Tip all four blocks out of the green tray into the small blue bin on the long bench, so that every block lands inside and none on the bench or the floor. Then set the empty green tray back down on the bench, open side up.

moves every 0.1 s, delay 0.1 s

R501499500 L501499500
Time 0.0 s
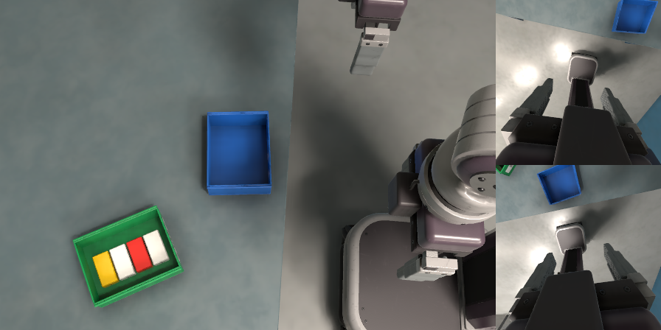C569 R538647351501600500509500600094e578533351 L544638283501600500509500600094e583526267

R502499508 L488506500501498503500
R503499521 L468517499503495508500
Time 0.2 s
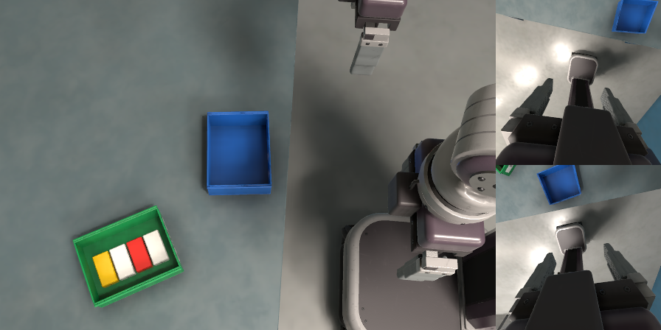C569 R538647352501600500509500600094e578533351 L543638283500600500509500600094e583526267

R504499531 L455525499504493512500
R503500533 L451526500504493513500
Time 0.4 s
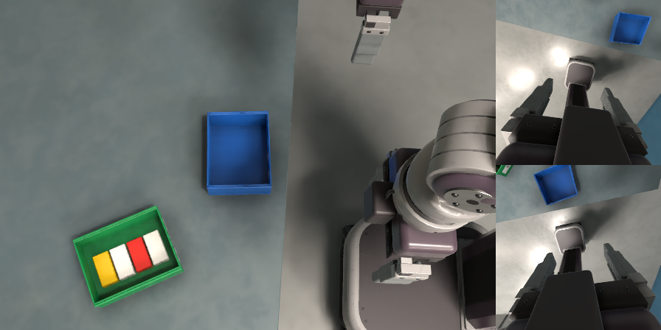C569 R539647357501600500509500600094e578533353 L535643283494600502504498600094e578528268

R503500525 L450526500504494514500
L450525499504494515500
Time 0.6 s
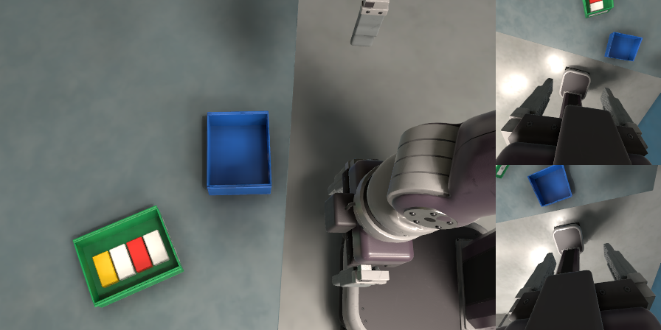C569 R539647364501600499509501600094e578533357 L524649283485599504500495600094e571532269

L451525498505494515500
L451525497505495516500
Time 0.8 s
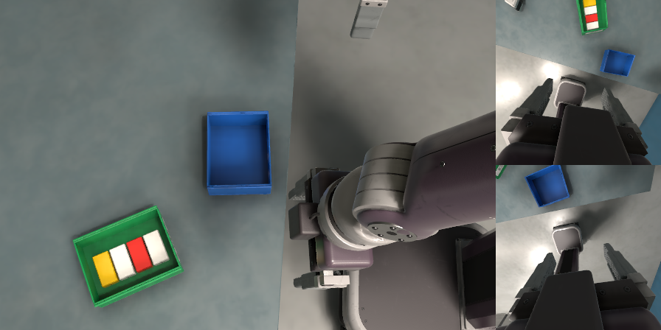C569 R539647365501600499509501600094e578533358 L513655283475597506496492600094e564538270

R501499499 L451526497504496516500
L451526498504496517500
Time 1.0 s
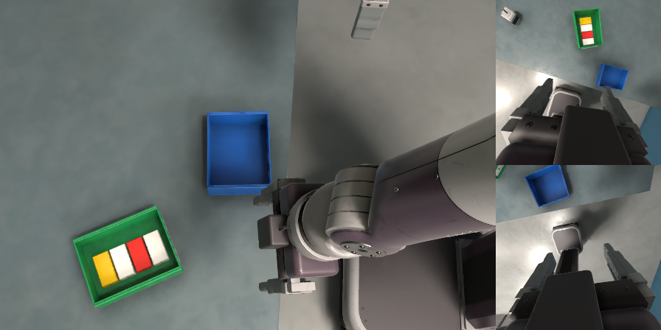C569 R539647365501600500509500600094e578533358 L503661283465593509494488599094e557544270

L451526498504496518500
L452525498504496518500
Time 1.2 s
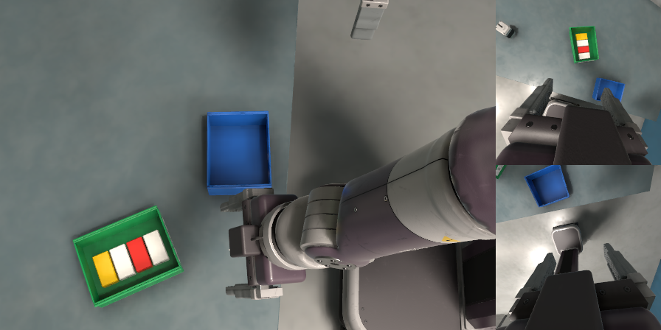C569 R539647365501600500509500600094e578533358 L492667283454588510492485599094e551551270

L453525497502494517500
L454526496498491517486
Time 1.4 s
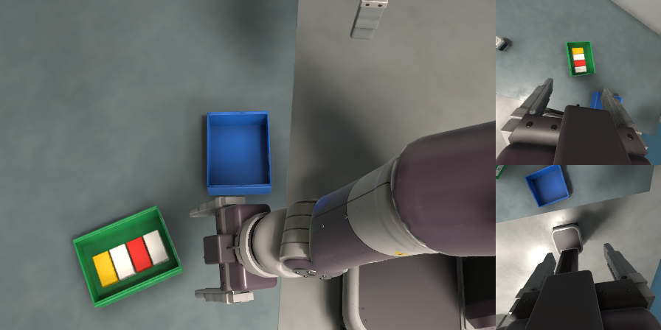C569 R539647365501600500509500600094e578533358 L481672283443582511491481598094e545559270

L457525495494489514500
L461525495491487511486
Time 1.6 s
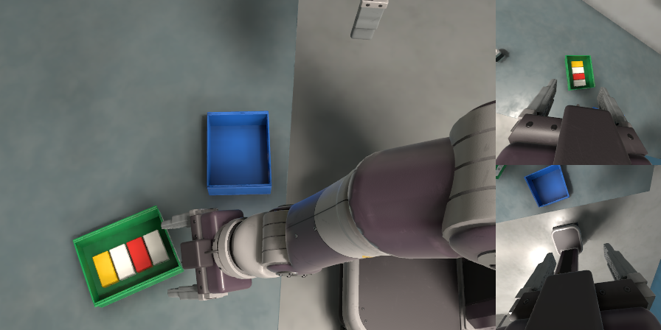C569 R539647365501600500509500600094e578533358 L471678282434575504486482597080e540569272

L464524495490485508500
L467524494489485506491
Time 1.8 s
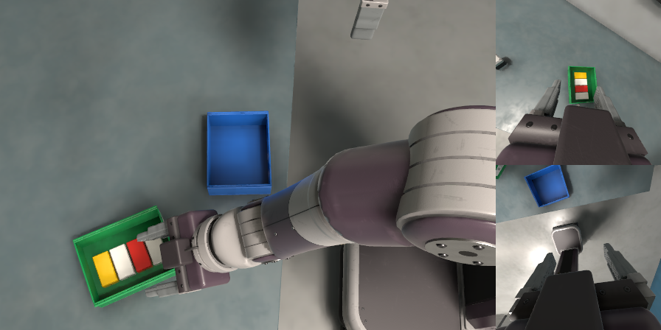C569 R539647365501600500509500600094e578533358 L463684281430571493478488597066e537579275

L473521495489486504500
L480517496491489503500
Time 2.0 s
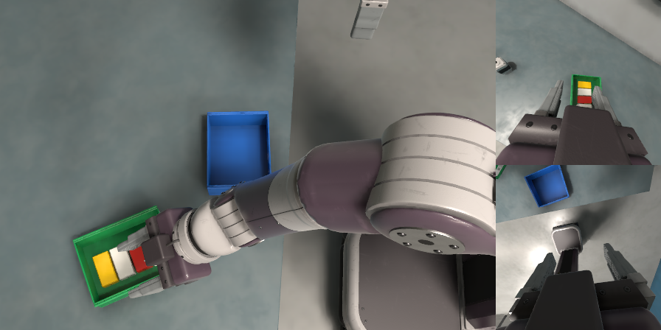C569 R539647365501600500509500600094e578533358 L456689279429567480468494594057e535590279

L489511498495493502500
L497504499498497501500
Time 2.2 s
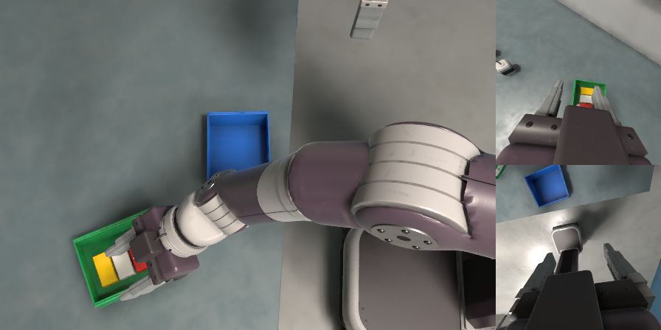C569 R539647365501600500509500600094e578533358 L452693279430565471461499592057e534599282

L500499500
hold
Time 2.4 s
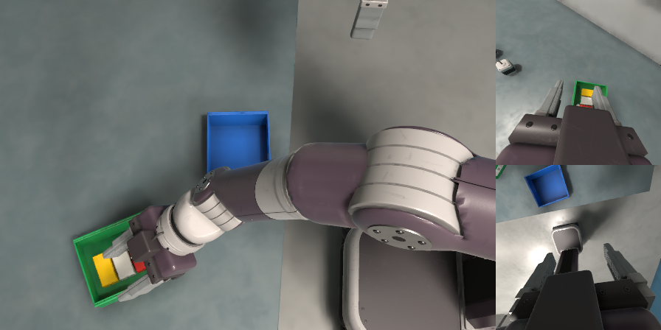C569 R539647365501600500509500600094e578533358 L451693279430564469459500591057e534602282

hold
hold
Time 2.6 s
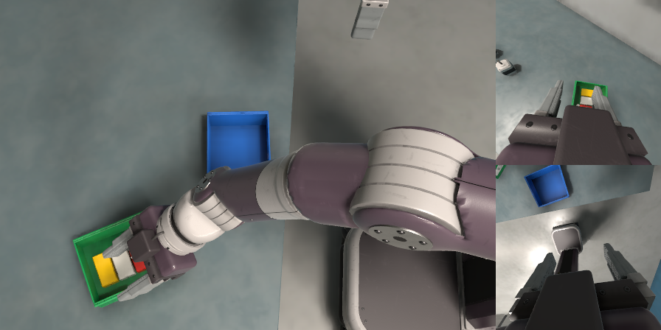C569 R539647365501600500509500600094e578533358 L451693279430564469460500591057e534603282

hold
R502498499 L502498499
hold
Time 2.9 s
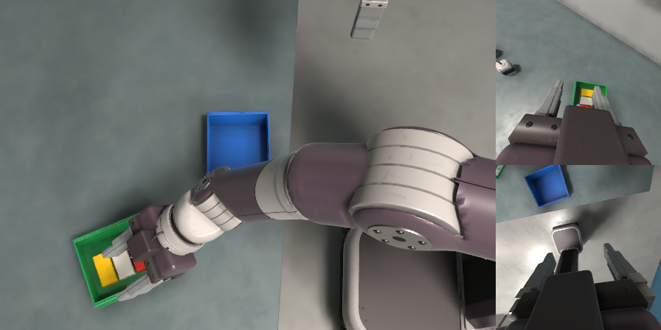C569 R539647365501600500509500600094e578533358 L451693279430564469460500591057e534603282

hold
hold
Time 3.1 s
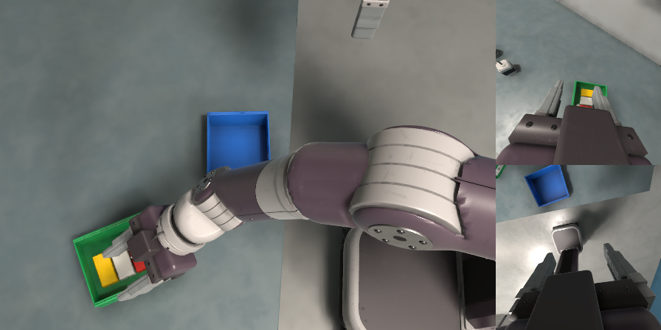C569 R539647365501600500509500600094e579533358 L451693279430564469460500592057e534602282

hold
R501500499
R501504499e499505500 L501504499e500506500
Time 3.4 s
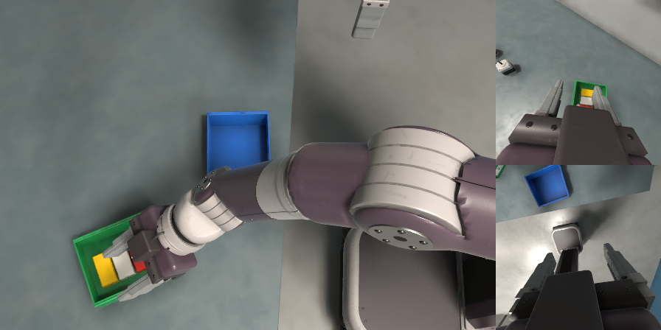C569 R539647365501600500509500600094e579533358 L451693279430564469460500591057e534602282

R501511499e499513500 L502511499e500513500
R501519500e498520500 L502519499e500521500
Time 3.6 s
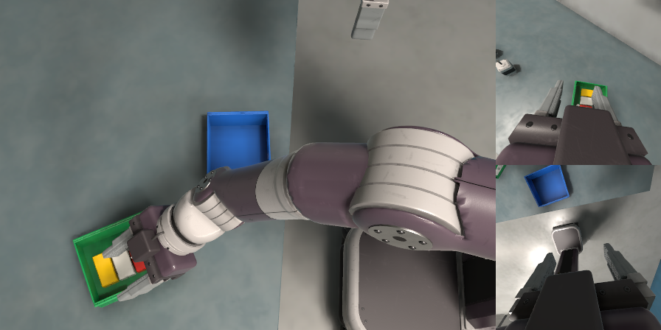C569 R539648365501600500509500600094e578533358 L451694279430564469460500591057e534603282

R501525500e496524501 L501524500e500527500
R501525500e496524501 L501525500e500528500
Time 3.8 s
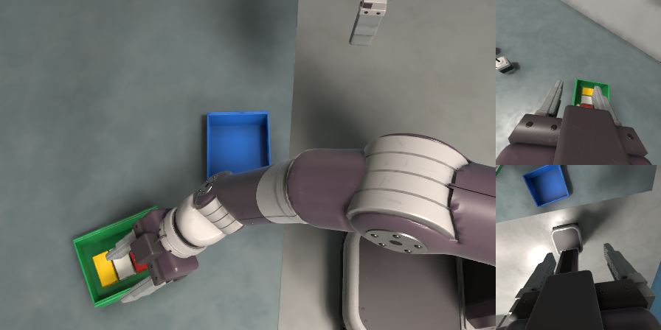C569 R539652365501600500509500600094e578538358 L451698278430564469460500591057e534607282

R501522499e498522500 L501522500e500524500
R501520499e499522500 L501520499e499522500
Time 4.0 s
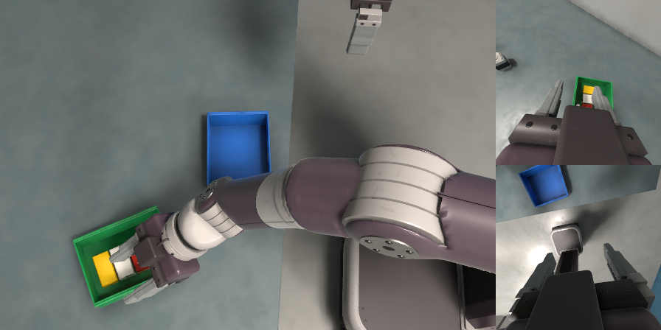C569 R539658365501600500509500600094e577543358 L451704279430564469460500591057e534613282

R501519499e500522500 L501519499e500522500
R501520499e500522500 L502520499e500523500
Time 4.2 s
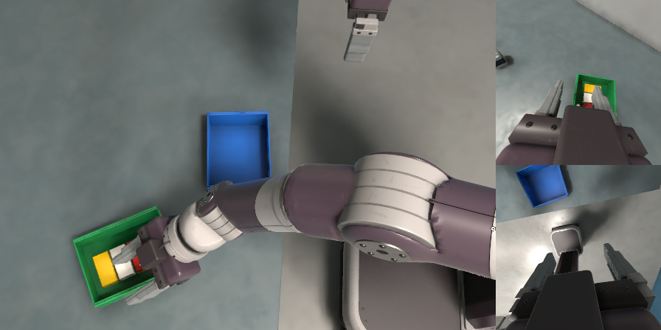C569 R539662365501600500509500600094e577547358 L451708279430564469460500591057e534618282

R501520500e499522500 L501519499e500522500
R501517500e501520500 L501517499e500519500
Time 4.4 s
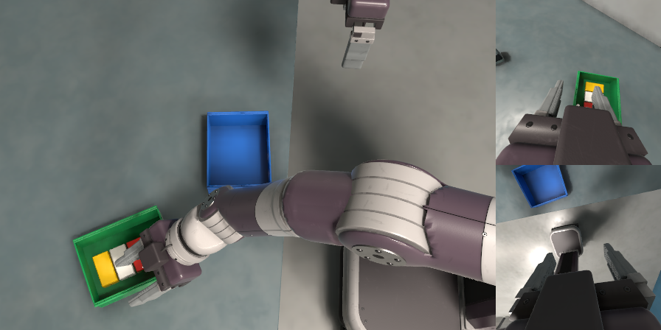C569 R539667365501600500509500600094e578552358 L451713279430564469460500591057e534622282

R501510499e503515499 L501510500e499512500
R501503499
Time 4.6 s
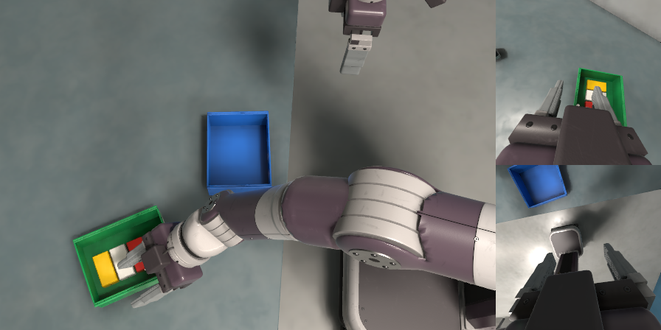C569 R539671365501600500509500600094e578556358 L451717278430564469460500591057e534626282

hold
hold
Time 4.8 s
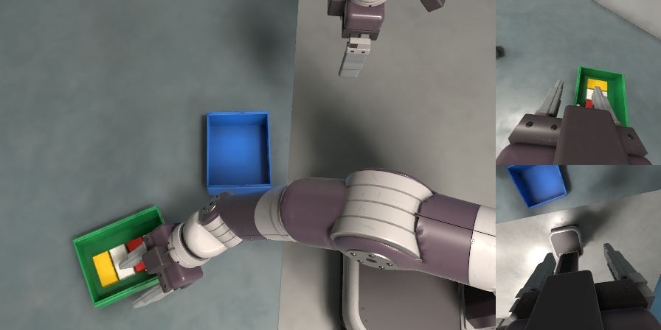C569 R539672365501600500509500600094e579558358 L451718279430564469460500592057e534627283

hold
L501500499
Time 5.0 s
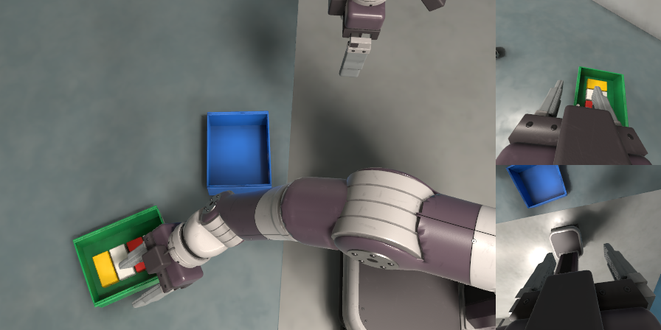C569 R539672365501600500509500600094e579558358 L451718279430564469460500592057e534627283

L501505499500500500485
L501517500
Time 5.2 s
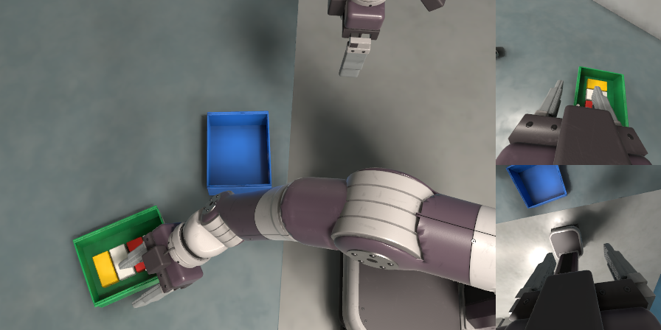C569 R539672365501600500509500600094e579558358 L451718279430564469460500592057e534627282

L501525501500499500477
L501525501
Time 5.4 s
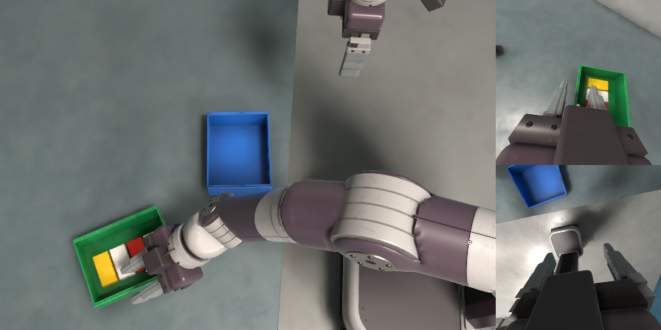C569 R539672365501600500509500600094e579558358 L451721279430564469460500591042e534631282

L501519501500500500490
L502514500
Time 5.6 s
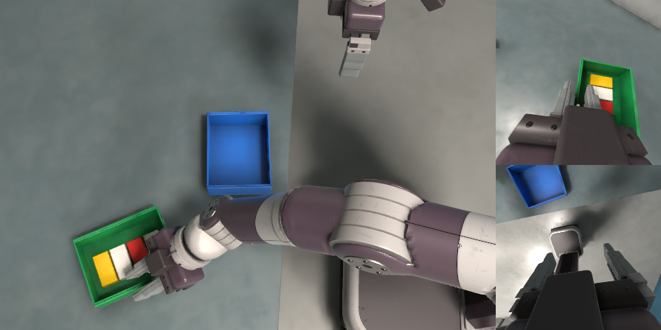C569 R539672365501600500509500600094e579558358 L451727279430564468459500591029e535637283

L502508500
hold
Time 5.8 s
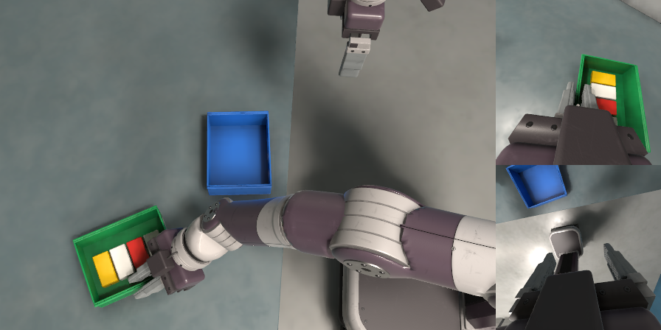C569 R539672365501600500509500600094e579558358 L451730279431565468459500591019e536641282

hold
hold
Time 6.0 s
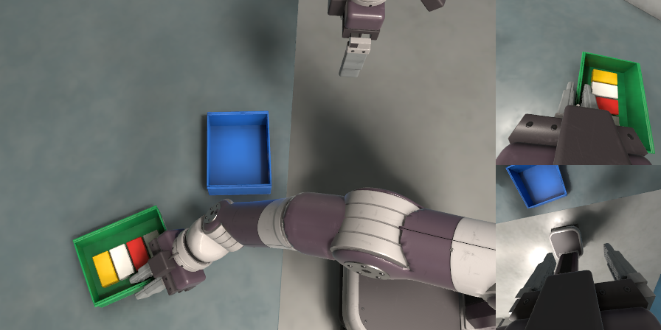C569 R539672365501600500509500600094e579558358 L451731279430565468459500591019e536642282

L501499499500500500481
hold
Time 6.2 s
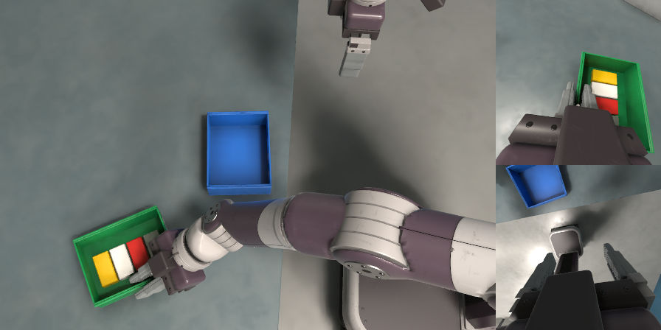C569 R539672365501600500509500600094e579558358 L451731279430565468459500591019e536642282

hold
hold
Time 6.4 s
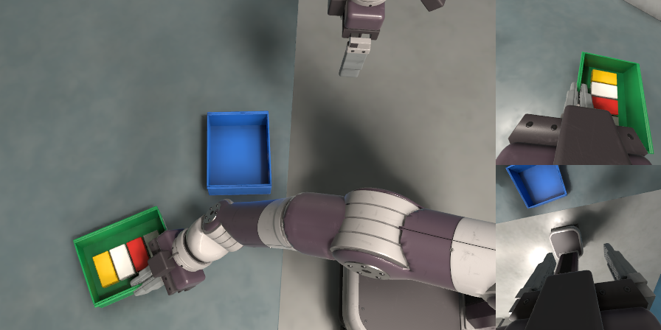C569 R539672365501600500509500600094e579558358 L451731279430564468459500591007e536642282

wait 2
L501486501
L502473504500501500500
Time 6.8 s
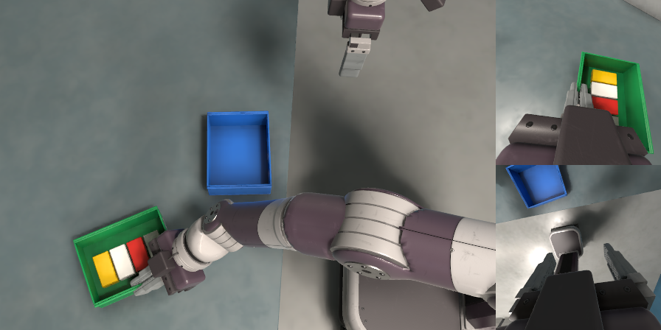C569 R539672365501600500509500600094e579558358 L451731279430564469459500591007e536642282

L501463510500507500500
L502461516500512501500
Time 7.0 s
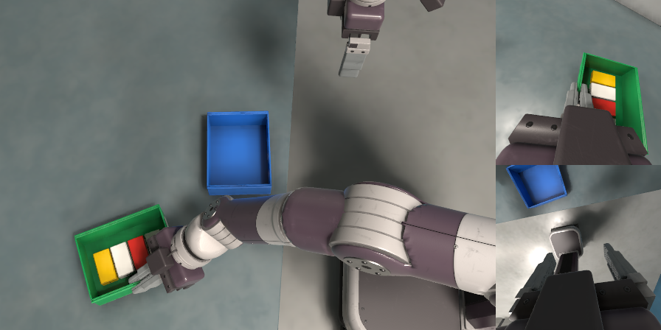C569 R539672365501600500509500600094e579558358 L451726280430565469460500592007e535636283

L503465519499516500500
L503472519498518500500
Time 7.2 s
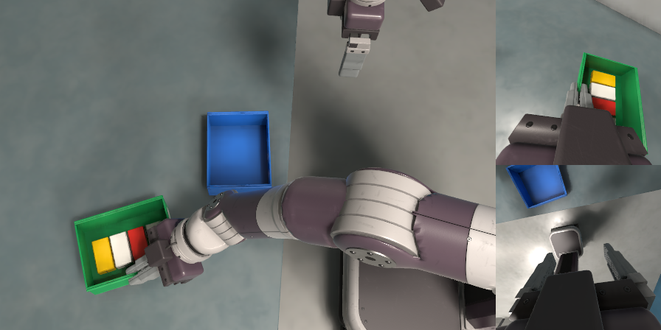C569 R539672365501600500509500600094e579558358 L451718283427564475468501595007e535627283

L502479518498519500500
L501482519497519500500
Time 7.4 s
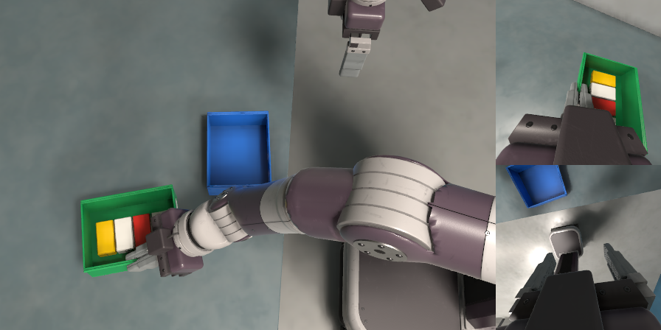C569 R539672365501600500509500600094e579558358 L452713288425564484481502598007e535620283

L501483519496519500500
L502485519496518500500
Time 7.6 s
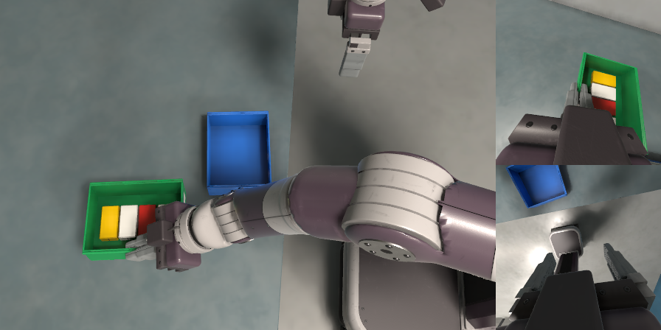C569 R539672365501600500509500600094e579558358 L452709292424564493495505600007e535615283

L503485520496519501500
L503487520496519501500
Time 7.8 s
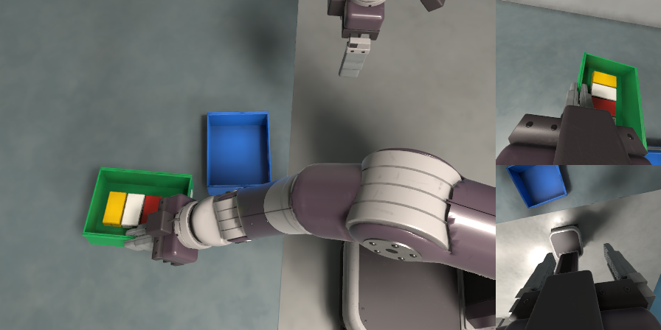C569 R539672365501600500509500600094e579558358 L452706296423564501508508599007e536612282

L503487520495519502500
L503489519495518502500
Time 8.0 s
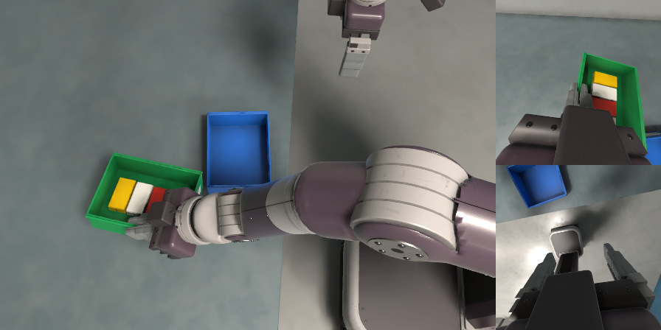C569 R539672365501600500509500600094e579558358 L453704300424564510522512597007e536610281

L503489520496519502500
L503489520496519502500
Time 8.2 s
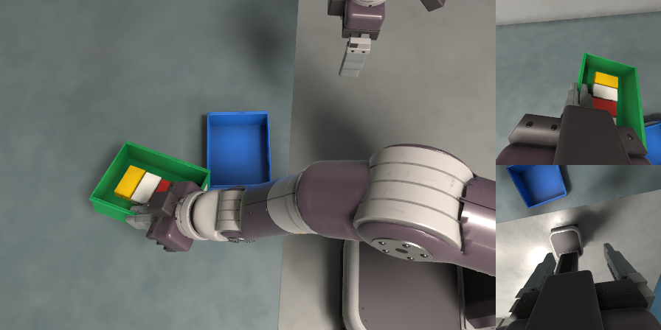C569 R539672365501600500509500600094e579558358 L454702304425564517535516592007e536609281

L504490520496519503500
L504490520496519504500
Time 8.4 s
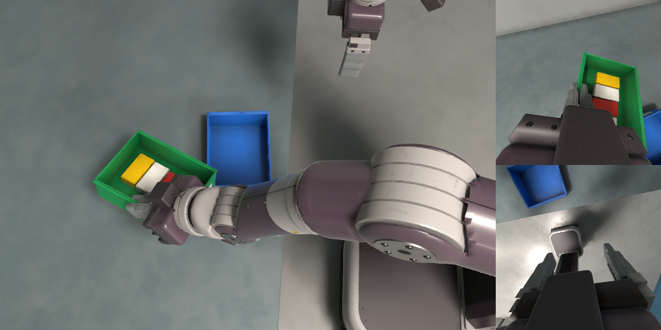C569 R539672365501600500509500600094e579558358 L454700308427564525547520586007e537608281

L504490520496518504500
L504490520496518504500
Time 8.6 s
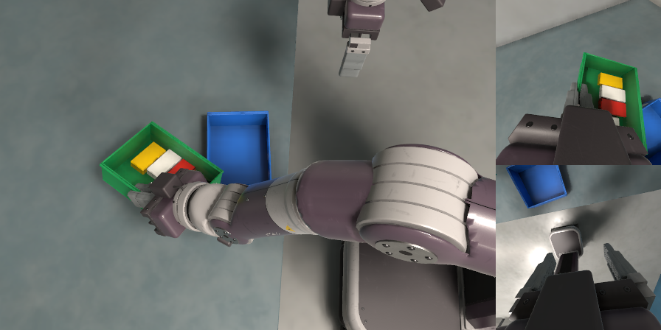C569 R539672365501600500509500600094e579558358 L455699313429563533558524578007e537607280

L504491520496518505500
L504492520497519505500
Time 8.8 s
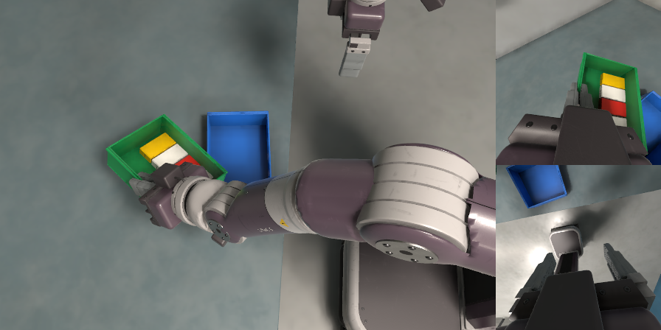C569 R539672365501600500509500600094e579558358 L455697317433562540567528569007e536607280

L504492520497519506500
L505493519497518506500
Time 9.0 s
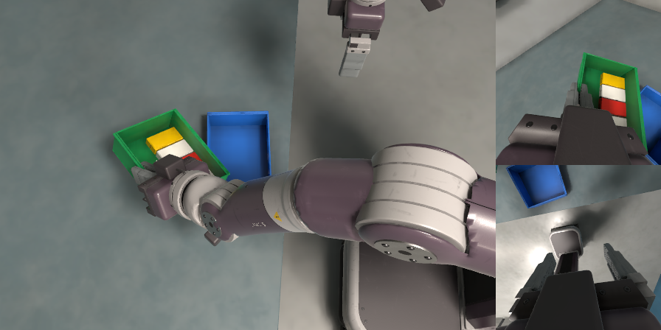C569 R539672365501600500509500600094e579558358 L456696322436561547574533559007e536607280

L505493519497518507500
L505494519497517507500
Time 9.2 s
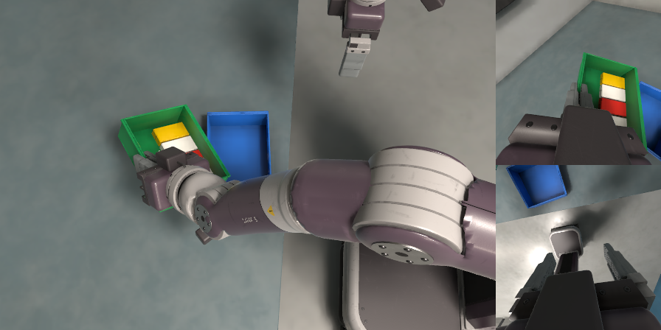C569 R539672365501600500509500600094e579558358 L457695326440560553580538547007e536608280

L505494519497517508500
L505495519498517508500
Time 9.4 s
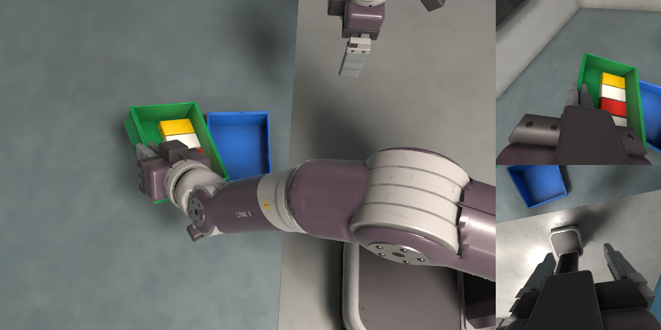C569 R539672365501600500509500600094e579558358 L457694330444558559583543535007e535609281

L505494518498517510500
L505496516498516511500
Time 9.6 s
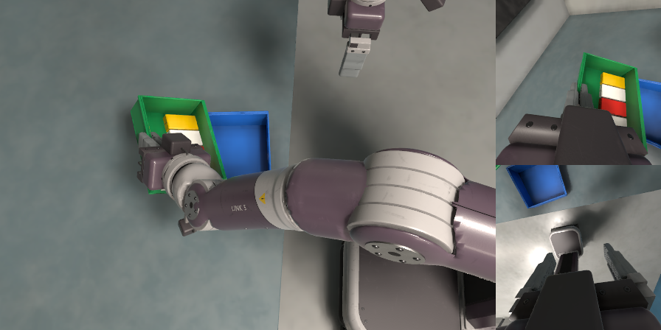C569 R539672365501600500509500600094e579558358 L458693334449556565584549524007e535611281

L504497515499514512500
L503498513500512513500
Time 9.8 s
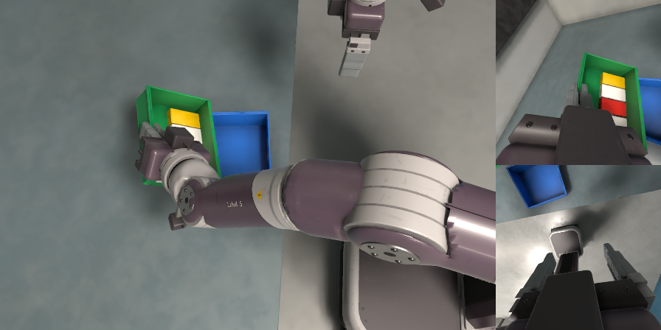C569 R539672365501600500509500600094e579558358 L459692338453554570582556513007e535613281

L503499509500508513500
L502499504500504511500
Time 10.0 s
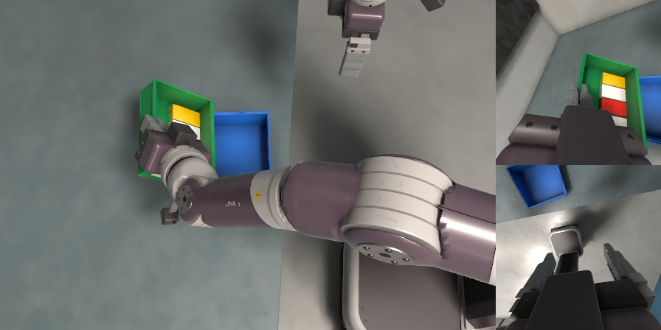C569 R539672365501600500509500600094e579558358 L459692341454550574577563505007e534616282

hold
L502498499500500502500
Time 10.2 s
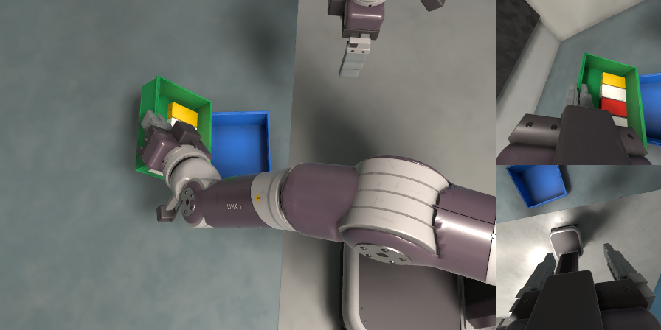C569 R539672365501600500509500600094e579558358 L459693342453546575572570502007e535618282

L502498499500500500500
hold
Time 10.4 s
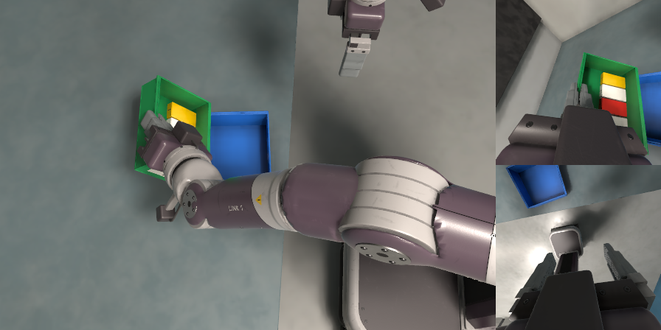C569 R539672365501600500509500600094e579558358 L459692342452545575570571502007e535618282

hold
L506496500500501507500
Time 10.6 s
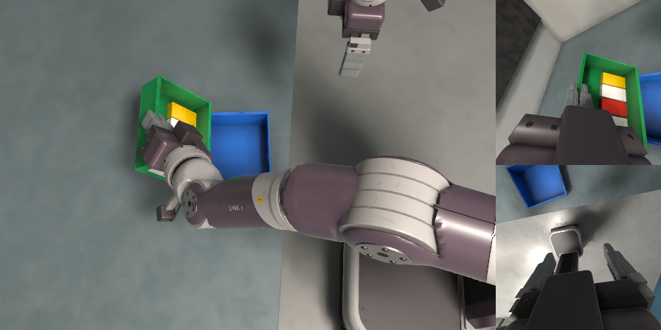C569 R539672365501600500509500600094e579558358 L459692342452545575571571502007e535618282

L512494500500501515500
L516493500501500518500
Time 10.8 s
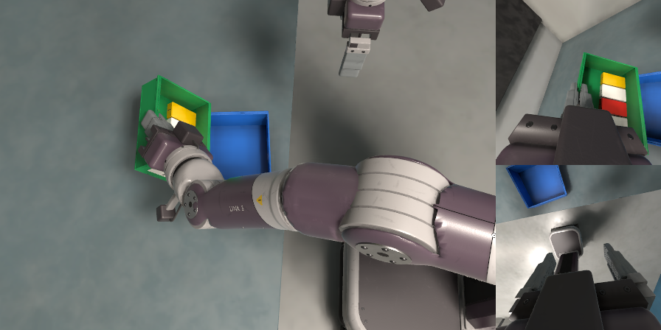C569 R539672365501600500509500600094e579558358 L460692343451544576568574502007e535617282

L518494499501500518500
L518495499501500517500
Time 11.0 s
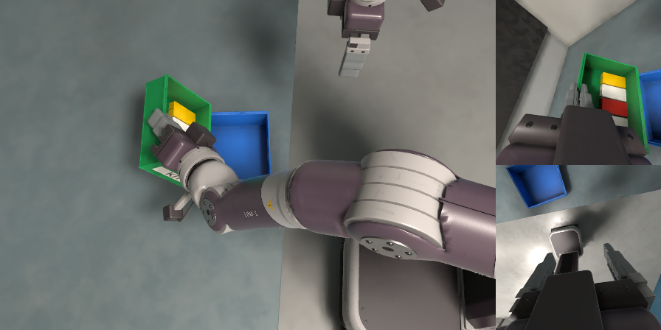C569 R539672365501600500509500600094e579558358 L463691343446536576557582502007e536616283

L518496500501499518500
L519498500501499518500
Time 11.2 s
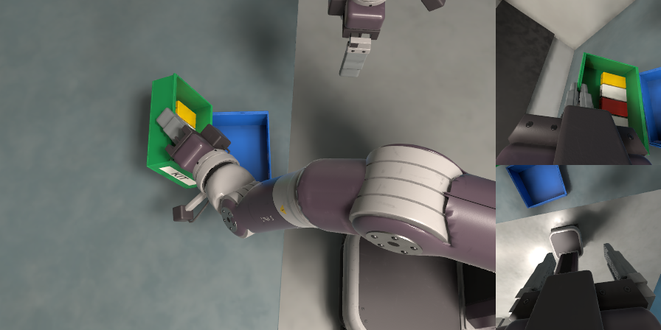C569 R539672365501600500509500600094e579558358 L467690342441529576546589502007e537616284

L519499499500500518500
L519500500500500518500
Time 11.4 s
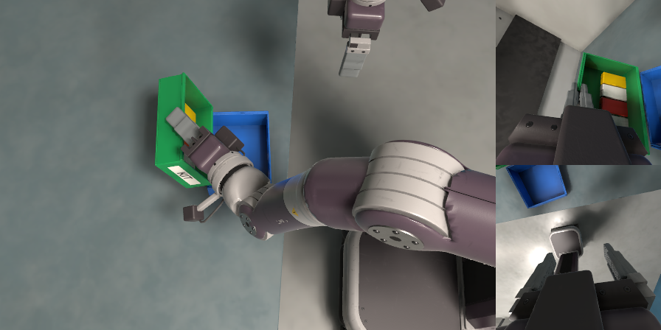C569 R539672365501600500509500600094e579558358 L471690343437520575534594503007e538617286

L518501500500500518500
L518501499499500518500
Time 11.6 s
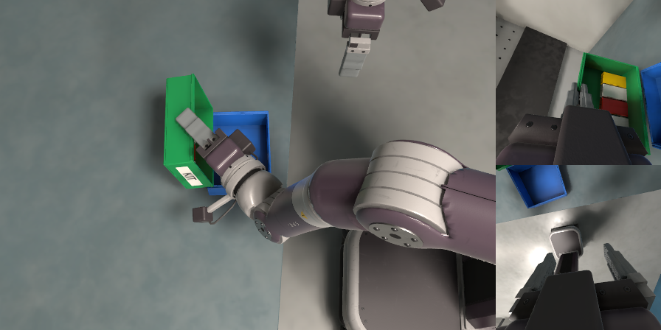C569 R539672365501600500509500600094e579558358 L475690343435512575521598502007e539620287

L518500500499500518500e501517506
L518499500500500518500
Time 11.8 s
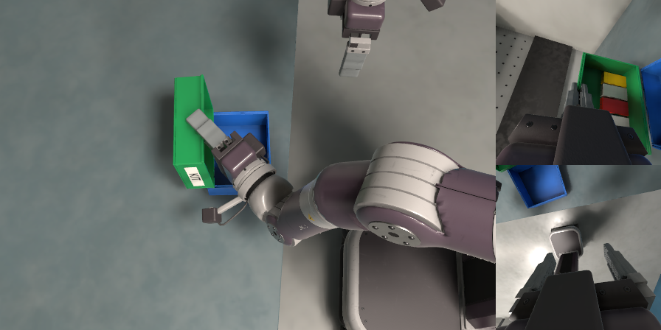C569 R539672365501600500509500600094e579558358 L478690342434504575508600501007e540624288

L518499500500500517500
L516499500499500515500
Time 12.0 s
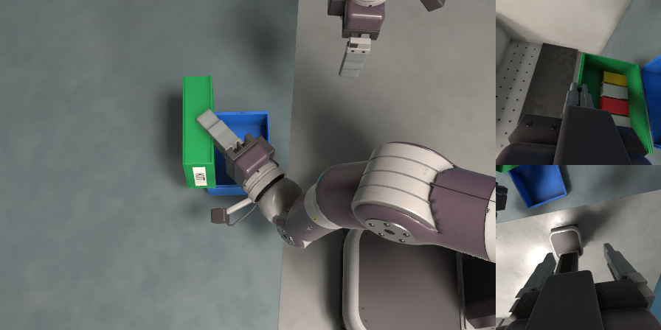C569 R539672365501600500509500600094e579558358 L482691343434496575495600501007e540628289

L514499500500500513500
L513499500500501512500
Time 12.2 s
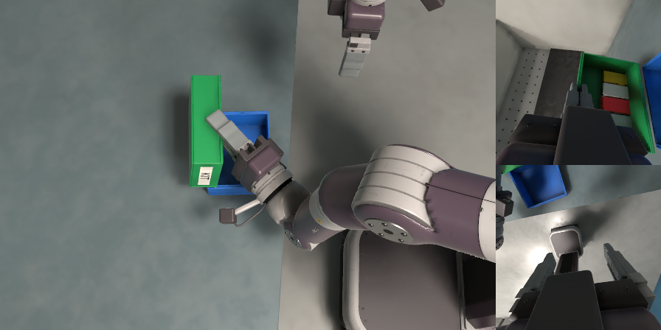C569 R539672365501600500509500600094e579558358 L485691343435489575483599500007e541631290

L513499500500501512500
L512500500500500512500
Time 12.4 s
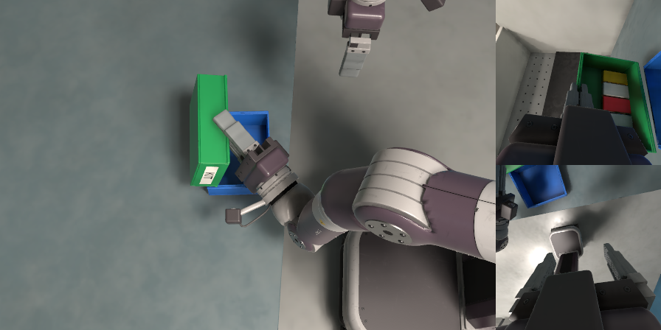C569 R539672365501600500509500600094e579558358 L488691343436483575475597500007e542634290

L512499499500500512500
L512500499499500511500
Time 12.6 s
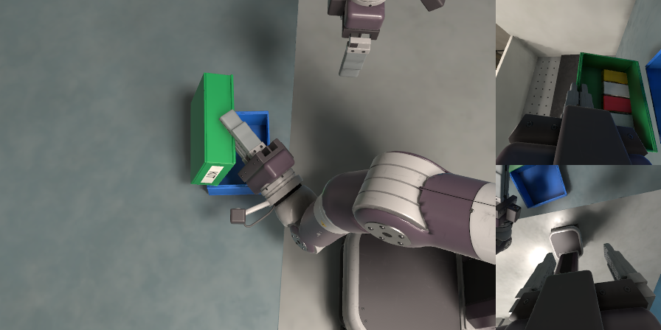C569 R539672365501600500509500600094e579558358 L490691343438478575466594500007e543637291

L512501499500500511500
L508501500500500507500
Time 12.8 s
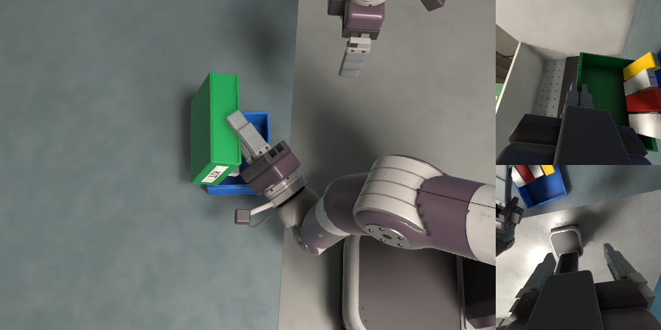C569 R539672365501600500509500600094e579558358 L493691343440474576459591499007e543640291

hold
L501498499
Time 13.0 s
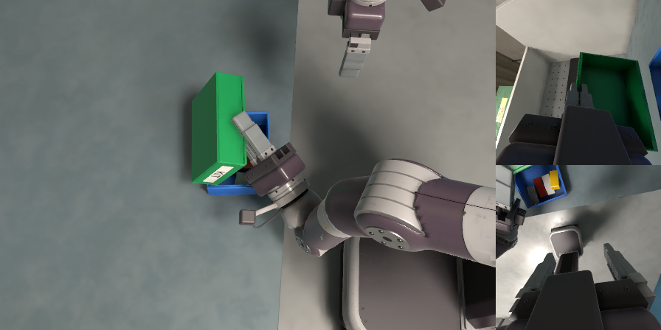C569 R539672365501600500509500600094e579558358 L494691343442470576453588499007e544642291

hold
L500498499500500499500
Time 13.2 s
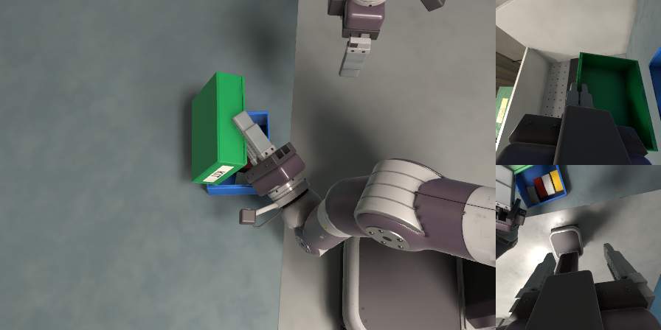C569 R539672365501600500509500600094e579558358 L494691343442470576453588499007e544642291

L499494498501498493500
L498489496501497486500
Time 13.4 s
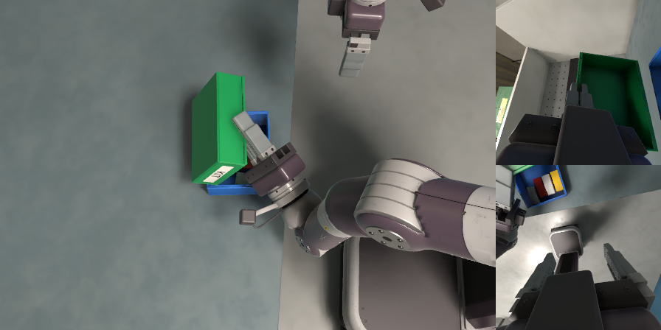C569 R539672365501600500509500600094e579558358 L494691343442471576454589499007e544642291

L496487495501495483500
L494489493502492483500
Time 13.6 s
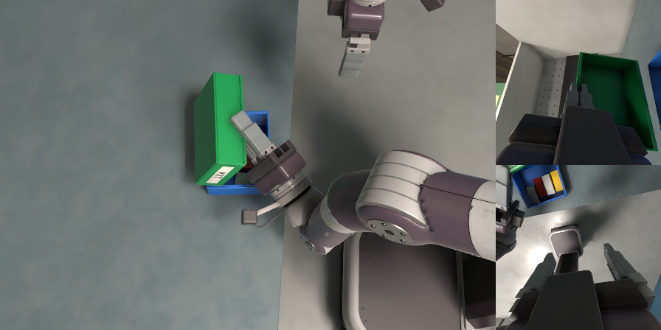C569 R539672365501600500509500600094e579558358 L494689342437476574463593498007e544636292

L493491491503490484500
L492492489503489485500
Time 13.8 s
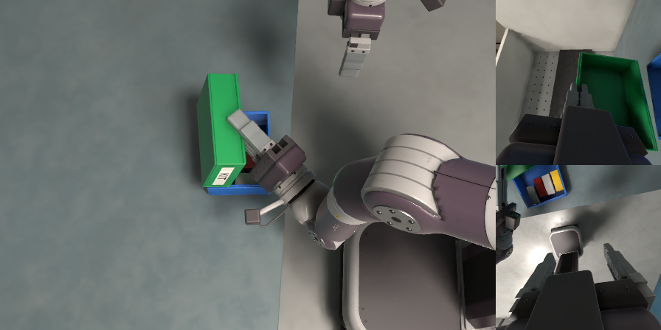C569 R539672365501600500509500600094e579558358 L492687341431484570476597497007e544629293

L491493488503488486500
L491495486504486486500
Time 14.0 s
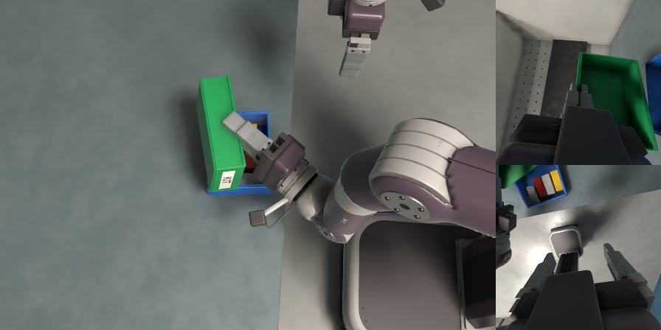C569 R539672365501600500509500600094e579558358 L490686339424491564487599498007e545623295

L491496486504486487500
L491496485504485488500
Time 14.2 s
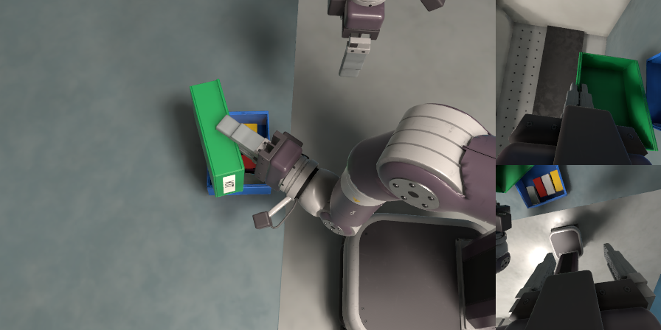C569 R539672365501600500509500600094e579558358 L488685336418498557497600500007e546619297

L491497485505485488500
L491498485506485488500
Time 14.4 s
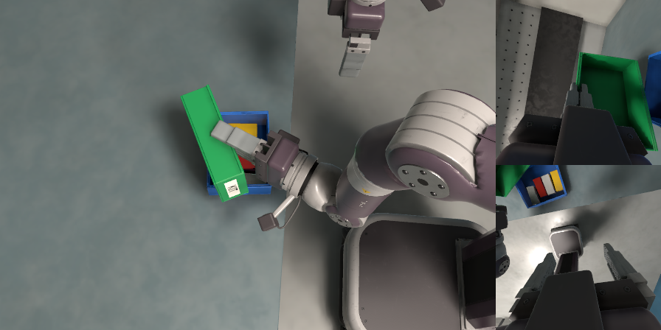C569 R539672365501600500509500600094e579558358 L486685333412504548506600502007e548614298

L491499484507484489500
L491499484507484490500
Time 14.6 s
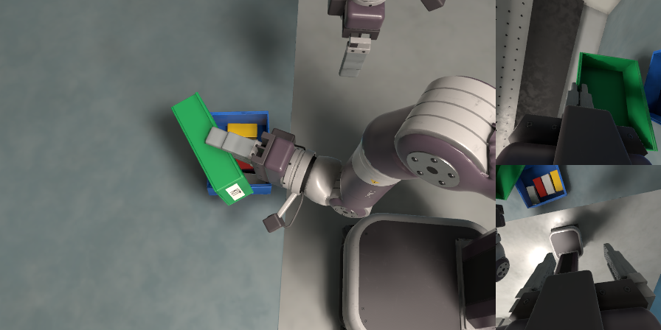C569 R539672365501600500509500600094e579558358 L484684330408510539514599508007e549611299

L491500483507484490500
L491500483507484491500
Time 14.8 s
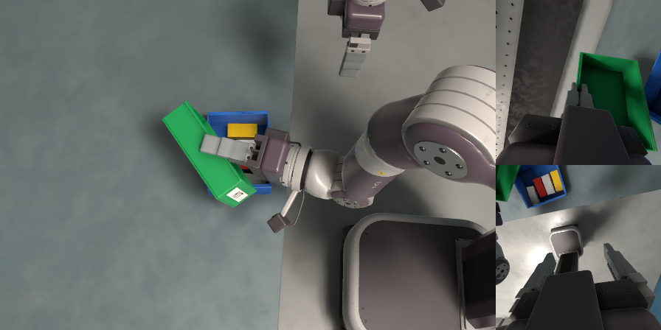C569 R539672365501600500509500600094e579558358 L482685327405515529520597514007e550609301

L492500483508484492500
L492501483508484492500
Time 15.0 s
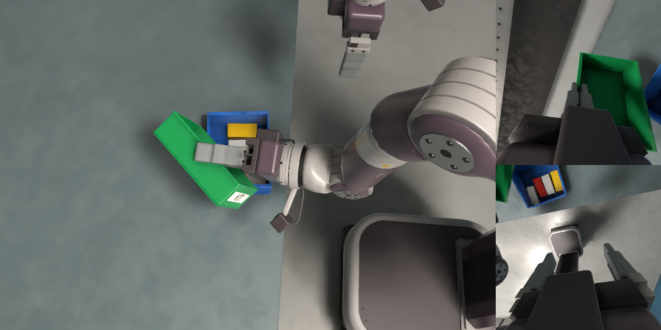C569 R539672365501600500509500600094e579558358 L480685324404521519524595522007e551606301

L492502483508484492500
L492502483509484493500
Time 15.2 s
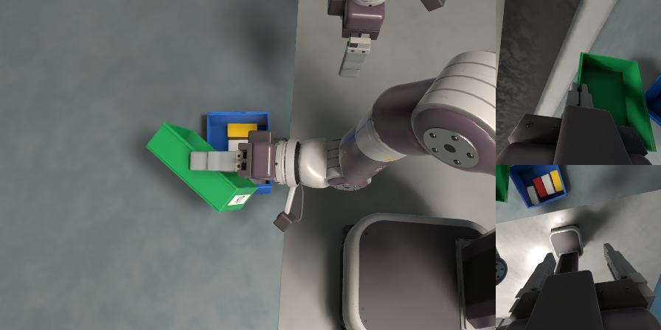C569 R539672365501600500509500600094e579558358 L478685320404525509527592530007e552605302

L492502482510483494500
L492503482510483494500
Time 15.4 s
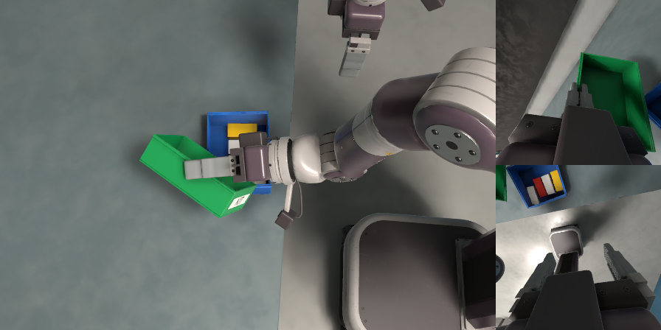C569 R539672365501600500509500600094e579558358 L476686317405530499528588539007e551604302

L492504483510484494500
L492504483510485495500
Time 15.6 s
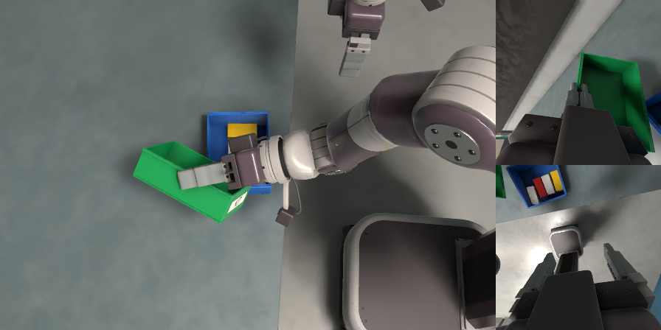C569 R539672365501600500509500600094e579558358 L474687313407535490526584549007e551604302

L493504483510485496500
L493505483511484497500
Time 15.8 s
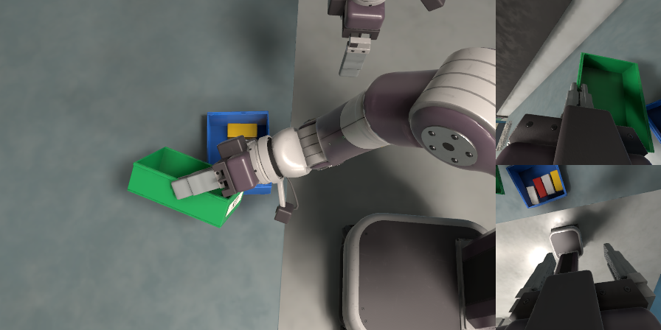C569 R539672365501600500509500600094e579558358 L472688310410539482523579557007e550604301

L492506483511484497500
L492506484511485498500
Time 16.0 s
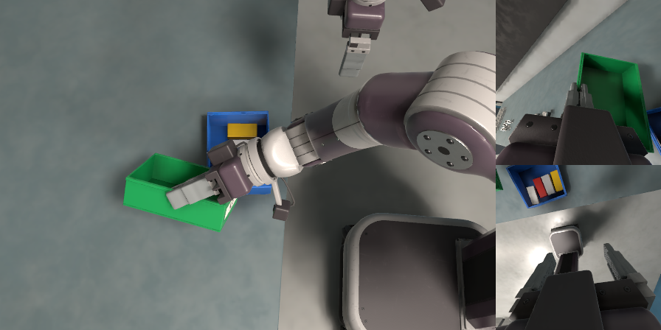C569 R539672365501600500509500600094e579558358 L470689306413543475518573566007e549604301

L492507484512485499500
L492508483513485499500
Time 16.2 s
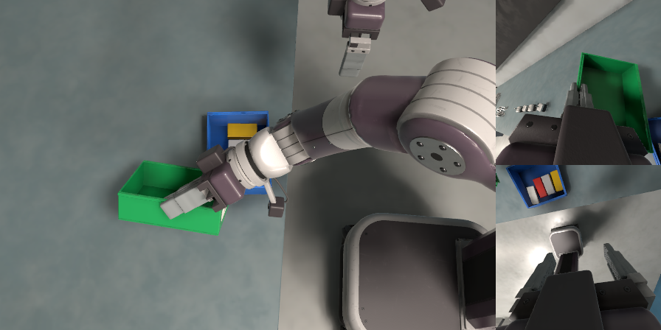C569 R539672365501600500509500600094e579558358 L468691303417547469511568573007e548606300

L492508483513486499500
L492509484512486500500
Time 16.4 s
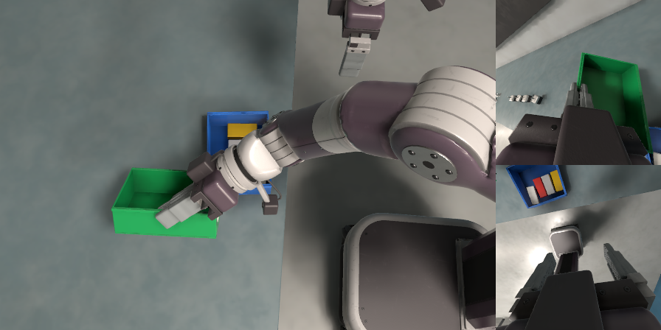C569 R539672365501600500509500600094e579558358 L466693299422551464502560580007e546607298

L492510484513486501500
L492511484513487502500
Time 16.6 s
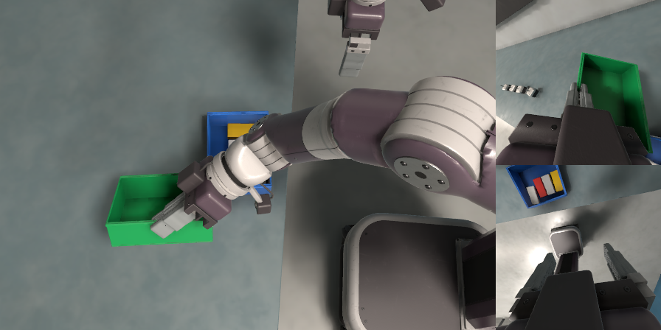C569 R539672365501600500509500600094e579558358 L464695296426554461494553585007e544609297

L491512484514487503500
L491514485514487504500
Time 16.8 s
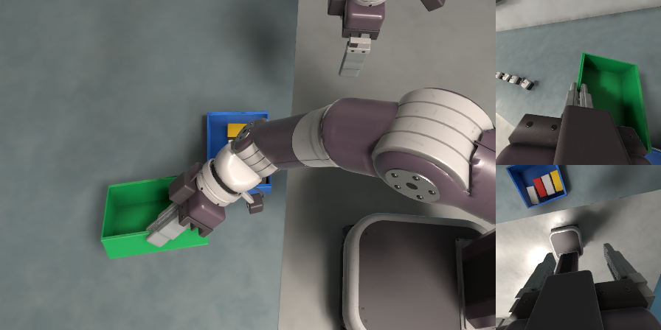C569 R539672365501600500509500600094e579558358 L462698293429557459485545588007e542611295

L491516485514489504500
L491517485515490505500
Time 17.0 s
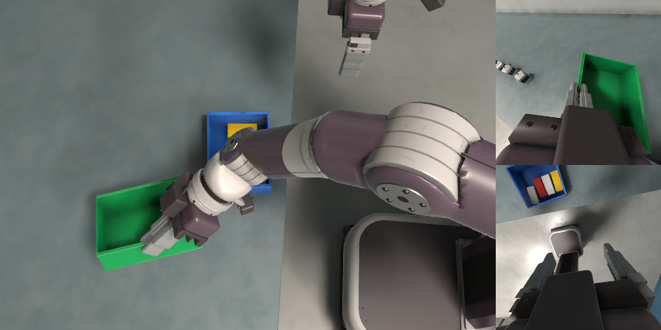C569 R539672365501600500509500600094e579558358 L460701290432560458475535590007e540614293

L490519486517492506500
L490523487516494507500
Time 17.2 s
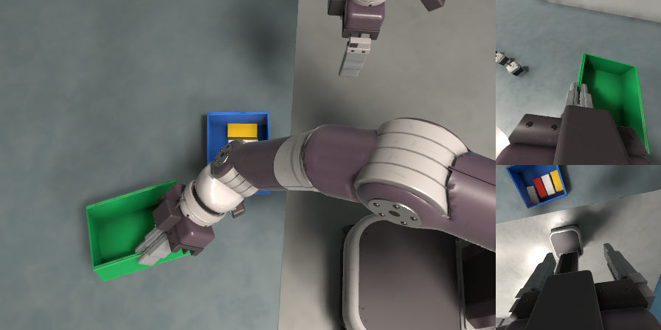C569 R539672365501600500509500600094e579558358 L457705286433562459466524591007e539618290

L491530487514496506500
L491535487511499505500
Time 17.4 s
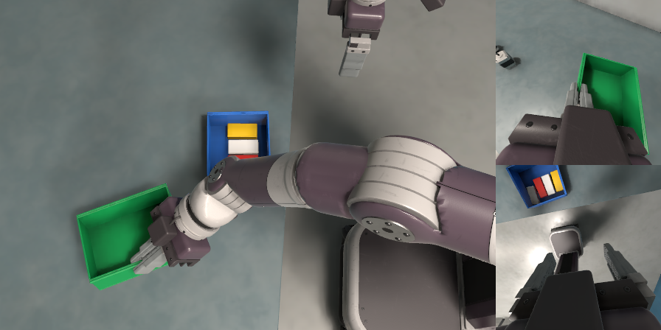C569 R539672365501600500509500600094e579558358 L455710284432564463461511591007e537622287

L493535490506500503500
L496533493
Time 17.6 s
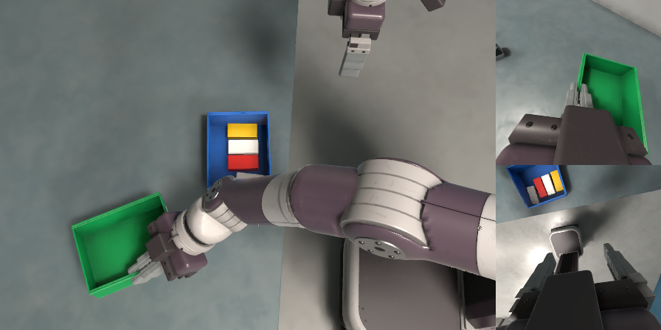C569 R539672365501600500509500600094e579558358 L453718281431564467459502591007e536628284

L499525496
L500517499
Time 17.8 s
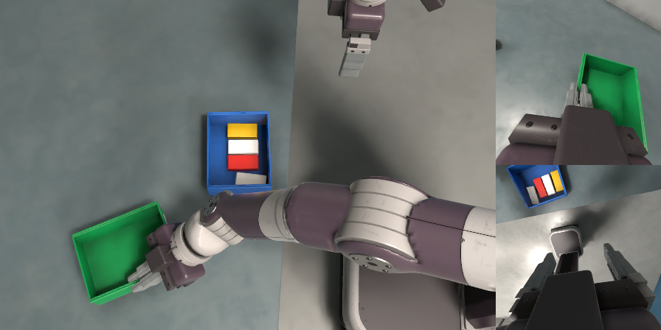C569 R539672365501600500509500600094e579558358 L451725279431564468458500591007e536637283

L501510500
L502506500
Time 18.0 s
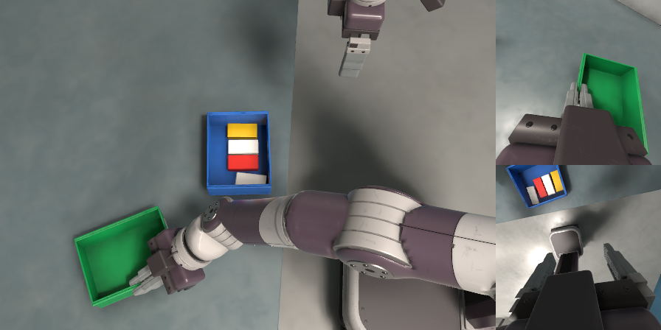C569 R539672365501600500509500600094e579558358 L451729279430564468458500591007e537642282

L502503499
hold
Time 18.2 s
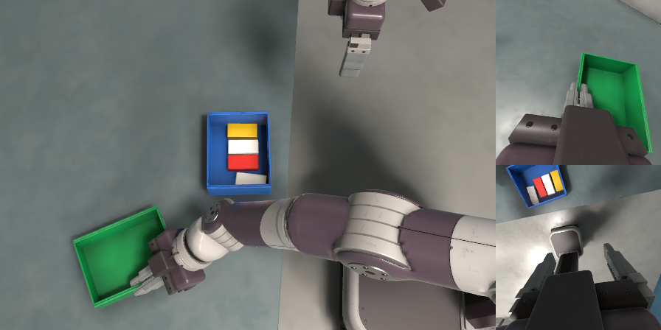C569 R539672365501600500509500600094e579558358 L451731279430564468459500591007e537644282

hold
hold
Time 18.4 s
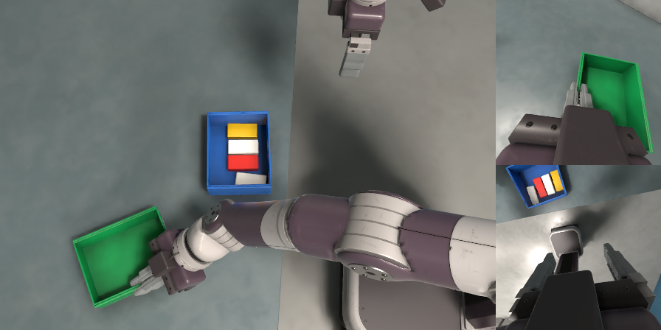C569 R539672365501600500509500600094e579558358 L451731279430564468459500591007e537644282

L502500499500500499531
hold
hold
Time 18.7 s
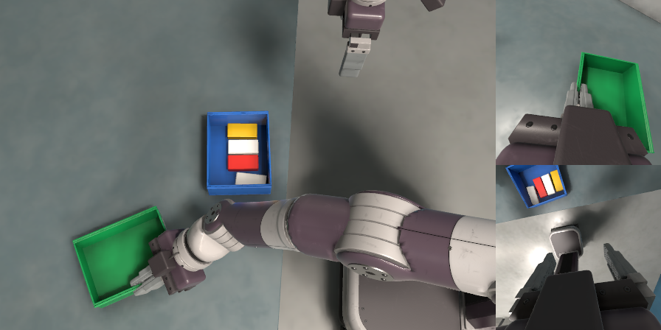C569 R539672365501600500509500600094e579558358 L451731279430564468459500591009e537644282

hold
L501492500500500500505
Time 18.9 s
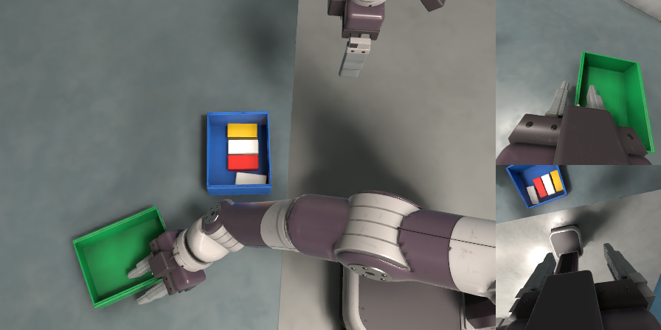C569 R539672365501600500509500600094e579558358 L451731279430564468459500591038e537644282

L501480500
L504467501500500500533
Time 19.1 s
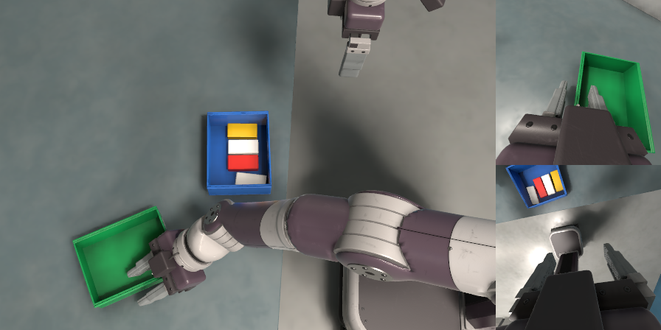C569 R539672365501600500509500600094e579558358 L451731279430564468459500591043e537643282

L509458503
L517454506500500500521
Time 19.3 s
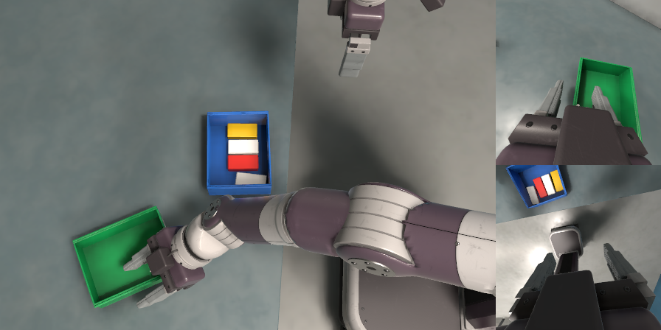C569 R539672365501600500509500600094e579558358 L452724279430564468459500591073e536635283

L525456509
L527463510
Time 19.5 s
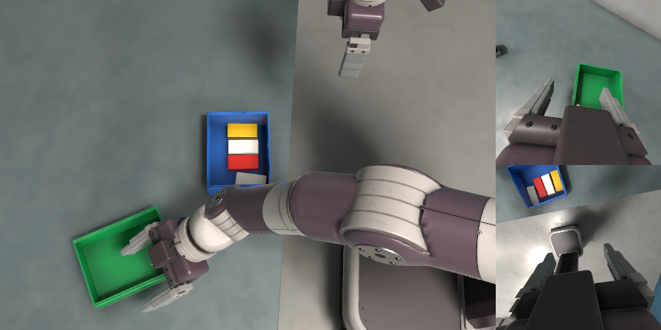C569 R539672365501600500509500600094e579558358 L455715281430564469460500591094e537624284

L525472510
L519484506
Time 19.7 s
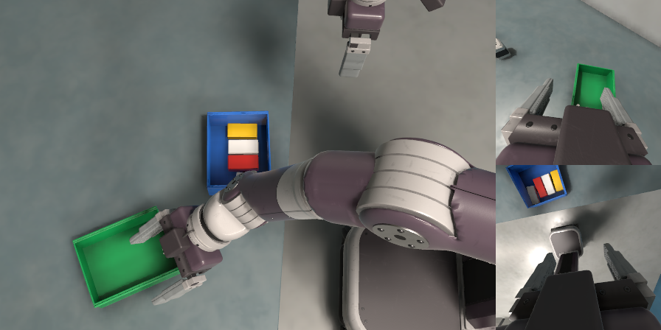C569 R539672365501600500509500600094e579558358 L460706283429564469460500592094e539613286

L509493502
hold
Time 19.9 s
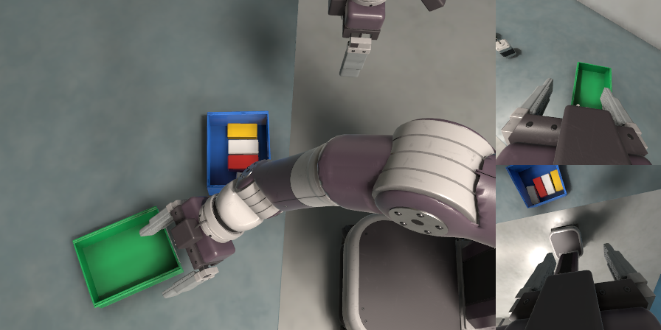C569 R539672365501600500509500600094e579558358 L464703285430564469460500591094e541608287

hold
hold
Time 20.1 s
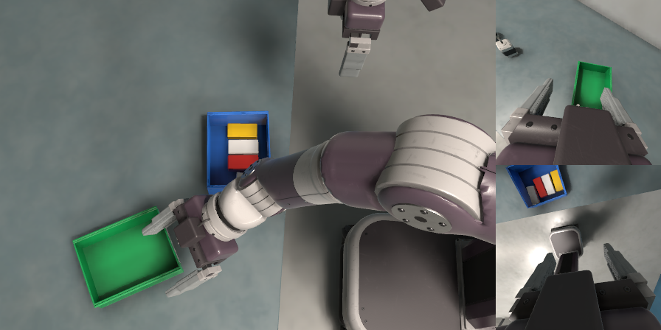C569 R539672365501600500509500600094e579558358 L465702285430564469459500591094e542608288

hold
hold
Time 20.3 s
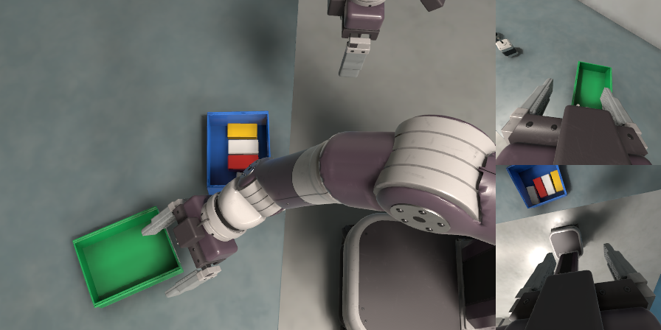C569 R539672365501600500509500600094e579558358 L465703285430564468459500591094e542608288

hold
hold
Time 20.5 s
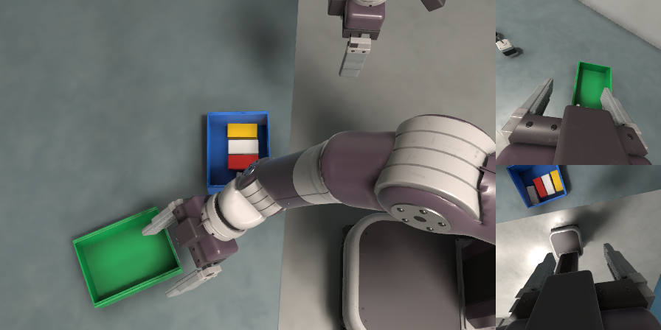C569 R539672365501600500509500600094e579558358 L465702285430564468459500591094e542608288

hold
hold
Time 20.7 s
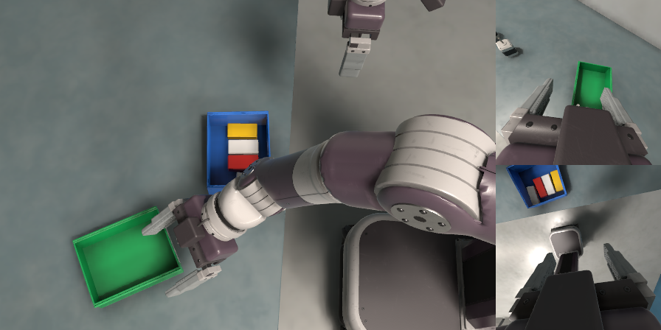C569 R539672365501600500509500600094e579558358 L465702285430564468459500591094e542608288

hold
hold
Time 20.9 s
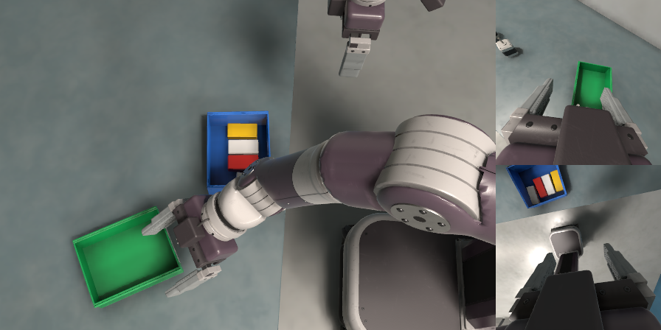C569 R539672365501600500509500600094e579558358 L465702285430564468459500591094e542608288

hold
hold
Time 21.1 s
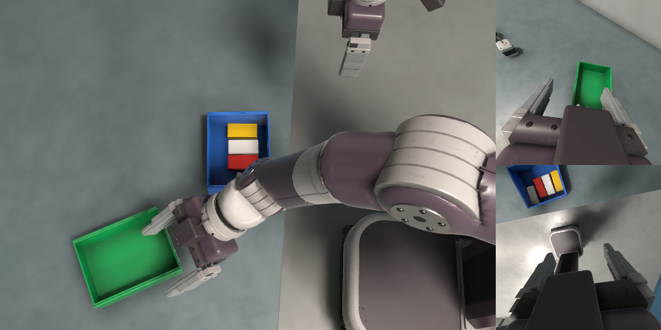C569 R539672365501600500509500600094e579558358 L465702285430564468459500591094e542608288

done
